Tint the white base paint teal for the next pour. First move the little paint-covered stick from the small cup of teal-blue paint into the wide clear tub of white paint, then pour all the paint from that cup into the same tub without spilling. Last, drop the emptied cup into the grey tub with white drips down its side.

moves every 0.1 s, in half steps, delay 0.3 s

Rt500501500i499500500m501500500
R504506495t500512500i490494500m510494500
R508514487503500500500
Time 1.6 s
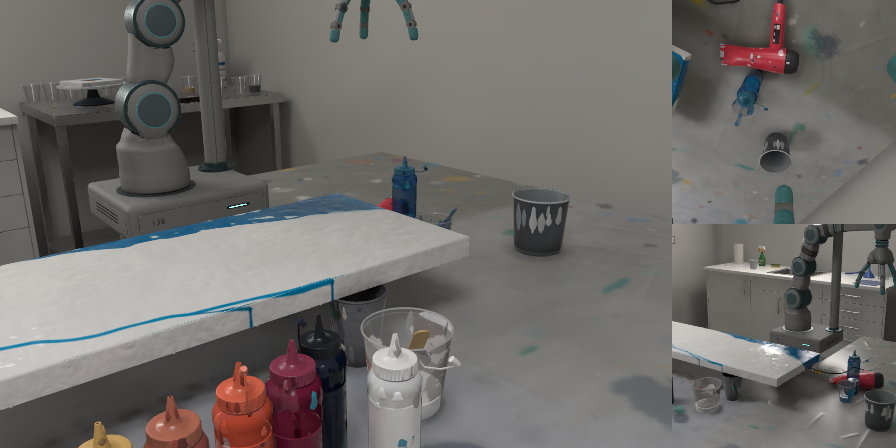C518 R521512649500600500580500560185t500394679i591553679m409553679e422459613

R517528473508500501500t500510499i491495499m509495499
R525542457511500502500t500507499i491495499m509495499
R534558445514500502500t500506500i490494500m510494500
R542568435517500503500t500506500i490494500m510494500
R544574428518500504500t500506500i489494500m511494500
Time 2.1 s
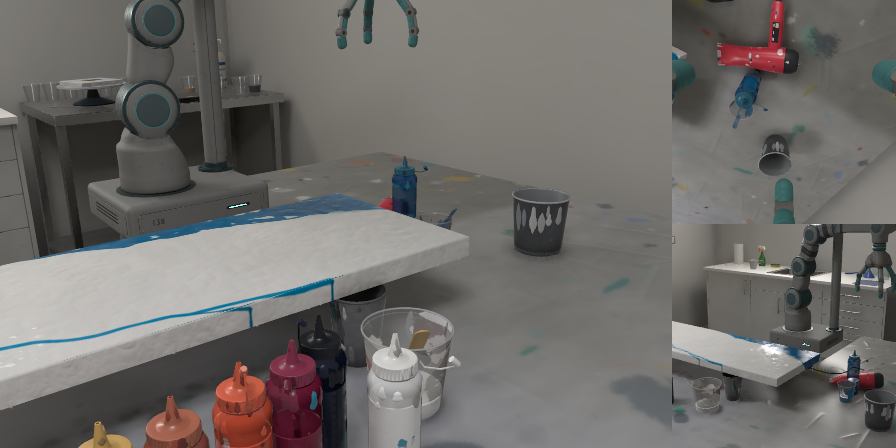C518 R524516644499600504580498560165t500407679i580546679m420546679e422459612

R544576428518498504500t500507500i490494500m510494500
R543576429518498504500t500508500i490494500m510494500
R543578429517500503500t500508500i489494500m510494500
R545576430518500501500t500509500i490494500m510494500
R544576431520500503500t500509500i490494500m510494500
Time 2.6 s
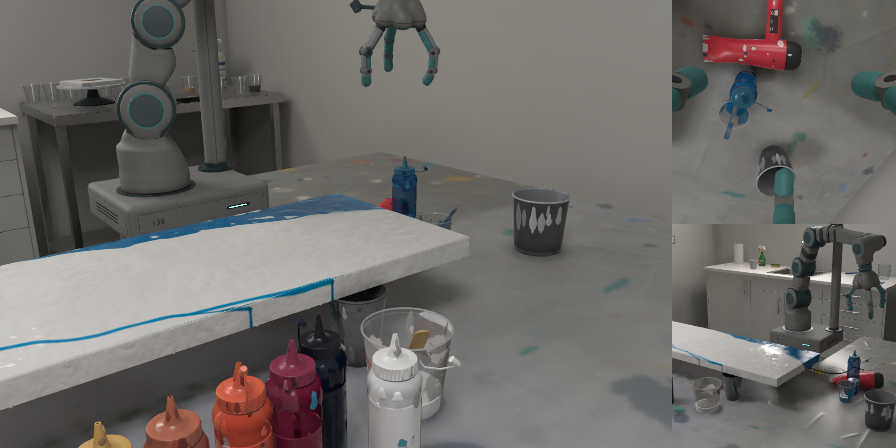C518 R535536627495598520580492560134t500418679i564537679m436537679e431462608

R543578429518500504500t500509500i490494500m510494500
R543580429517500503500t500509500i490494500m510494500
R544580431517500503500t500511500i490494500m510494500
R542578432518500501500t500512500i490494500m511494500
R540578433518500501500t500512500i489494500m511494500
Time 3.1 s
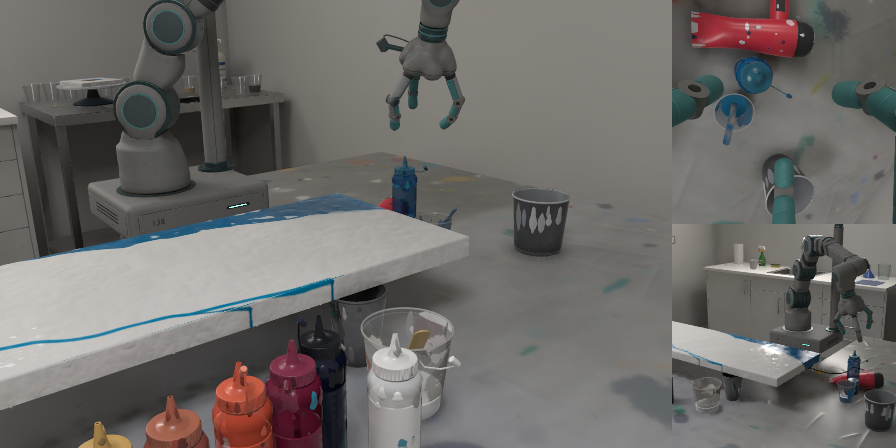C518 R547557608491592537580485558101t500432679i549528679m451528679e449471601

R538578437517500503500t500512500i490495500m510495500
R535574442515500504500t500512500i495497500m505497500
R531568448514502502500t500512500i497498500m503498500
R525562457511502502500t500505500
R521556467508500501500t500506498i489494496m511494496
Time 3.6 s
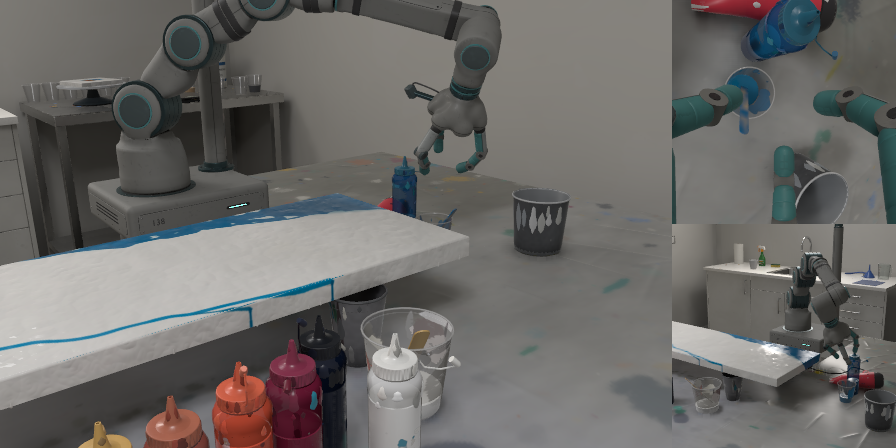C518 R559578591487585552580478556066t500450679i534520679m466520679e468490589

R515542477504500499500t500505500i499500500m501500500
R507532485t500508498i492495497m508495497
R504518492t500514495i485491493m515491493
R502508496t500500501i504502501m496502501
R502500499
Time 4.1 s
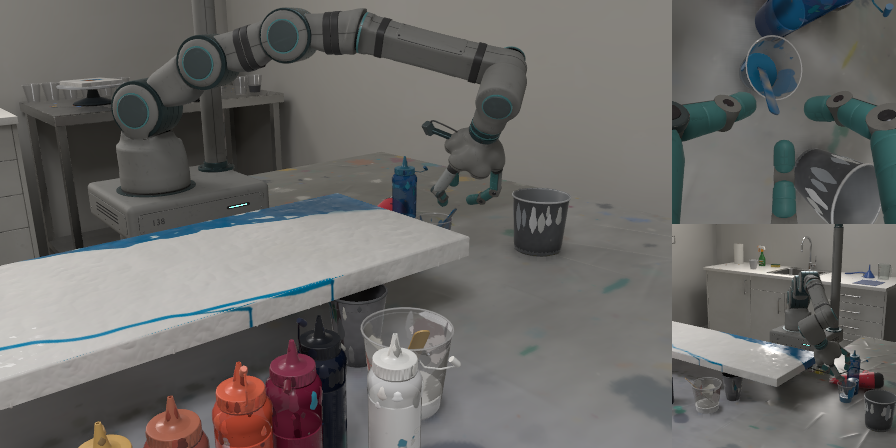C518 R564593582486580559581475554049t500462678i528516677m472516678e479510580

hold
hold
hold
R498500501t500501500i500500501m500500501
R497506502t500512500i491495500m509495500
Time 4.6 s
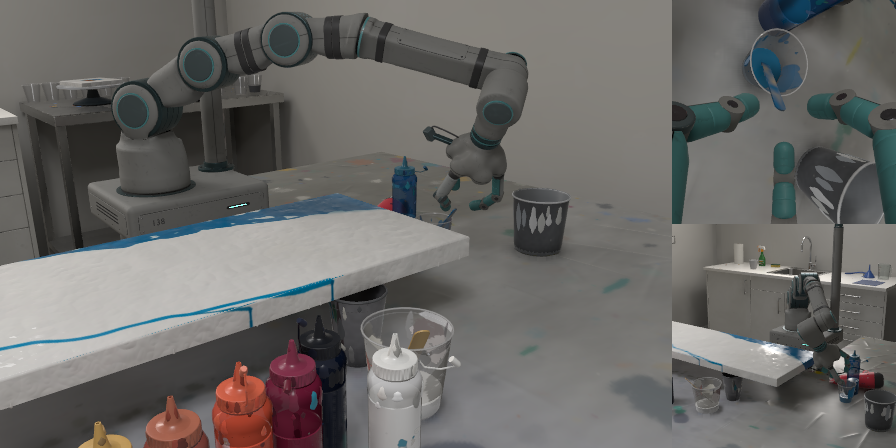C518 R565595581486580559581475553052t500464679i531518678m469518678e479512579

R495512506i490494500m510494500
R491520509t500512500i489494500m511494500
R489526513t500503499i496498499m504498499
R486532515t500507497i492495496m508495496
R489532515t500502499i497498499m503498499
R491524511t500506498i493496497m507496497
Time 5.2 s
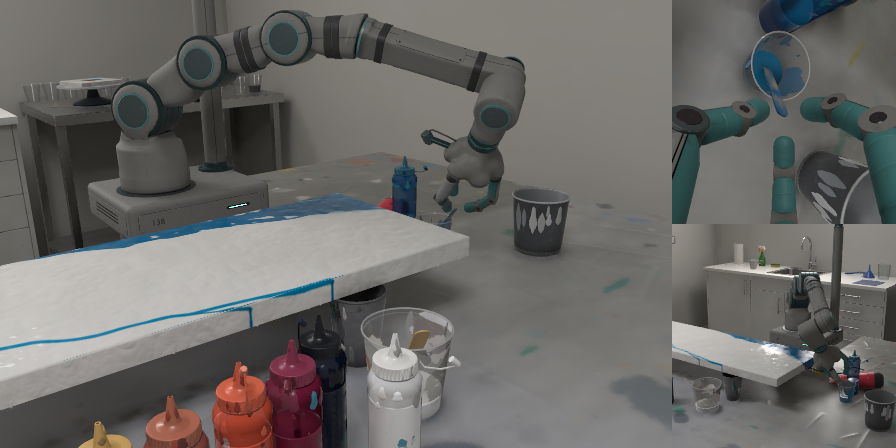C518 R564597582487580559581475553032t500476679i523513679m477513679e479511580

R493514508t500508497i490494495m510494495
R497506502t500497502i503502502m497502502
Rt500499501i500500501m500500501
Rt500494503i507504504m493504504
Rt500497501
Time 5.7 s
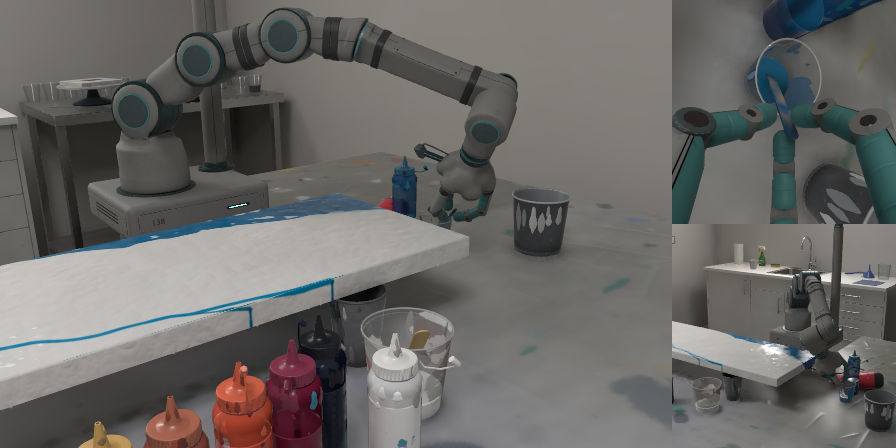C518 R561604585487580559581475553012t500484676i514508675m486508675e478510581

hold
Ri496498500m504498500
Ri496498500m504498500
hold
Ri495497499m505497499
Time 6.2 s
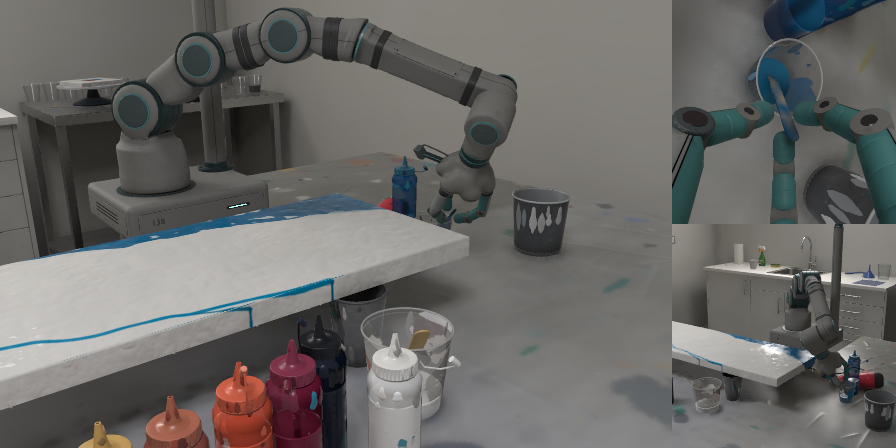C518 R561605585487580559581475553023t500479679i518510678m482510678e478510581

Ri495497498m505497498
Ri495497498m505497498
Ri494497497m506497497
Ri495497498m505497498
Ri495497498m505497498
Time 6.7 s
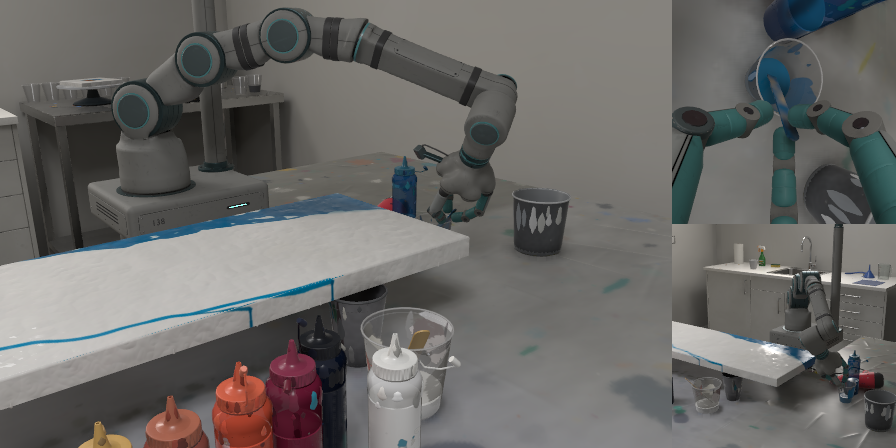C518 R561605585487580559581475553013t500478679i512507677m488507677e478510581

Ri494498497m506498497
Ri493498497m507498497
Ri492499496m509499496
Ri490500495m510500495
R498496501i490501495m510501495
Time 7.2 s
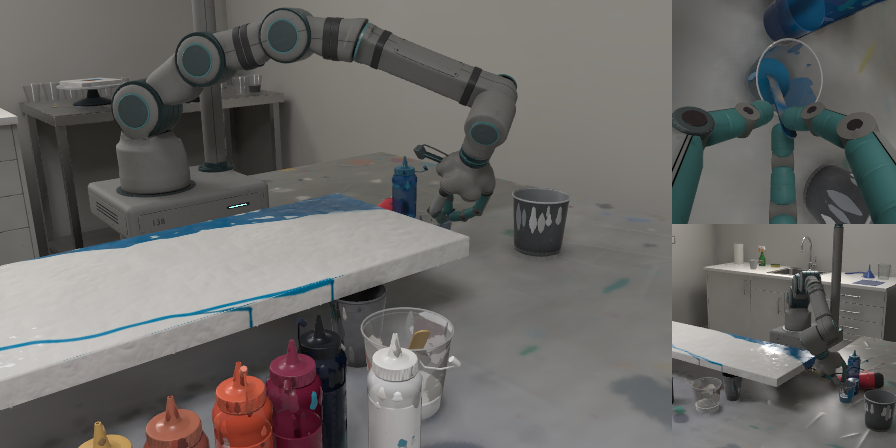C518 R561605585487580559581475553008t500478679i509504676m491504676e478510581

R498488501
R500474500
R500452497
R498432494498502497500
R496412488494504495500
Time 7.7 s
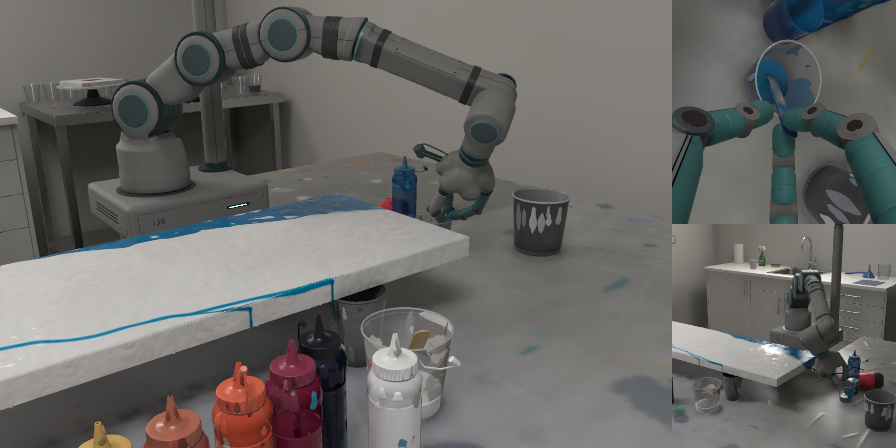C518 R561604586487580559581475553008t500478679i508505676m492505676e478509581

R492400479491506494500
R488400464490506493500
R485408449487506492500
R482418434487508492500
R478430422487508492500
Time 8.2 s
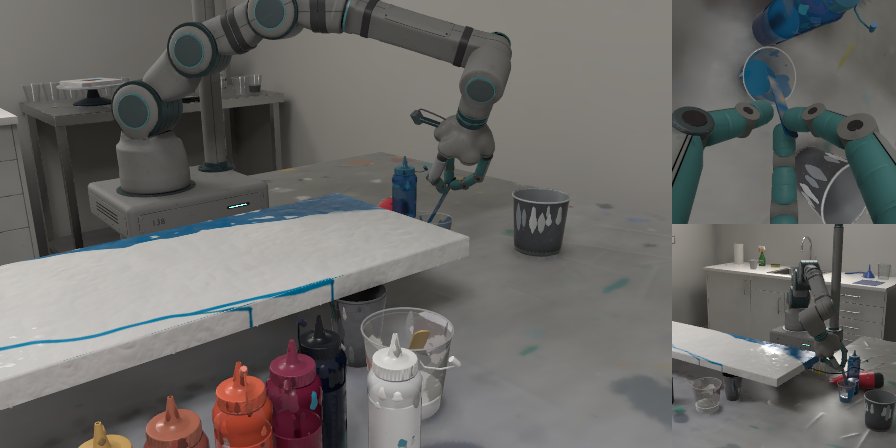C518 R560584583491583556581474552008t500478679i508505676m492505676e472497582

R475442412487508492500
R473452406486508491500
R473462401486508491500
R474470400486508491500
R472478397486508491500
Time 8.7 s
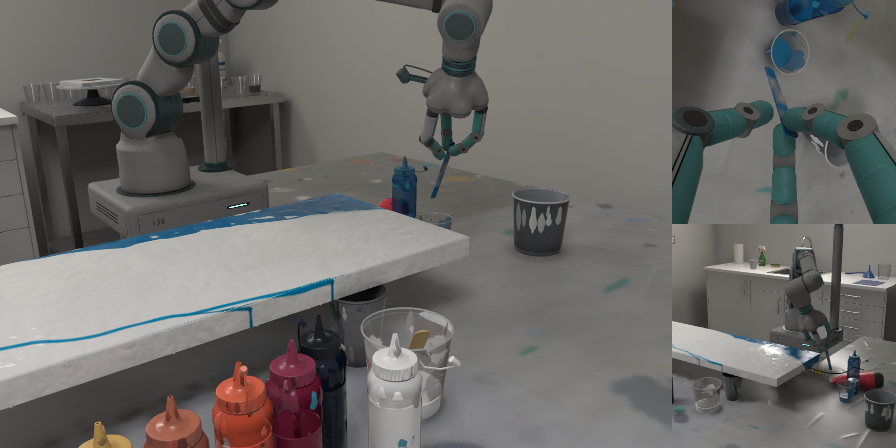C518 R555563563502589546583473549008t500478679i508505676m492505676e460484579

R472480397486508491500
R472486394487508492500
R472490394486508491500
R472494394486508491500
R471498395486508491500
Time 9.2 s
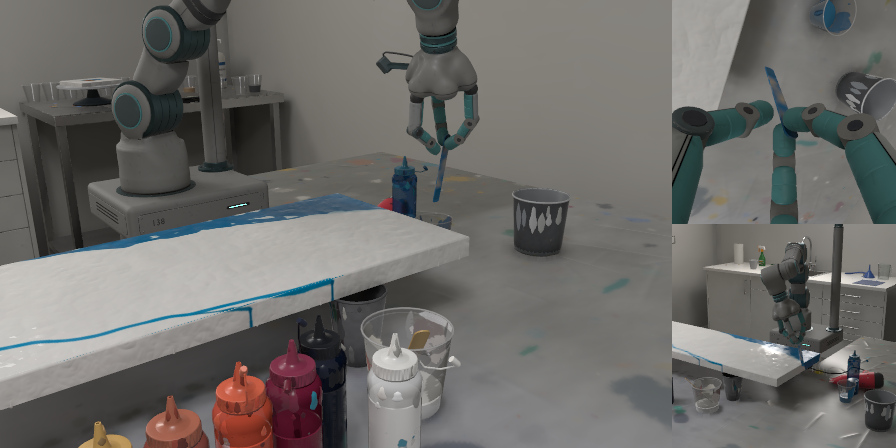C518 R548556535514593533584471546008t500478679i508505676m492505676e452479573

R471502395486508491500
R471504395486508491500
R471506395486510491500
R472508394486510491500
R472512394486508491500
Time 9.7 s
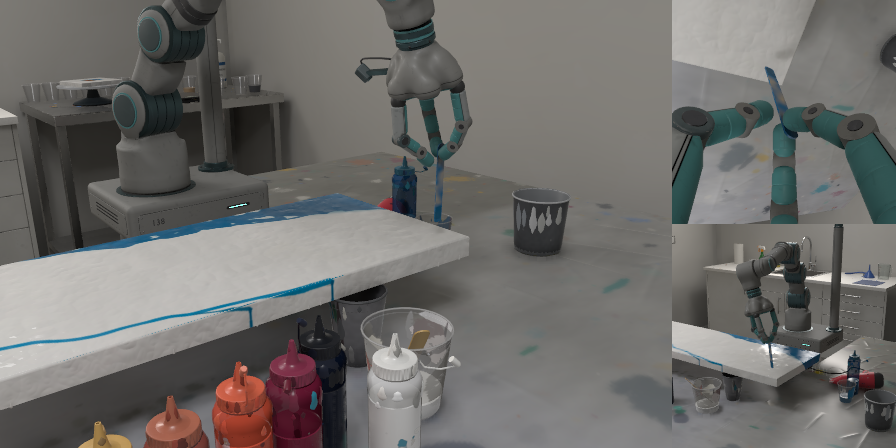C518 R541554505525595521585469543008t500478679i508505676m492505676e448479565

R472514397486508491500
R471516400486508491500
R474518403486508491500
R476522409487508492500
R478524419491506494500
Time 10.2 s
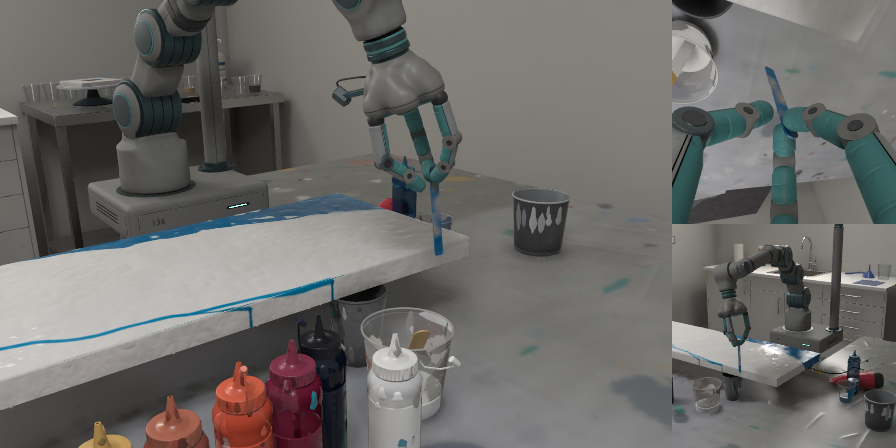C518 R534557476534594507585466541008t500478679i508505676m492505676e445483556

R483524436492504496500
R489520451
R493512470
R495510484
R498502494499502498500
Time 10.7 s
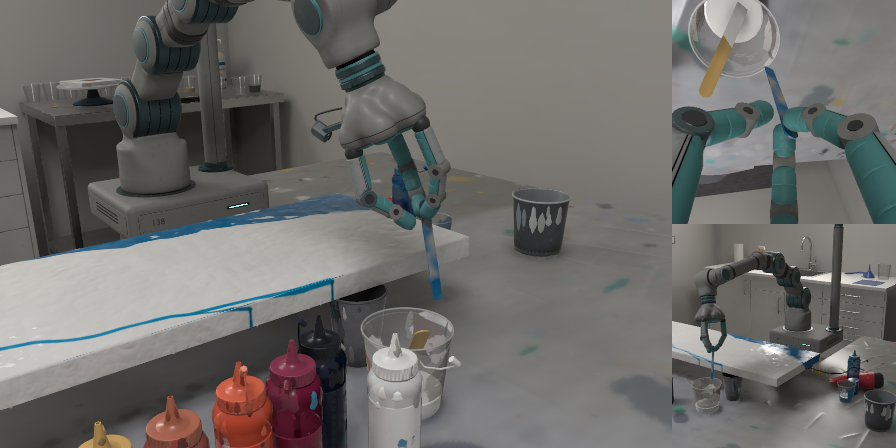C518 R528563452540592496585465539008t500478679i508505676m492505676e444491546

hold
hold
hold
R500510500
R500526500498500501500
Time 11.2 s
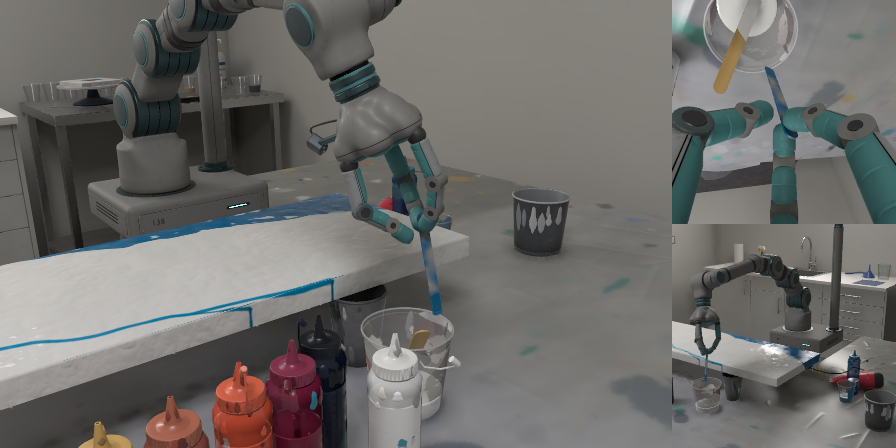C518 R527565448541591495585464539008t500478679i508505676m492505676e445493543

R500548500
R500564500497500502500
R500580500498502504500
R500588500498502504500
R500582500
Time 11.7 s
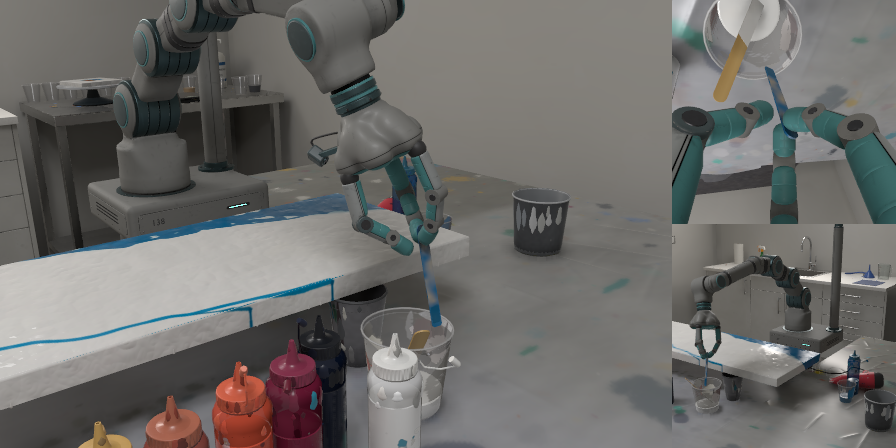C518 R527571448540591494585465539008t500478679i508505676m492505676e445494543

R498572501498500501500
R500550500
R500532500
R500518500
R500510500
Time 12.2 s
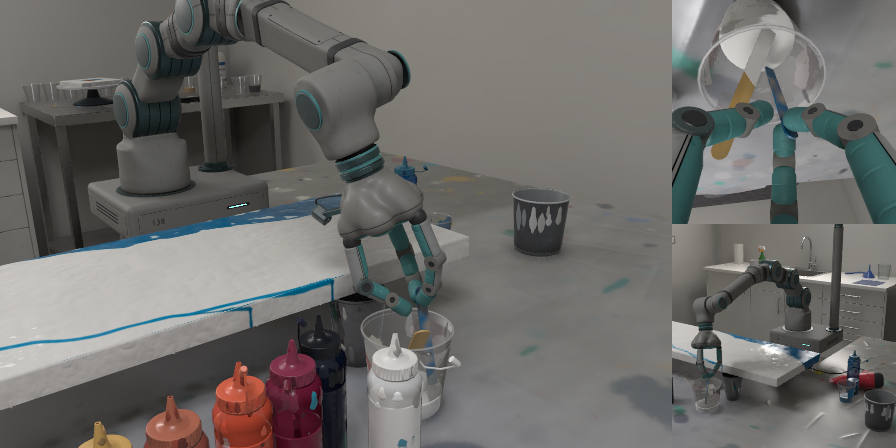C518 R527593448538592493586468539008t500478679i508505676m492505676e448500541

R500504500
hold
hold
hold
R500498500
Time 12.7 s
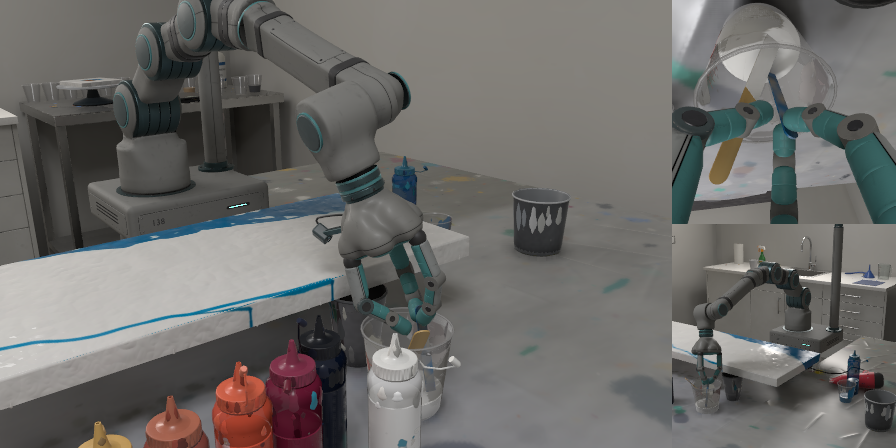C518 R527598448538592492586468539008t500478679i508505676m492505676e448502541

hold
R500496500
hold
hold
hold
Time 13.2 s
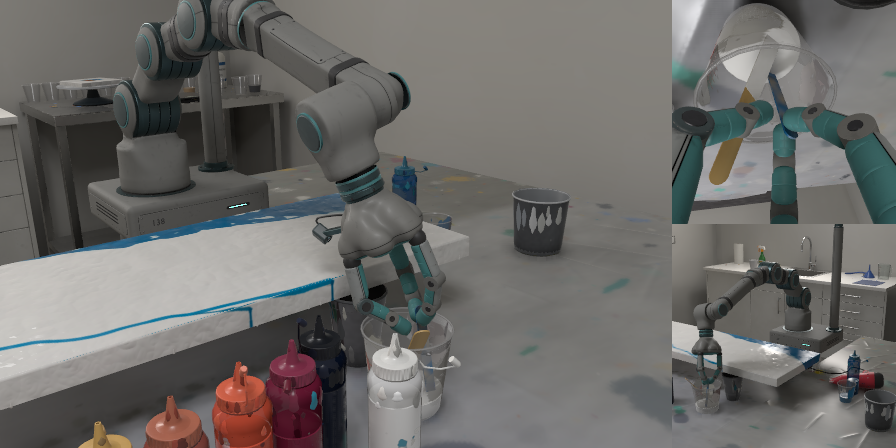C518 R527598448538592492586468539008t500478679i508505676m492505676e448502541

Ri495500498m505500498
R500496500i499500500m501500500
R500482500t500498500i502501500m498501500
R500464500t500495500i503502500m497502500
R500444500t500497500i503502499m497502499
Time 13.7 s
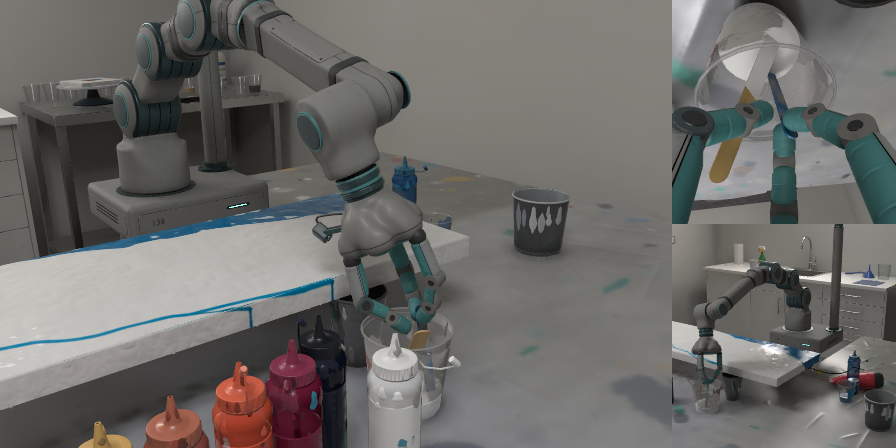C518 R527598448538592492586468539008t500478679i508505676m492505676e448502541

R500434500t500501500
R500436500t500502500i507504501m493504501
R500450500i507504502m493504502
R500468500i507504502m493504502
R500484500
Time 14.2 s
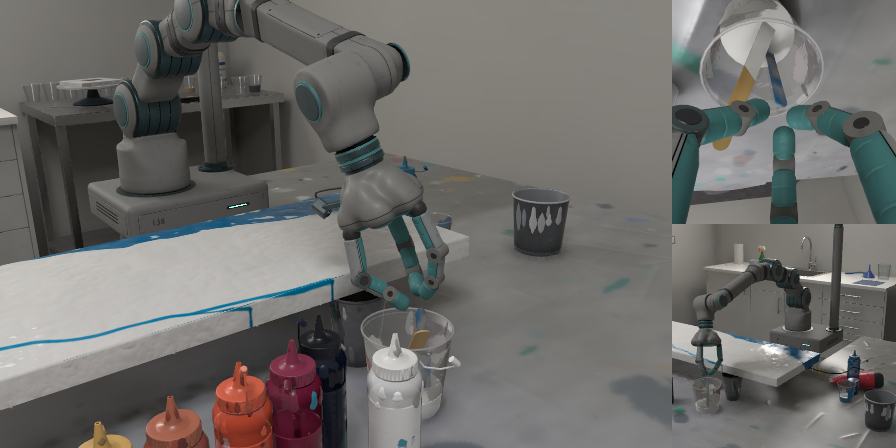C518 R527586448538592492586468539016t500475679i512507676m488507676e447498543

hold
hold
hold
hold
R503498515t500494500i506503500m494503500
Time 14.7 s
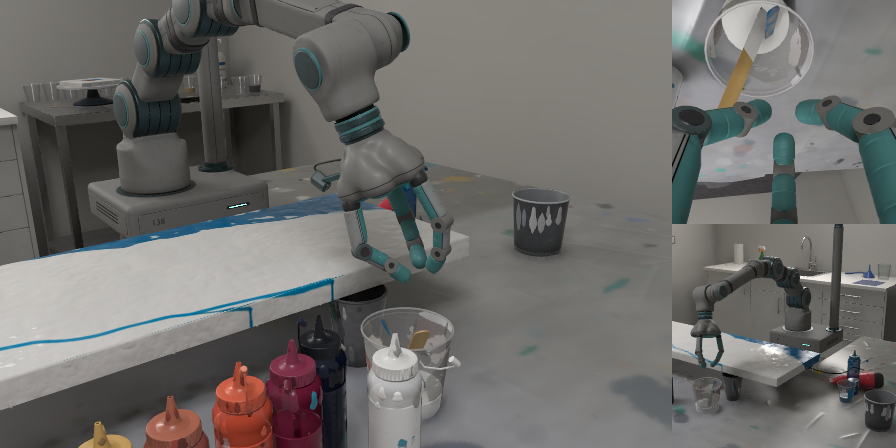C518 R527579448538592492586468539027t500476679i520511678m480511678e446496543

R507498530t500482500i516509500m484509500
R515494551500500503500t500476500i526515500m474515500
R519496570502502506500t500471501i532518501m468518501
R525492588506502508500t500467500i530517500m470517500
R527494602508502511500
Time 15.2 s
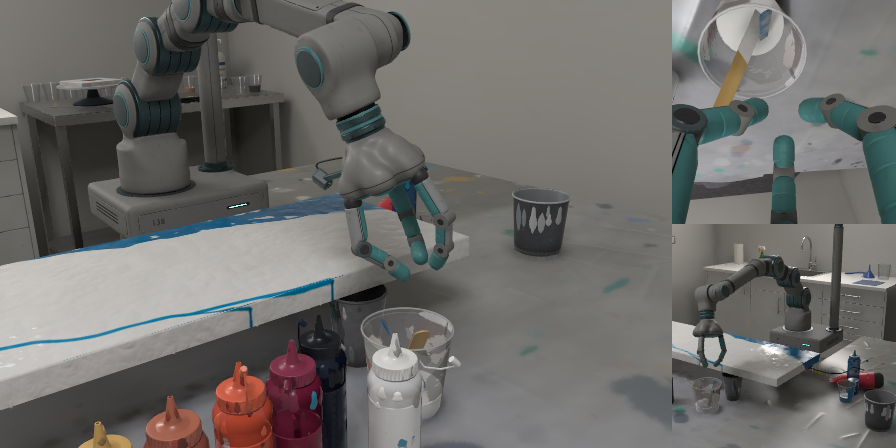C518 R528579451538592492586468539040t500469679i525514678m475514678e446493545

R531492606511504515500
R530494609513504518500i503502500
R529496608513504518500m499501500
R529496605513504518500
R529498605513504518500
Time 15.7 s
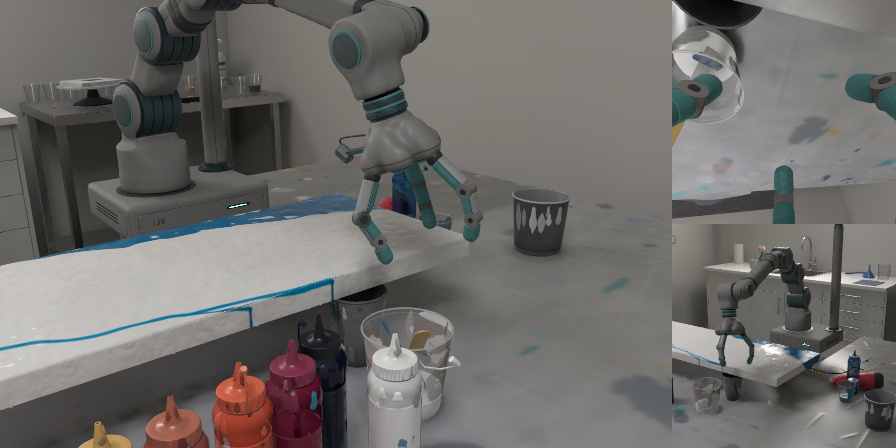C518 R534577475530595496590474535124t500428679i562535679m438535679e447484558

R529500608513504518500
R529500608513504518500
R531500606515504517500
R528502606515504517500
R528506606513506518500
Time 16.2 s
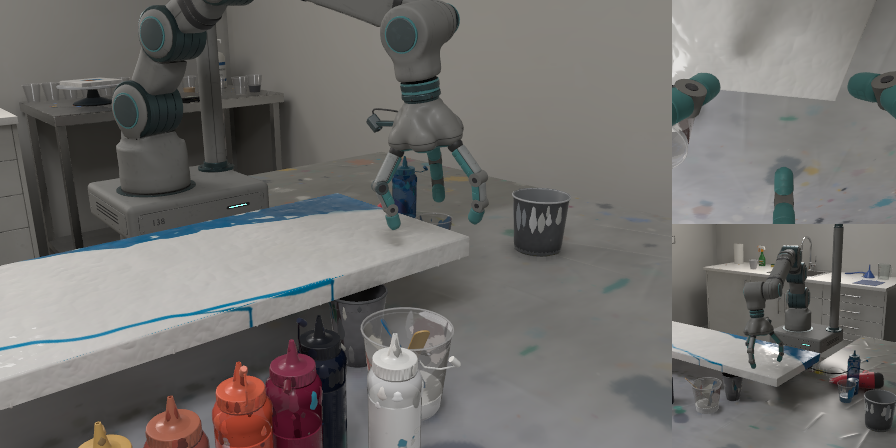C518 R541577505513599506595486529126t500427679i563536679m437536679e452483568

R528510606513504518500
R528510606515504517500
R525512606515504517500
R525516606515504517500
R525520606513506518500
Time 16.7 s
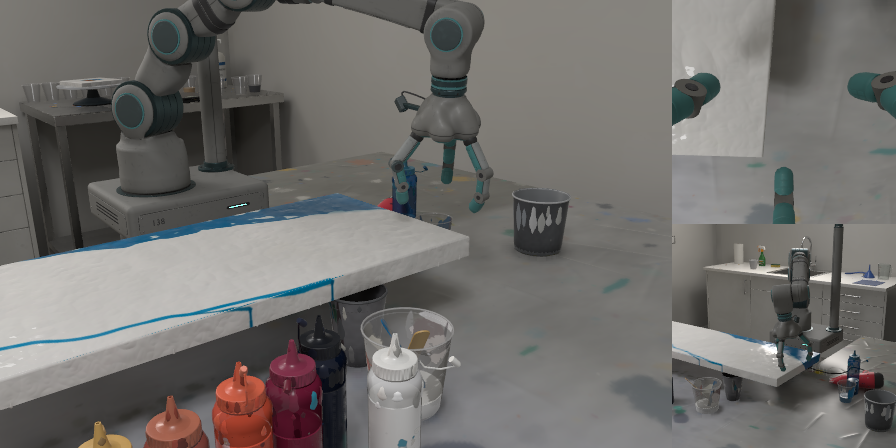C518 R548578535497599517597499523126t500427679i563536679m437536679e460486576

R524526604513506518500
R521530601515504517500
R518536596513504515500
R515544588512504513500
R511548579511504512500
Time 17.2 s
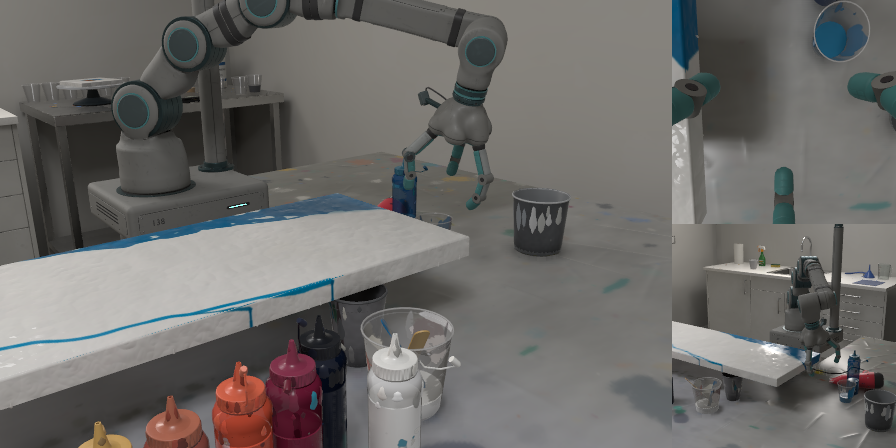C518 R554583564482594529597513519126t500427679i563536679m437536679e470494584

R506550562510504510500
R503548548506502508500
R500542530
R499530518
R499516508502500499500
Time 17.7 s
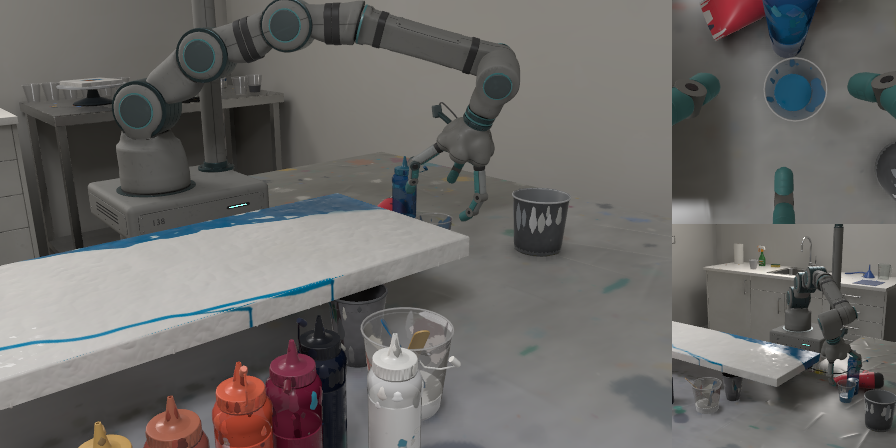C518 R557594587471588538596524517126t500427679i563536679m437536679e478506590

R498506504
R500502500
hold
hold
hold
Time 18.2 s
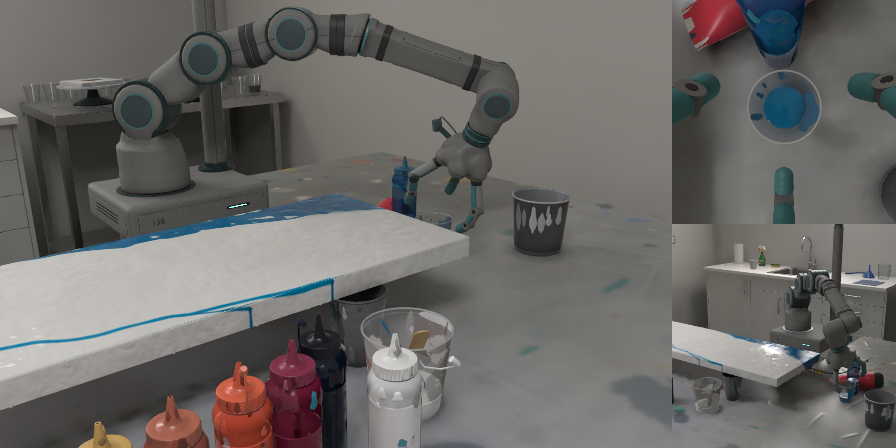C518 R557601592470587540595525518126t500427679i563536679m437536679e480509591

R498504501t500505500i496498500m505497500
R497512502
R496524505t500505500i496498500
R496532508t500505500i496498500m505497500
R493542510i496498500
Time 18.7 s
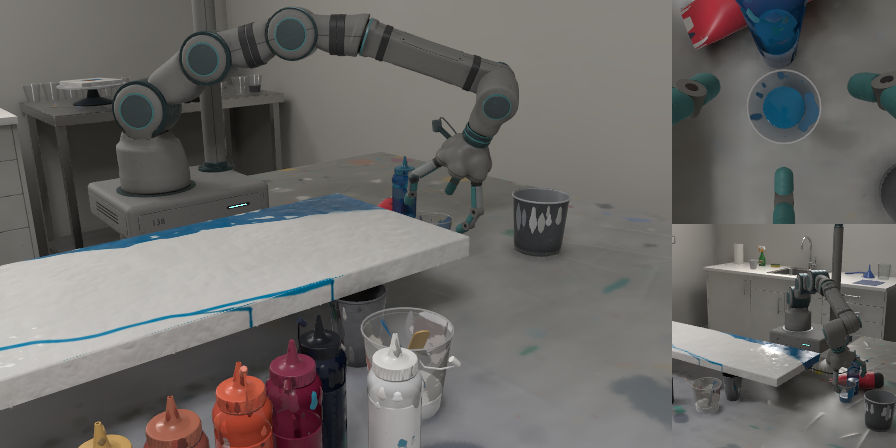C518 R557602592470587540595525518124t500428679i562536679m438536679e480509591

R491544509t500505500i496498500m504498500
R493540508t500505500i496497500m504498500
R495530506t500505500i496497500m504498500
R498520504t500505500i496497500m504498500
R498510501t500505500i496498500m504498500
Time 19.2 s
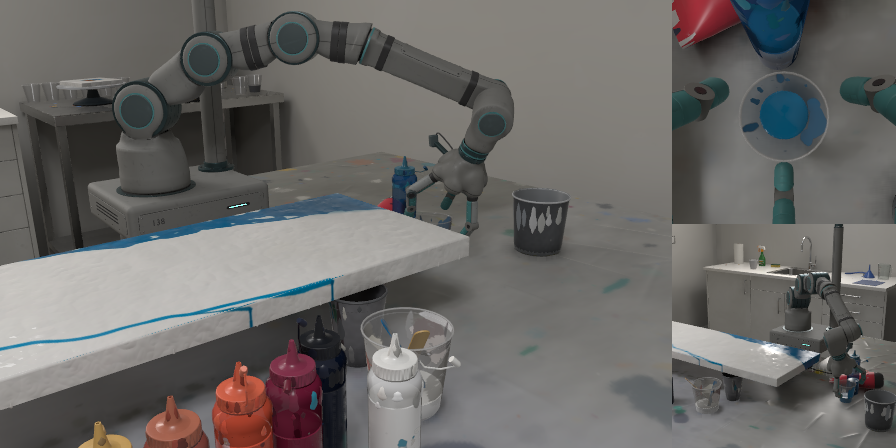C518 R555611595470587540595525518109t500436679i556533679m445532679e481512592

R498504501t500505500i495498500m504497500
Rt500505500i495498500m504497500
Rt500505500i496498500m504497500
Rt500505500i496497500m504498500
Rt500505500i496497500m504498500
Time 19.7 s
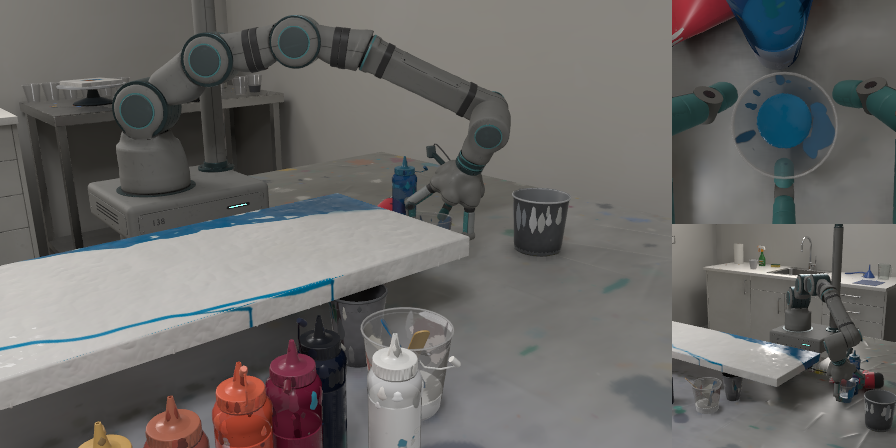C518 R555616596470587540595525518095t500444679i550529679m450529679e481513592

Rt500505500i495497500m504498500
Rt500505500i495497500m504498500
Rt500505500i495497500m504498500
Rt500505500i495498500m504498500
Rt500500499i499500500m501500500
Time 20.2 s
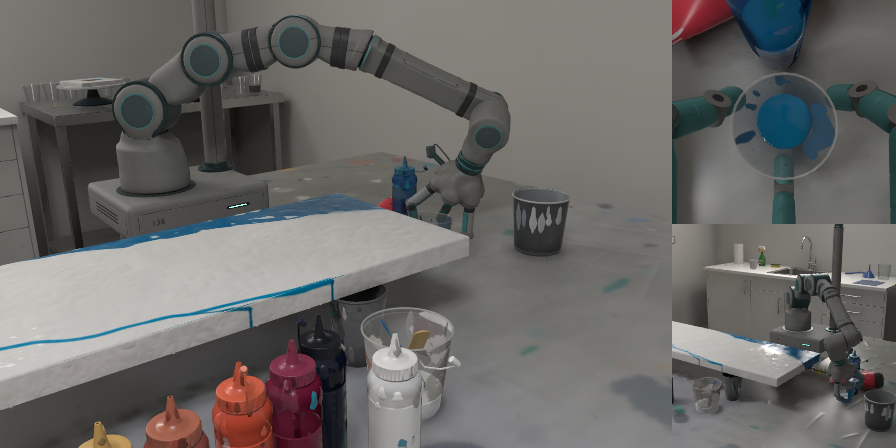C518 R555617596470587540595525518081t500452679i544525679m456525679e481513593

Rt500503499i495497499m504498499
Rt500507498i492495497m508495498
Ri491494497
hold
Ri493495498
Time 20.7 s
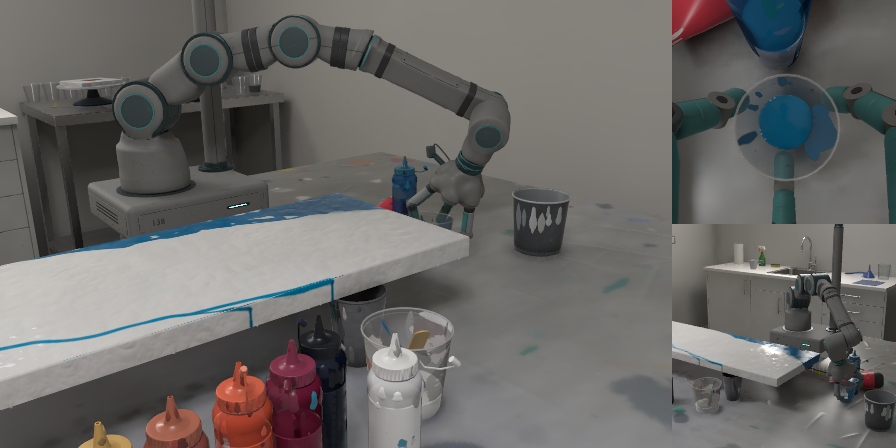C518 R555616596470587540595525518075t500455679i541524679m458524679e481513593

hold
hold
R500492500
R500482500
R500464497
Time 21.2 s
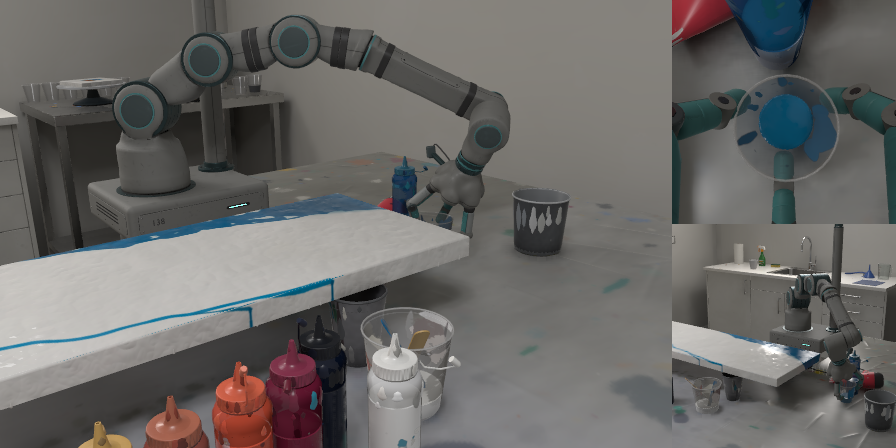C518 R555616596470587540595525518072t500456679i540523679m459523679e481513593

R499448496500502500500
R499426488497504500500
R493412480496504501500
R488406464493508500500
R485410449490512500500
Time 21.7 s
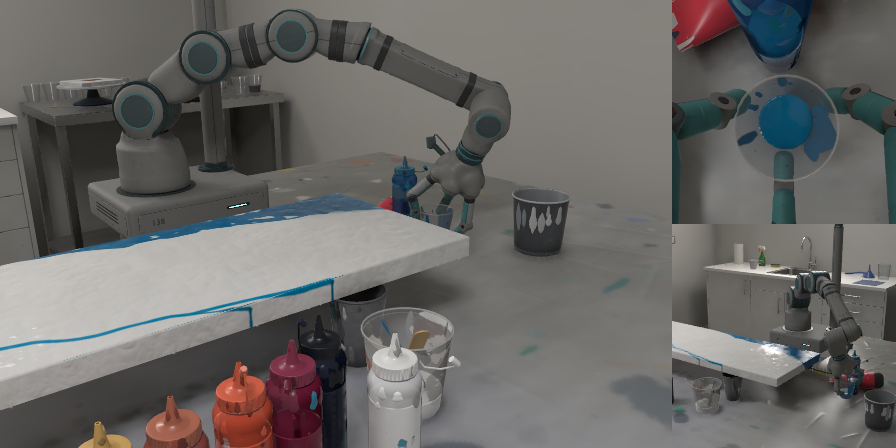C518 R555609595470587540595525517072t500456679i540523679m459523679e480509592

R480418435487516499500
R476428423487518499500
R474440413486518498500
R472448407484518499500
R469456404484518499500
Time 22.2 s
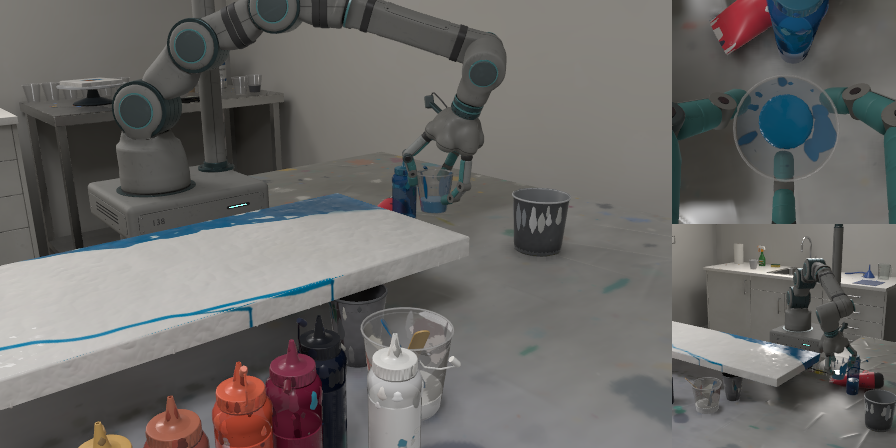C518 R551586584475590536597525505072t500456679i540523679m459523679e471494590

R468464402484516499500
R469470399484518499500
R469476396484518499500
R469480396483518500500
R469482396483518500500
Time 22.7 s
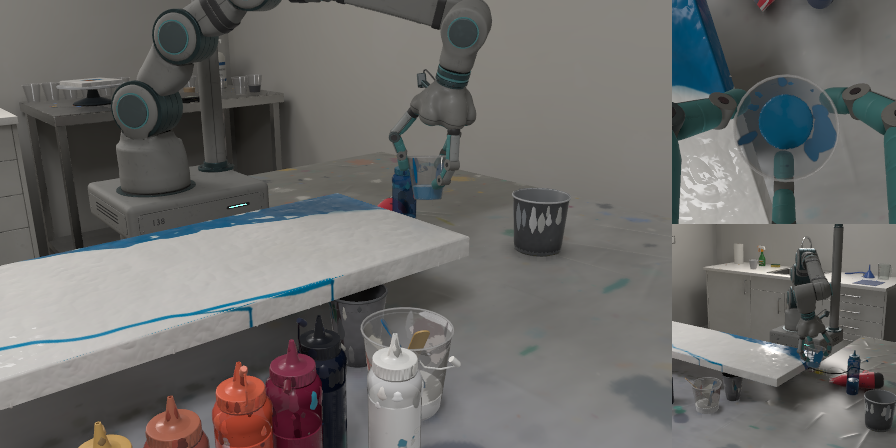C518 R544573558482595527596522485072t500456679i540523679m459523679e461485583

R469484396484518499500
R468488395484518499500
R468492395484518499500
R469496396484518499500
R469498396484518499500
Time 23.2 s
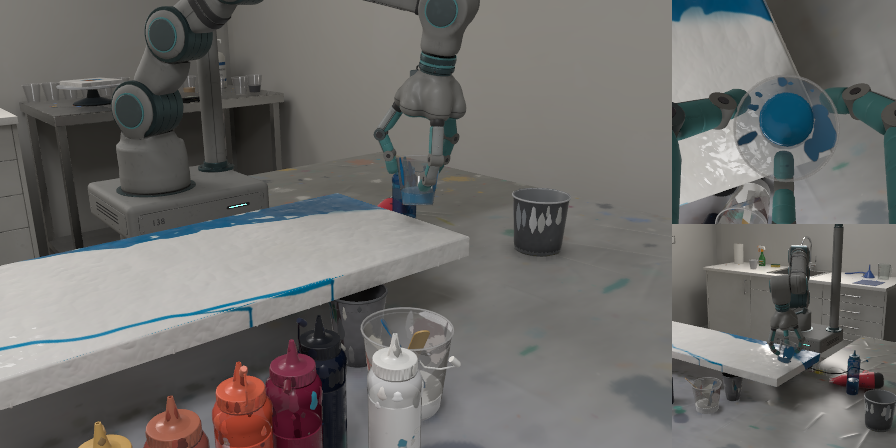C518 R536568529487598516592518466072t500456679i540523679m459523679e456482575

R469498394483518497500
R468500395483518497500
R469502396484518499500
R471504395483518500500
R468508395483518500500
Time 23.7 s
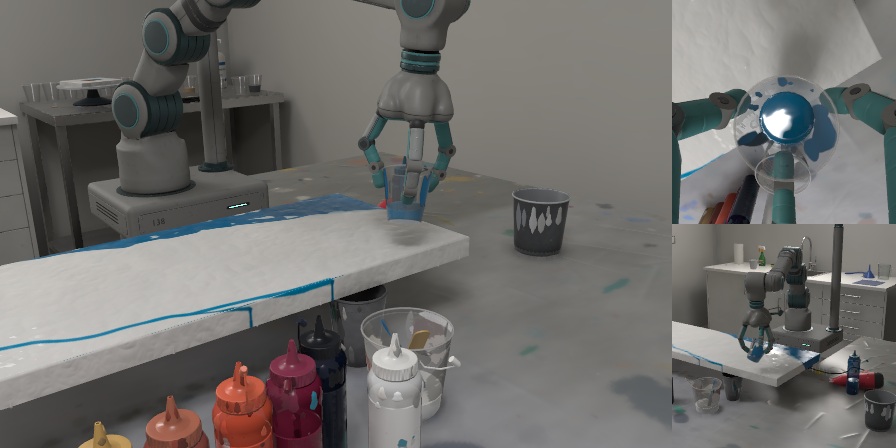C518 R527566499491599504585510448072t500456679i540523679m459523679e454484566

R469510396483518497500
R469512396483518497500
R471516400484518499500
R473518406484518499500
R476522416486514498500
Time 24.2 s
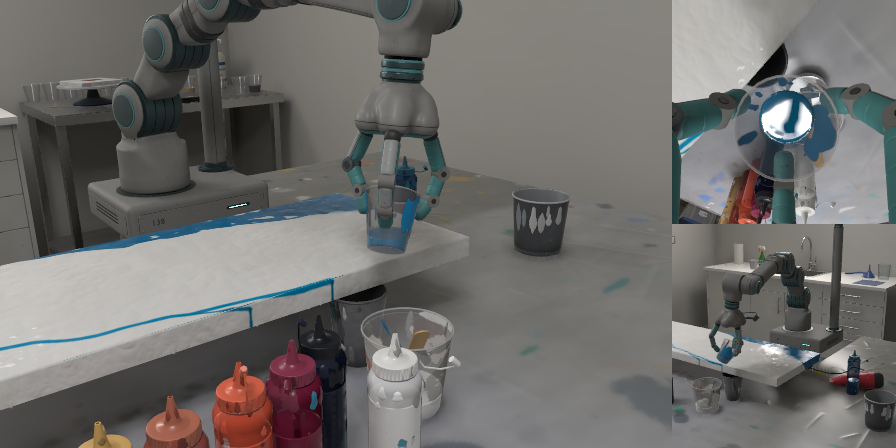C518 R519568470491599492574501433072t500456679i540523679m459523679e454491555

R480522428486512498500
R486522446489510498500i494494498m508496497
R491516464492508499500
R494508482
R497504492
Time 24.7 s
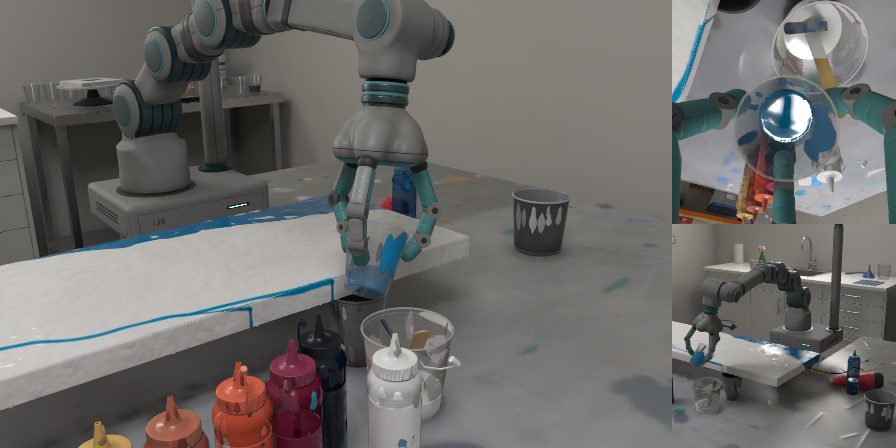C518 R512574445491598481563491423072t500456679i540523679m459523679e454502545

hold
hold
hold
Ri493496498m506496498
hold
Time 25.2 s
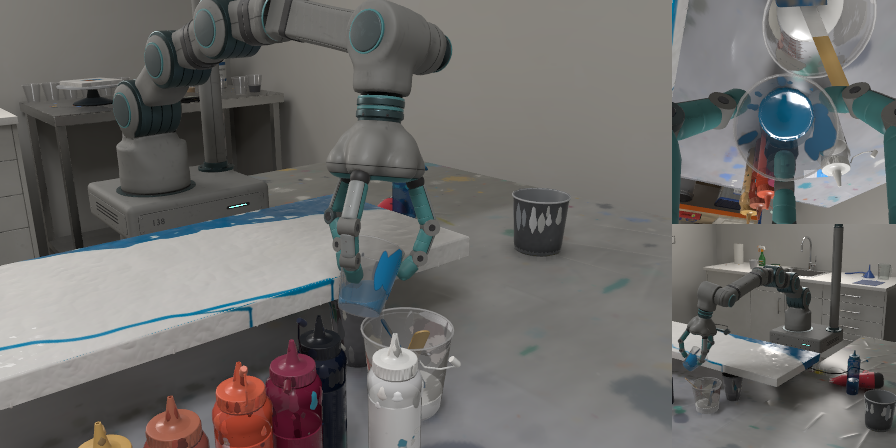C518 R510576440491597478561488421072t500456679i541522679m460523678e455505543

hold
hold
hold
hold
hold
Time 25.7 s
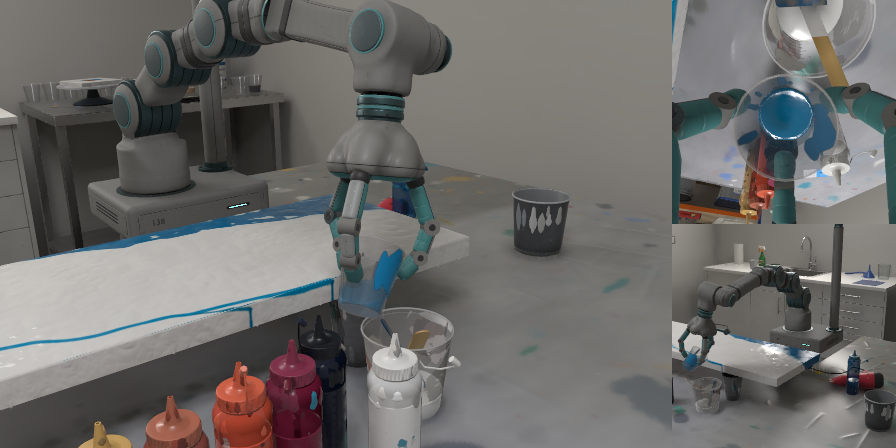C518 R510576440491597478561488421072t500456679i540522679m460523678e455505543

hold
R503500498497500502500
R508502494492500503500m506495498
R516506491485500506500
R521508487480500510500
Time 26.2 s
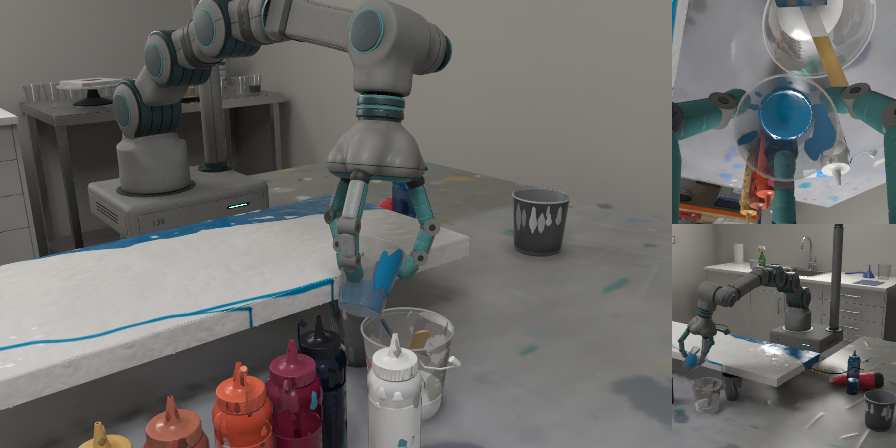C518 R510576440491597478561488421072t500456679i540522679m460523678e455505543

R525510487475500510500e519504513
R525510484473500510500e519502516
R523510491474500512500e516500518
R518512497475500510500
R514508502477500509500
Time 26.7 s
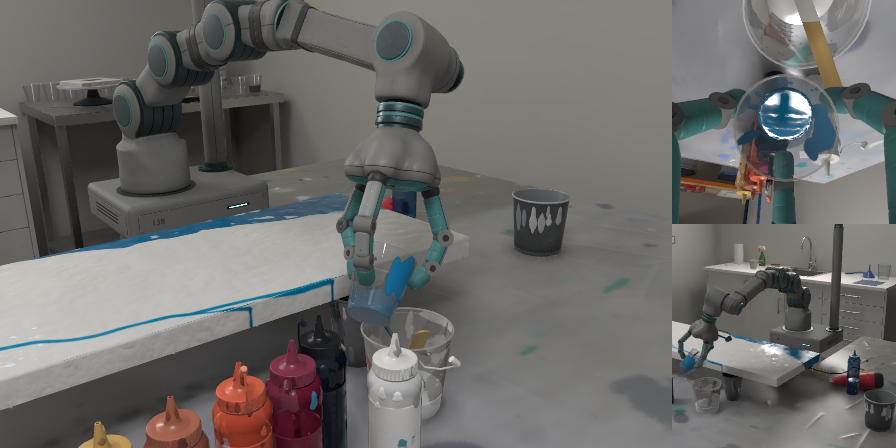C518 R514578437484592464561481423072t500456679i540523679m460523678e458506545

R509504506477500509500
R504506509479498508500
R505504511479498508500
R504504509479500508500
R504506512480500510500
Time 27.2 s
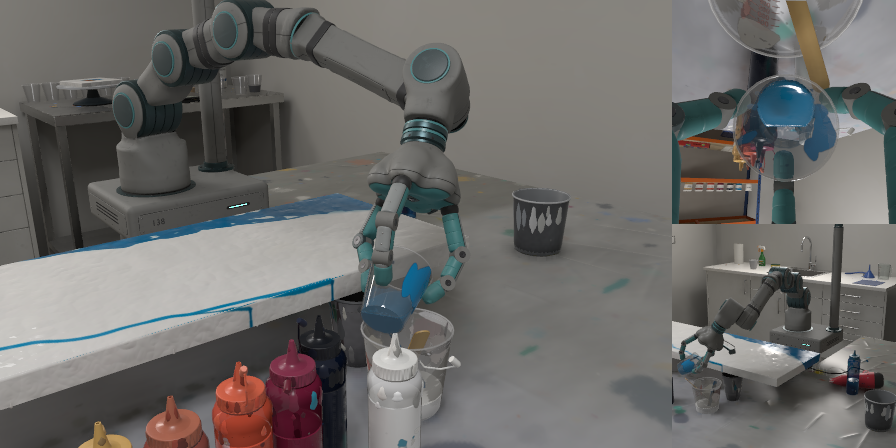C518 R519580435476580445564470429072t500456679i540523679m460523678e461506550

R504502512480500510500
R504500509479500508500
R504496509479500508500
R504496512480500510500
R504490512478500511500
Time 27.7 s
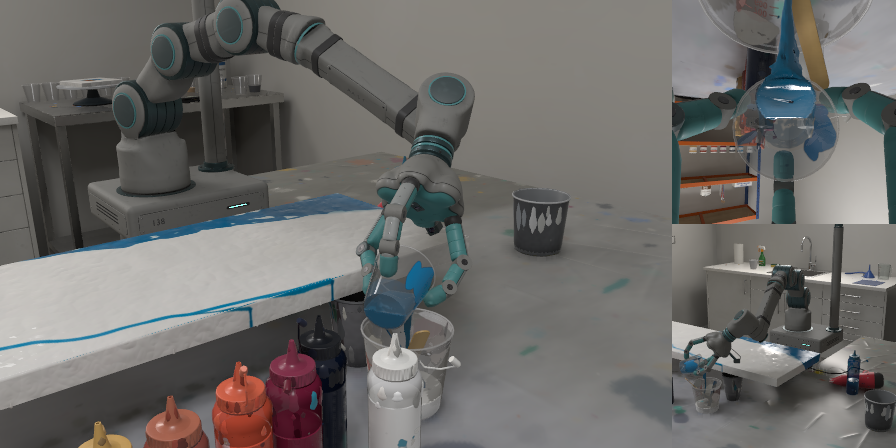C518 R520581438470565431567463436072t500456679i540523679m460523678e462504555

R504486512475500510500
R507480512474500512500
R506478515472500513500
R505476514471500511500
R504478512474500512500
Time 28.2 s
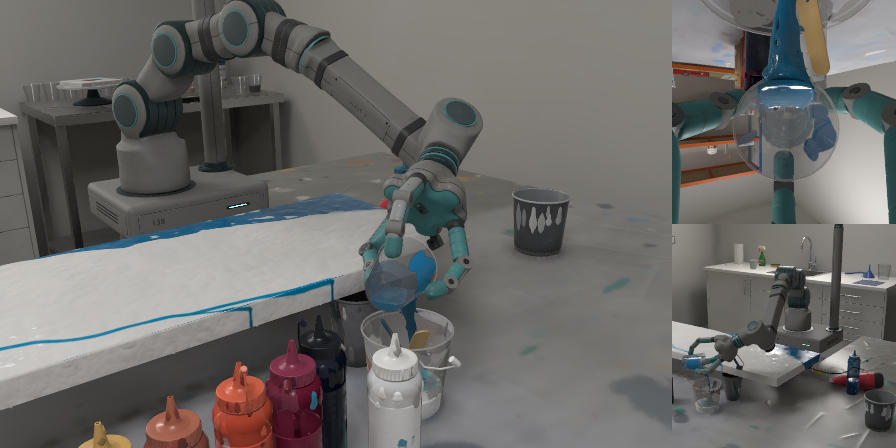C518 R521578440465547419571456444072t500456679i540523679m460523678e464506557

R505482511480500510500
R504488509483500507500
R501492504
R500498503496500501500
R500498500
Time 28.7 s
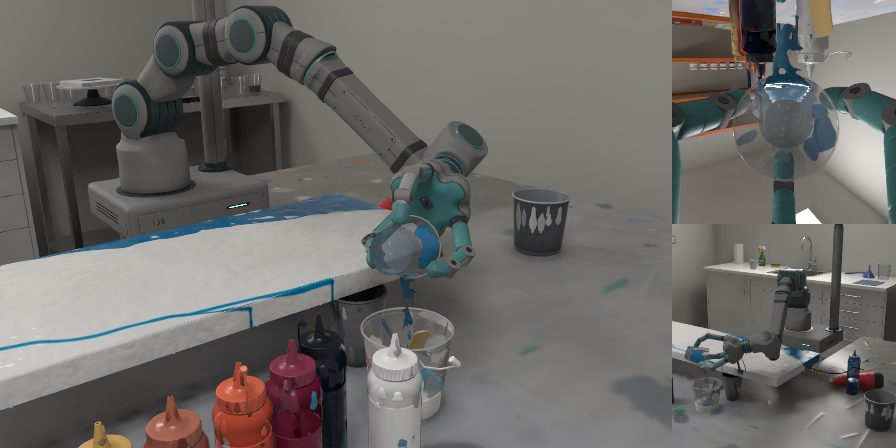C518 R522571443462523410575452456072t500456679i540523679m460523678e466509559

hold
hold
hold
hold
hold
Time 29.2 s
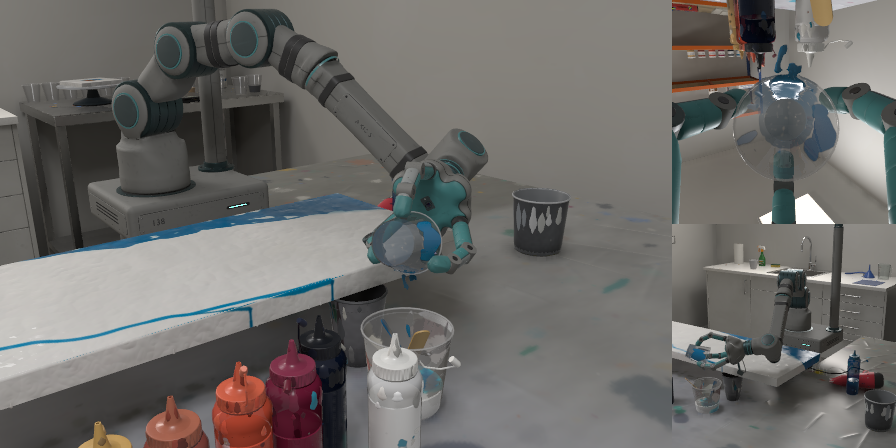C518 R522570444461518409576451458072t500456679i540523679m460523678e466510559

hold
hold
hold
hold
hold
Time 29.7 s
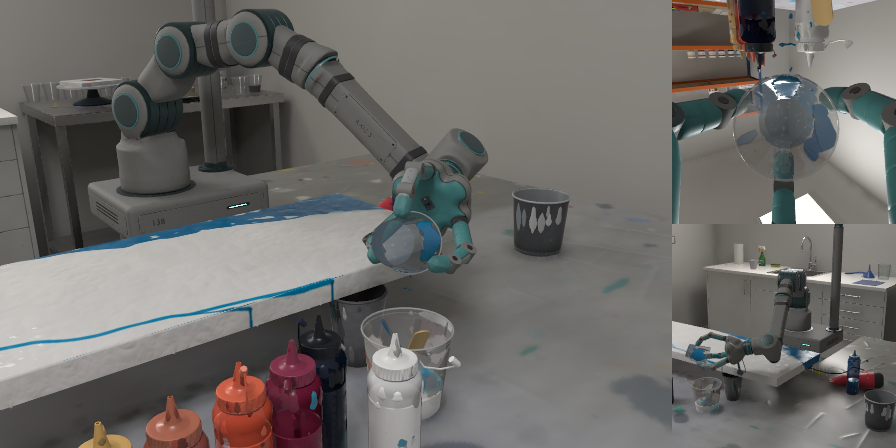C518 R522570444461518409576451458072t500456679i540523679m460523678e466510559

hold
hold
hold
hold
hold
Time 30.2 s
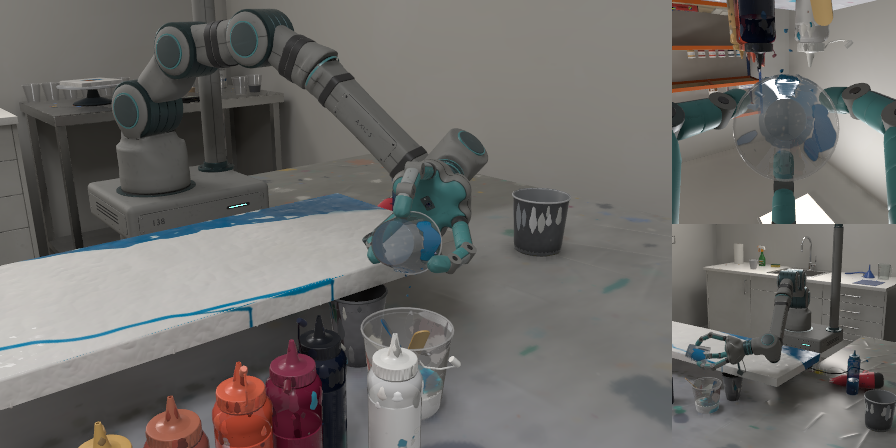C518 R522570444461518409576450458072t500456679i540523679m460523678e466510559

hold
hold
hold
hold
hold
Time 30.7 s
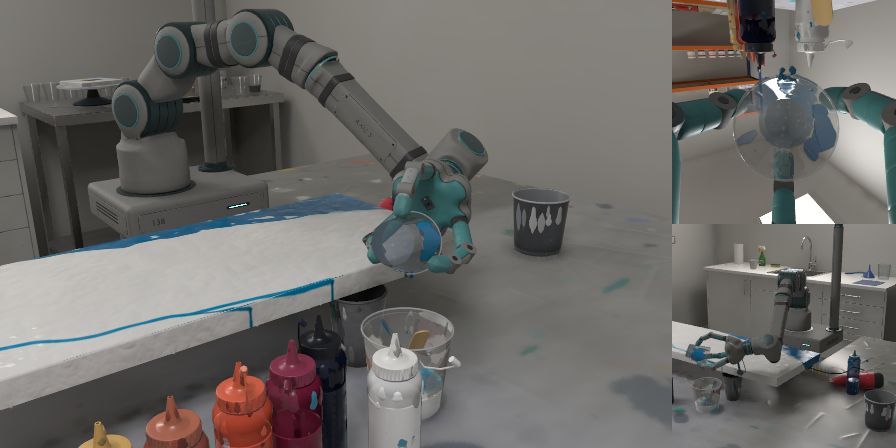C518 R522570444461518409576451458072t500456679i540523679m460523678e466510559

hold
hold
hold
hold
Rt500507498i494494498m505496498
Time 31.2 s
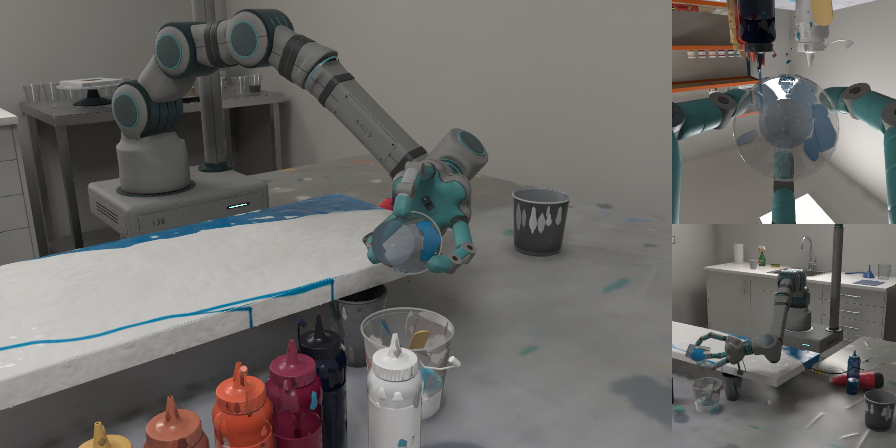C518 R522570444461518409576451458072t500456679i540523679m460523678e466510559

hold
hold
hold
hold
hold
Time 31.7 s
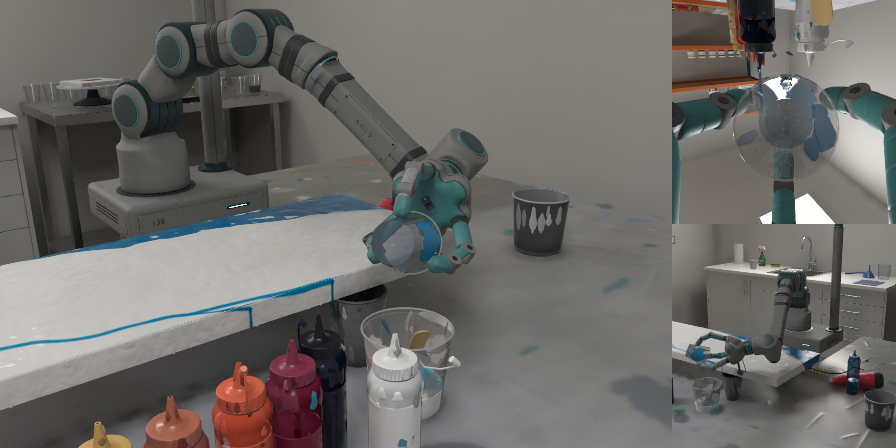C518 R522570444461518409576451458072t500456679i540522679m460523678e466510559

hold
hold
hold
hold
hold
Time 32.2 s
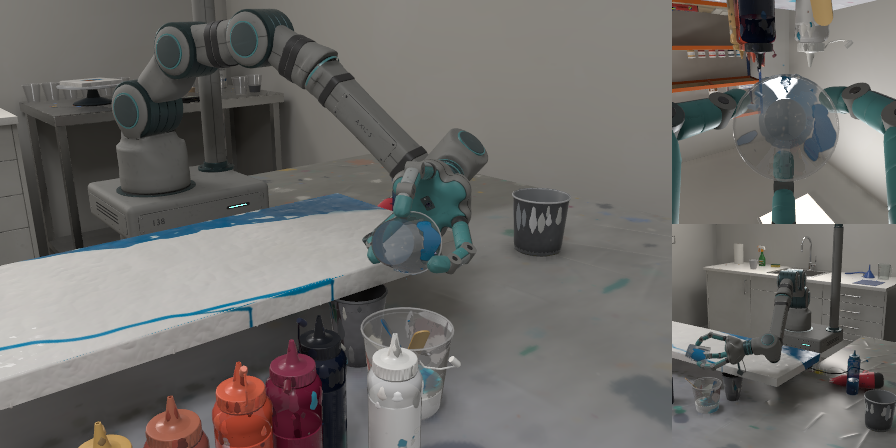C518 R522570444461518409576451458072t500456679i540522679m460523678e466510559

hold
hold
hold
hold
hold
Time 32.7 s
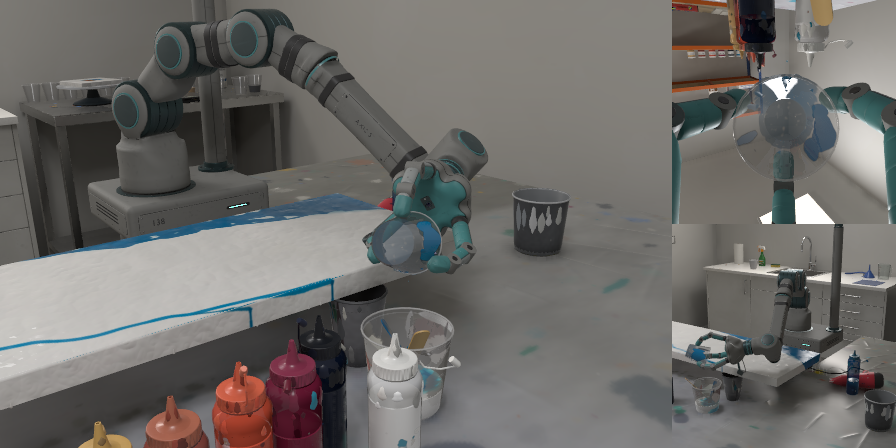C518 R522570444461518409576451458072t500456679i540522679m460523678e466510559

hold
hold
hold
hold
hold
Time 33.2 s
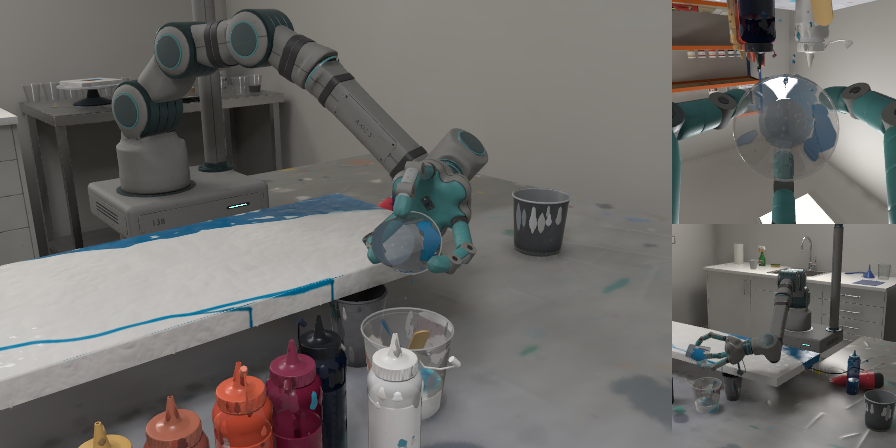C518 R522570444461518409576451458072t500456679i540522679m460523678e466510559

hold
hold
hold
hold
hold
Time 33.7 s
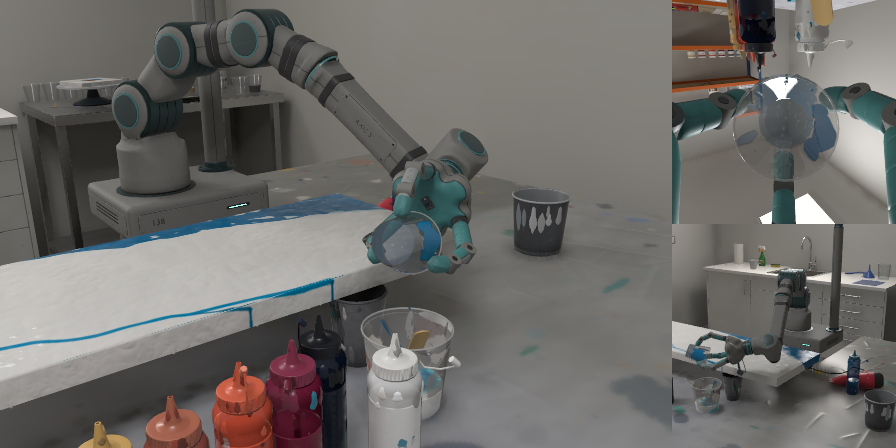C518 R522570444461518409576451458072t500456679i540522679m460523678e466510559

hold
hold
hold
hold
hold
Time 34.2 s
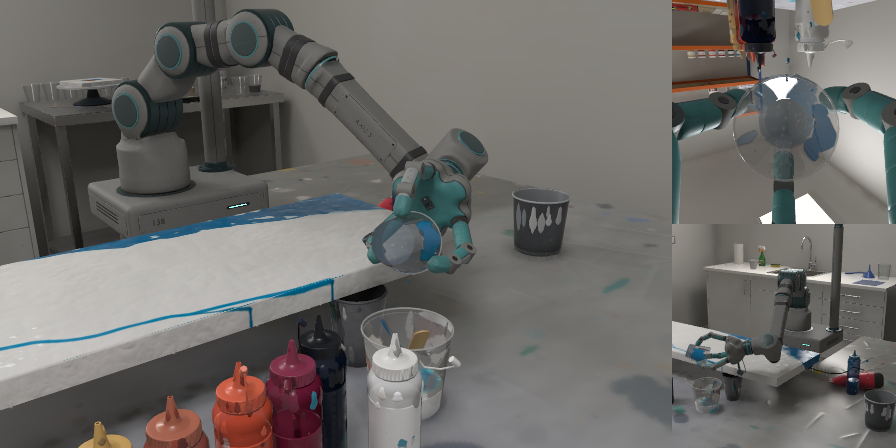C518 R522570444461518409576451458072t500456679i540522679m460523678e466510559

hold
hold
hold
hold
hold
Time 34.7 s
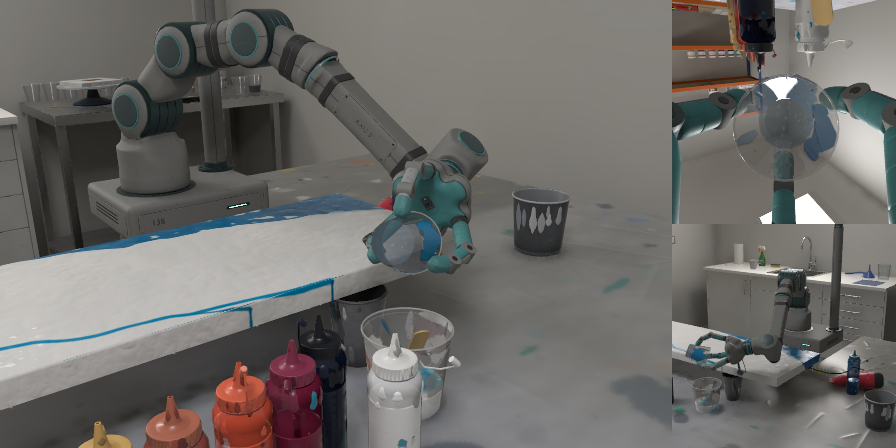C518 R522570444461518409576451458072t500456679i540522679m460523678e466510559

hold
Ri493495498m504495499
hold
hold
hold
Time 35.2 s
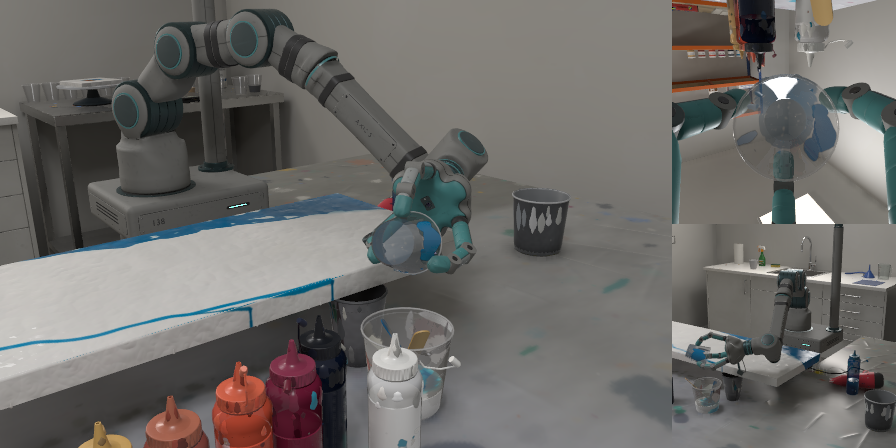C518 R522570444461518409576451458072t500456679i540522679m460523678e466510559

hold
hold
hold
Ri495494499m506497499
hold
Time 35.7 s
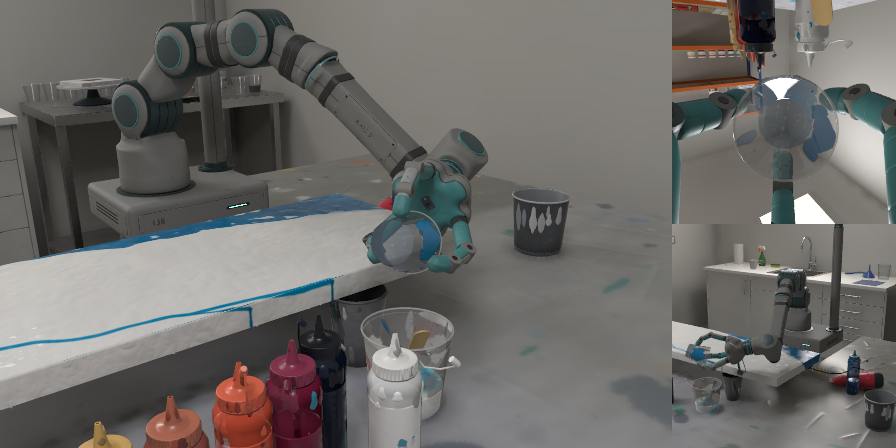C518 R522570444461518409576451458072t500456679i540523679m459522678e466510559

hold
hold
hold
hold
hold
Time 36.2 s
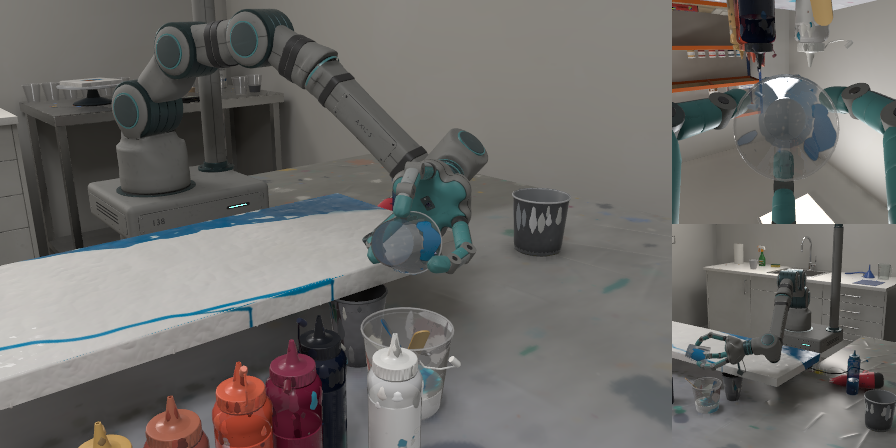C518 R522570444461518409576451458072t500456679i540522679m460523679e466510559

hold
hold
hold
hold
hold
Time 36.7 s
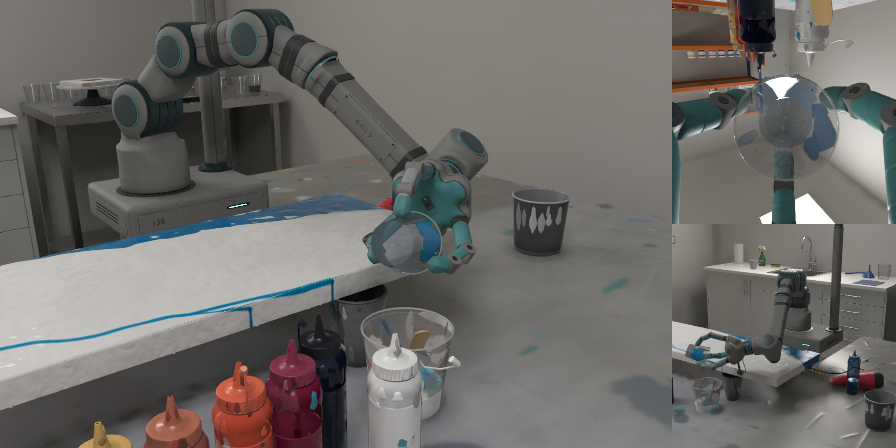C518 R522570444461518409576451458072t500456679i540522679m460523679e466510559

hold
hold
hold
R499500498504500499500i493495498
R498502497509500496500
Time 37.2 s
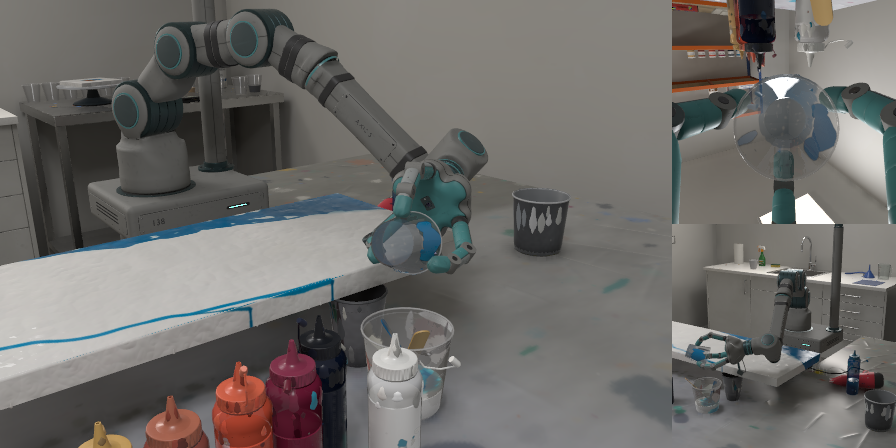C518 R522570444461518409576451458072t500456679i540522679m460523679e466510559

R496502491517500493500
R493506488523500491500
R494504485531500488500
R494504485534500485500
R491500481535500484500
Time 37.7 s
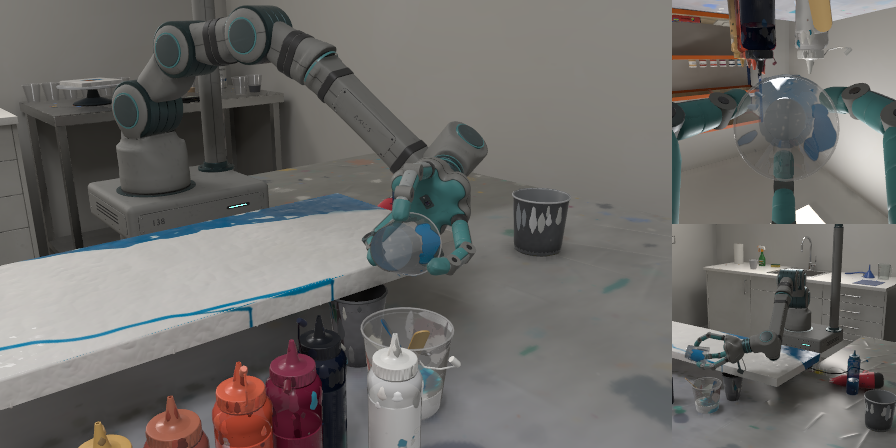C518 R522571443462525411575452455072t500456679i540523679m460523679e465508559

R490502480537500486500
R493494480535500484500
R494494485535502484500
R495492489535502484500
R502492499534502482500
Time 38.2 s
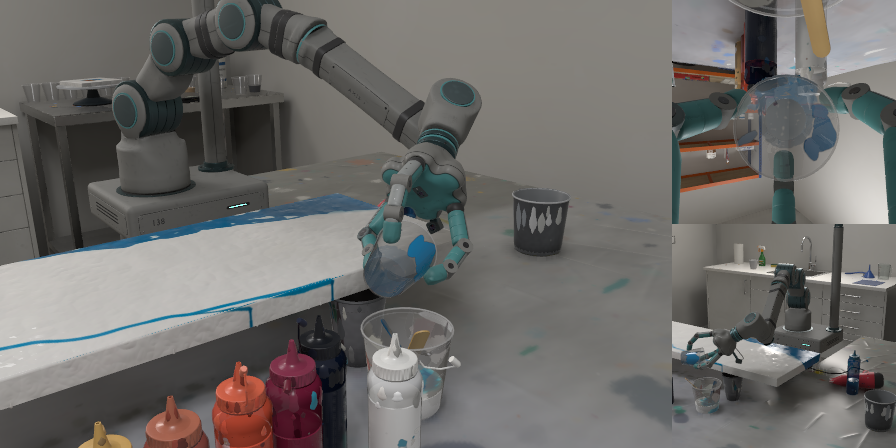C518 R520573439467555423569459441072t500456679i540523679m460523679e462502557

R513490518530504483500
R525492541525506484500
R540492565521510485500
R547494582518512484500
R552494591517514483500
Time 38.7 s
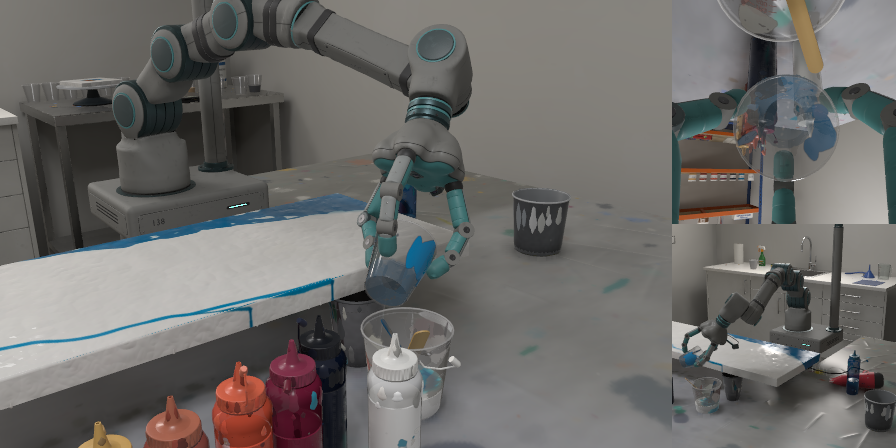C518 R521572439476580445562469428072t500456679i540523679m460523679e461502553

R553494593517514483500
R554494594518514484500
R554496594518514484500
R556496593515514484500
R554496594515514484500
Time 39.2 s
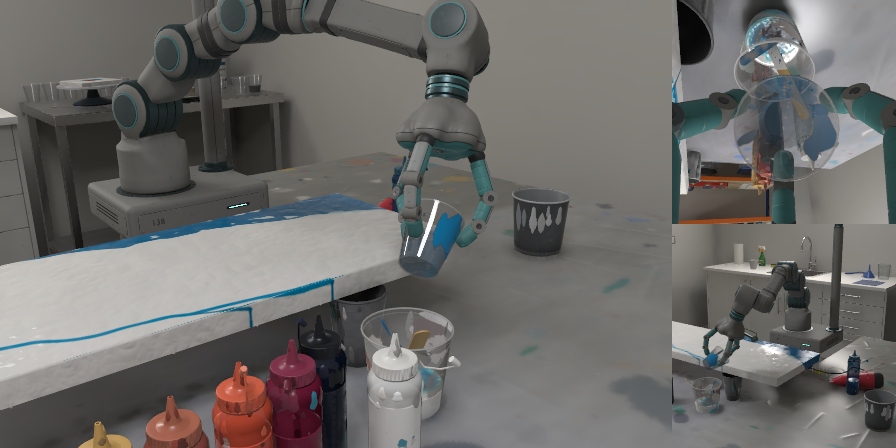C518 R534571461485591462549474417072t500456679i540523679m460523679e463499559

R554496594518514484500
R553498593518514484500
R554498594517512483500
R554498594517512483500
R554498592517514483500
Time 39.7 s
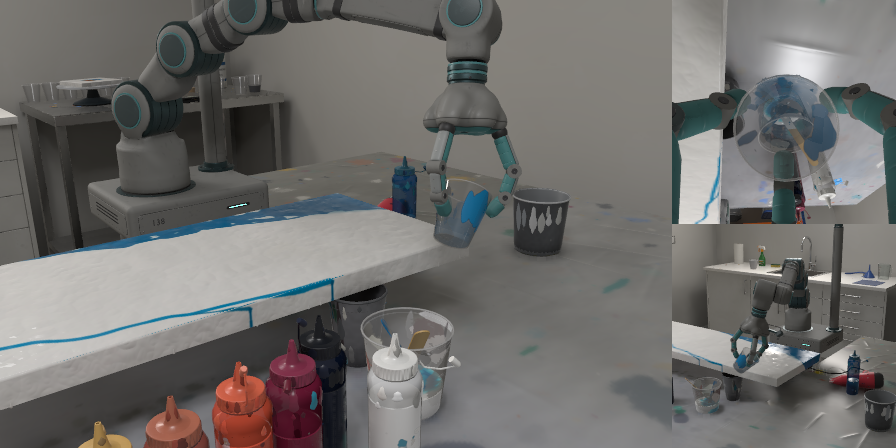C518 R549570488495597478534481408072t500456679i540523679m460523679e465496566

R554502594517514483500
R554500594517514483500
R553502593515514484500
R554504594515512484500
R554502594517512483500
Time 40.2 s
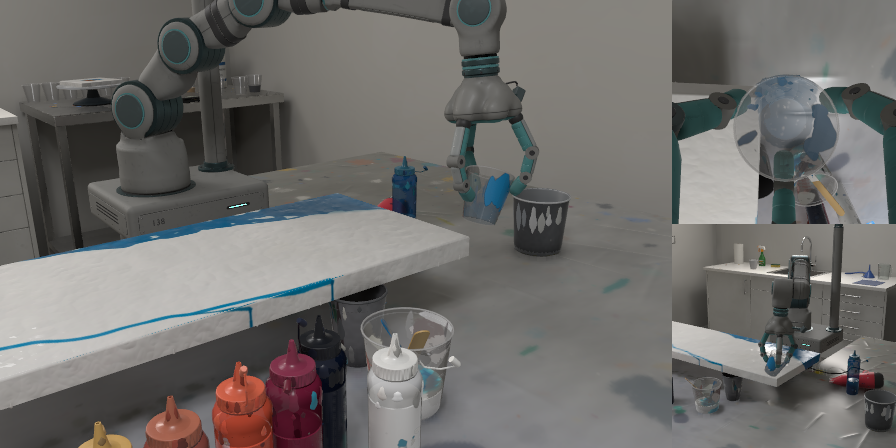C518 R564570514509599492520491402072t500456679i540523679m460523679e466492574

R553504593517512483500
R553504593517512483500
R554506594517514483500
R554508594517514483500
R554510594515512484500
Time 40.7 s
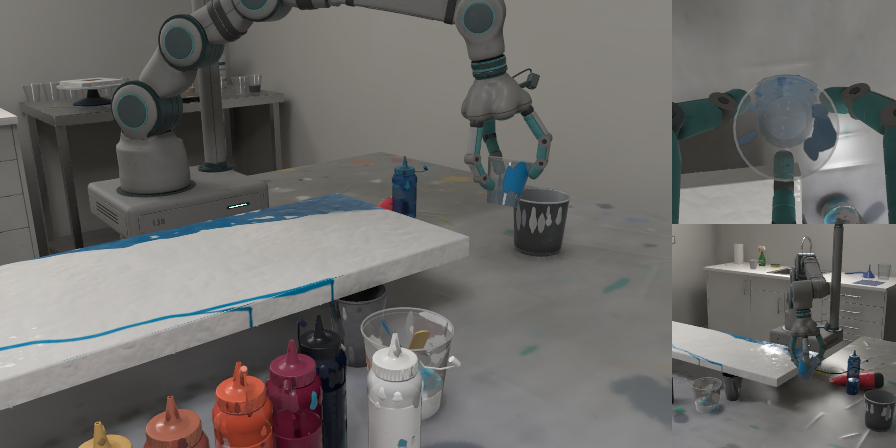C518 R580571541524597505507503400072t500456679i540523679m460523679e466490582

R554510592515512484500
R553516593514512485500
R553520593511510487500i493494497m505496498
R553522590509506491500
R550524585505502494500
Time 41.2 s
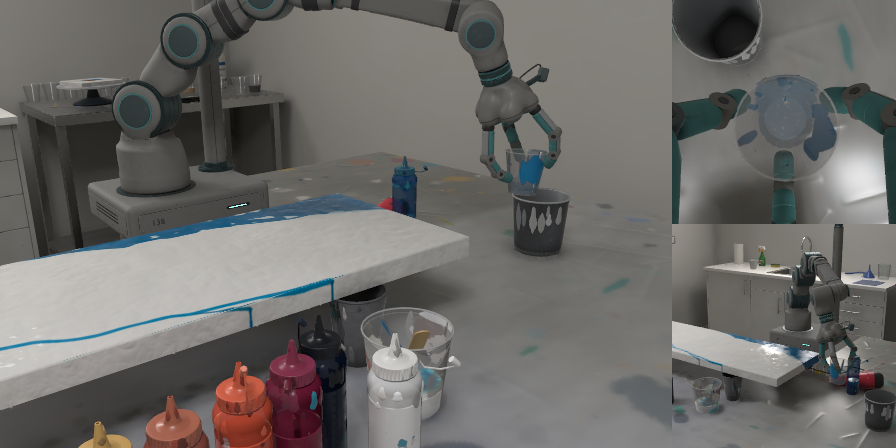C518 R595573567539591515496518402072t500456679i540523679m460523679e468490589

R541530574
R535534561500500497500
R529534546
R519530533
R510522517
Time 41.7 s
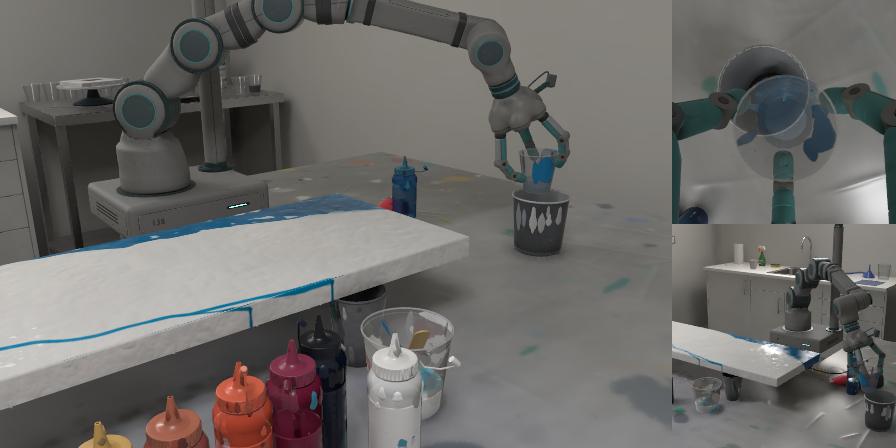C518 R609580591546587518492525403071t500456679i540523678m459523678e474497598

R507512510
hold
hold
hold
Ri495494498
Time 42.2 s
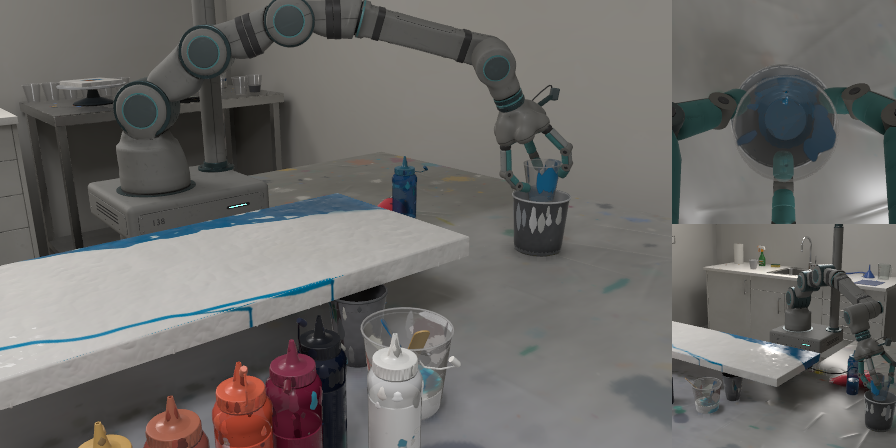C518 R613587599546587518492525403071t500456679i540523678m459523678e478503601

hold
R500502500
hold
hold
hold
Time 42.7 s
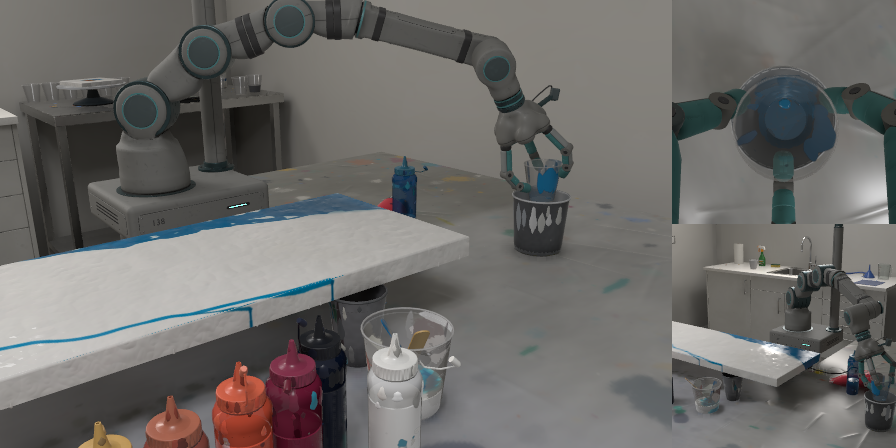C518 R614587599546587518492525403071t500456679i540522678m460523678e478503601

hold
hold
hold
hold
hold
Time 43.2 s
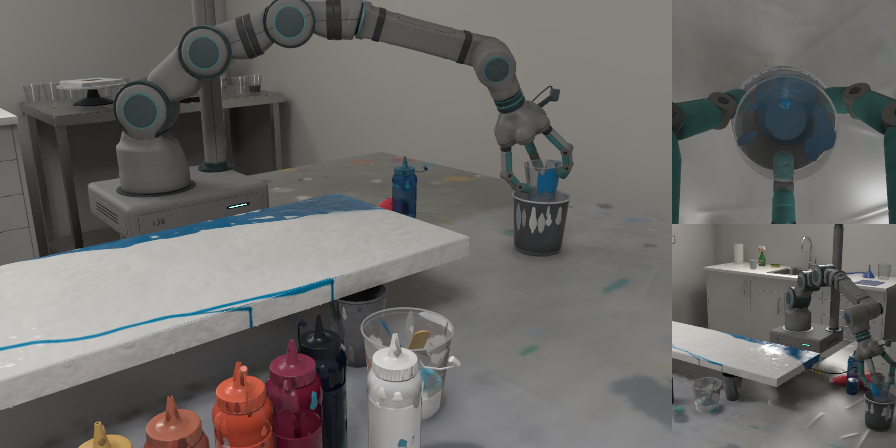C518 R614587599546587518492525403071t500456679i540522678m460523678e478504601

Rt500504499i497497499m503498499
Rt500501500i499500500m501500500
Rt500498500i502501500m498501500
Rt500496500i503502500m496502500
Rt500489500i508504500m492505500
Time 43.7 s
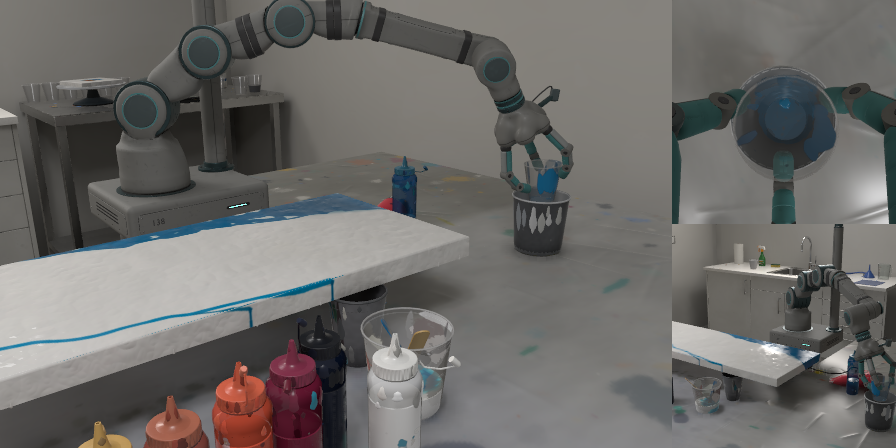C518 R614587599546587518492525403072t500456679i540522678m460523678e478504601

Rt500486500i511506500m490506500
Ri508505500
Rt500495500
hold
hold
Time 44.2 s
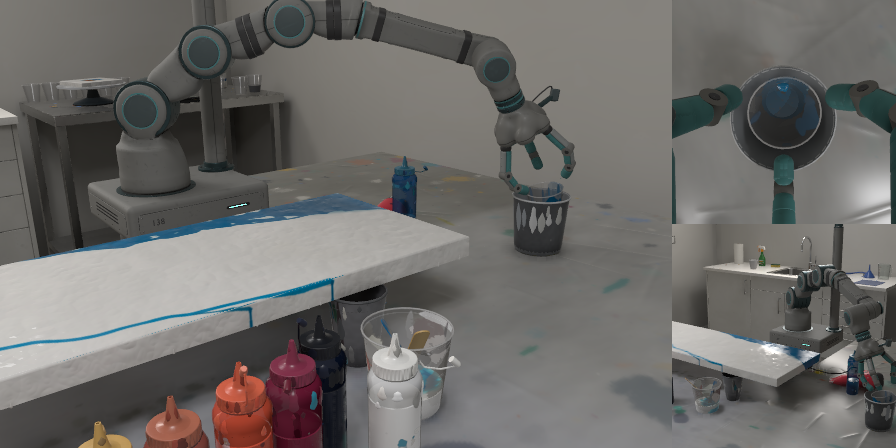C518 R614587599546587518492525403090t500445679i547527679m452527679e478504601

hold
hold
R497496500
R497490500
R496478498
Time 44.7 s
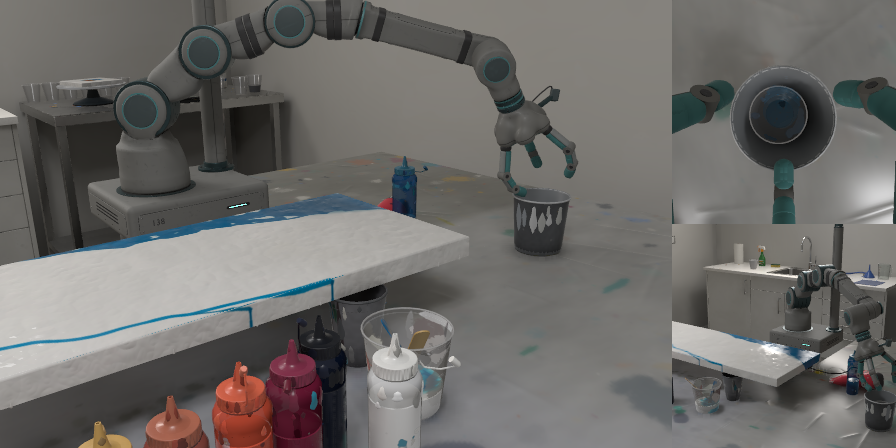C518 R614587599546587518492525403100t500440679i551530679m448530678e478504601

R492460496
R488436494
R482418493
R477410492
R476410490
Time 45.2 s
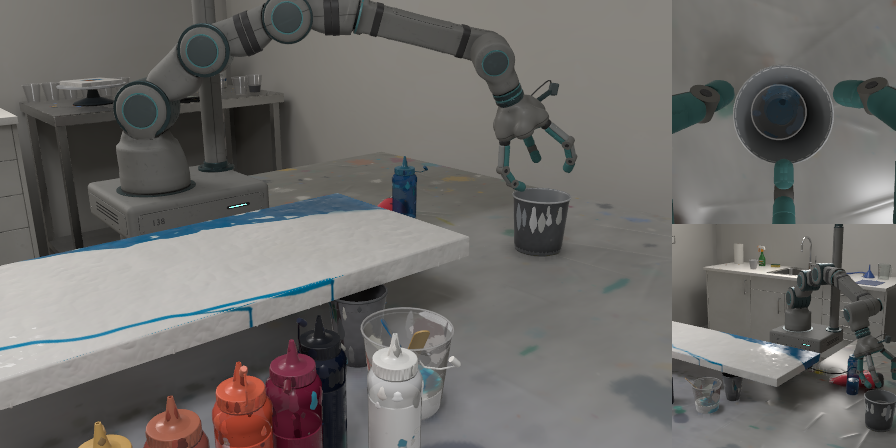C518 R612582599547587518492525403100t500440679i551530679m448530678e476501601

R479420491
R482440493
R488464497
R495482496
R499494498
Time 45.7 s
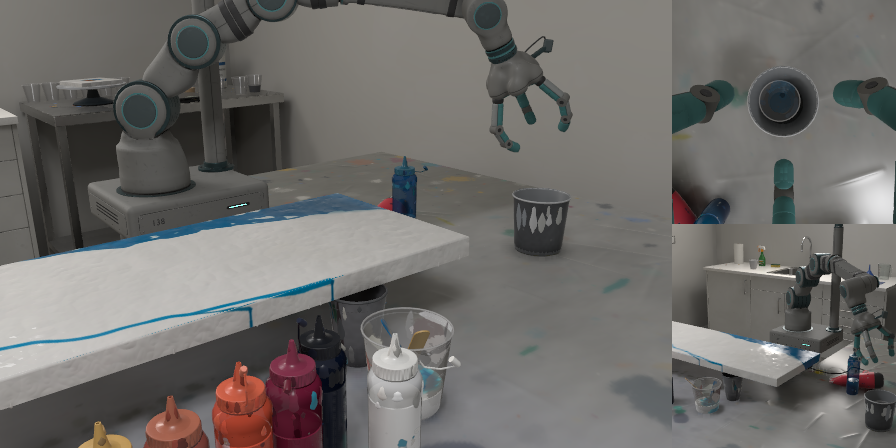C518 R607560597547586518492525403100t500440679i551530679m448530678e469490600

R500498500
hold
hold
hold
hold
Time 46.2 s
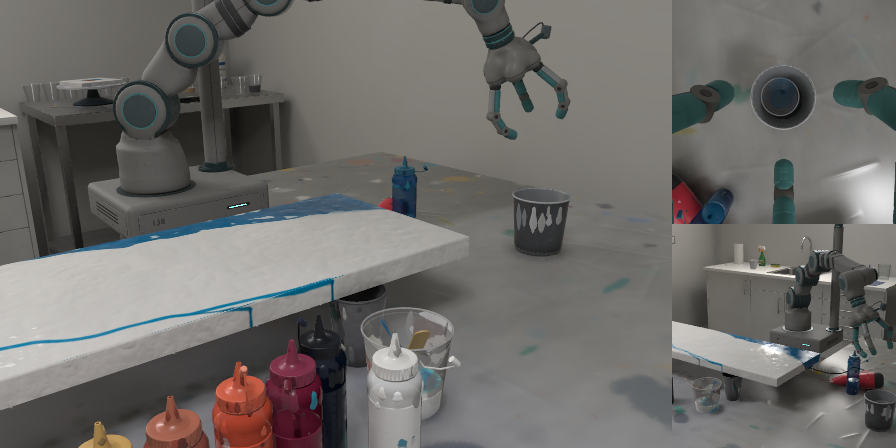C518 R605554596546587518492525403100t500440679i551530679m448530678e467488600

hold
hold
hold
hold
hold
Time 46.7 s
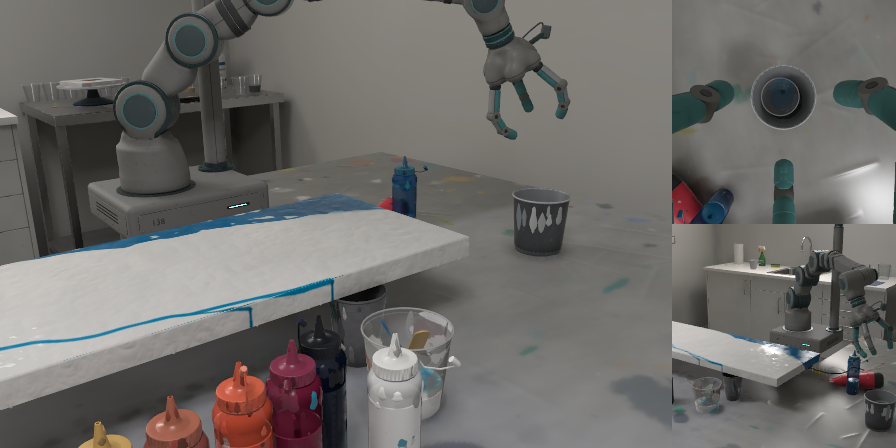C518 R605555596546587518492525403100t500440679i551530679m448530678e467488600

hold
hold
hold
hold
hold
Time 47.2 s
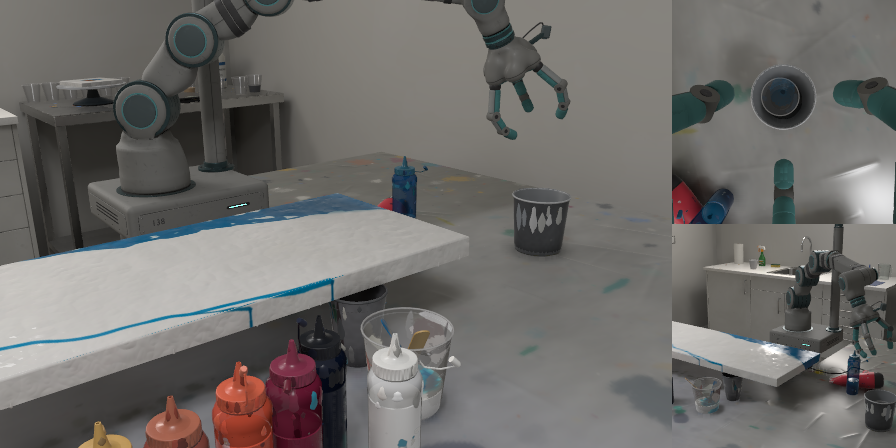C518 R605555596546587518492525403100t500440679i551530679m448530678e467488600

hold
hold
hold
hold
hold
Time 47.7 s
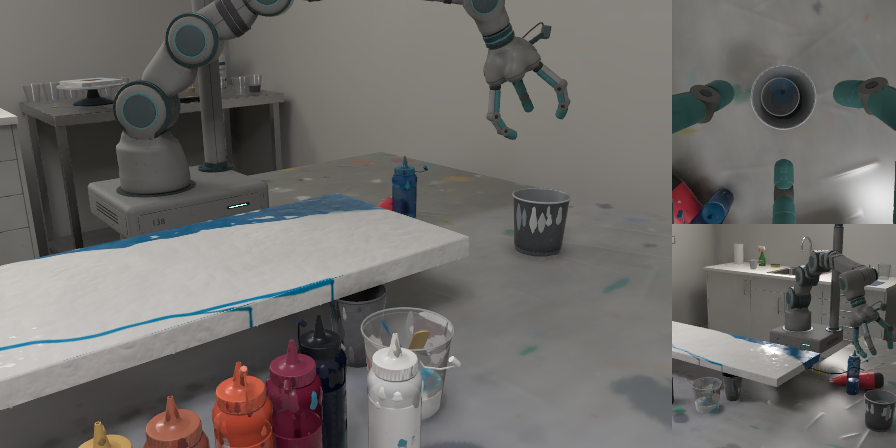C518 R605555596546587518492525403100t500440679i551530679m448530678e467488600

done
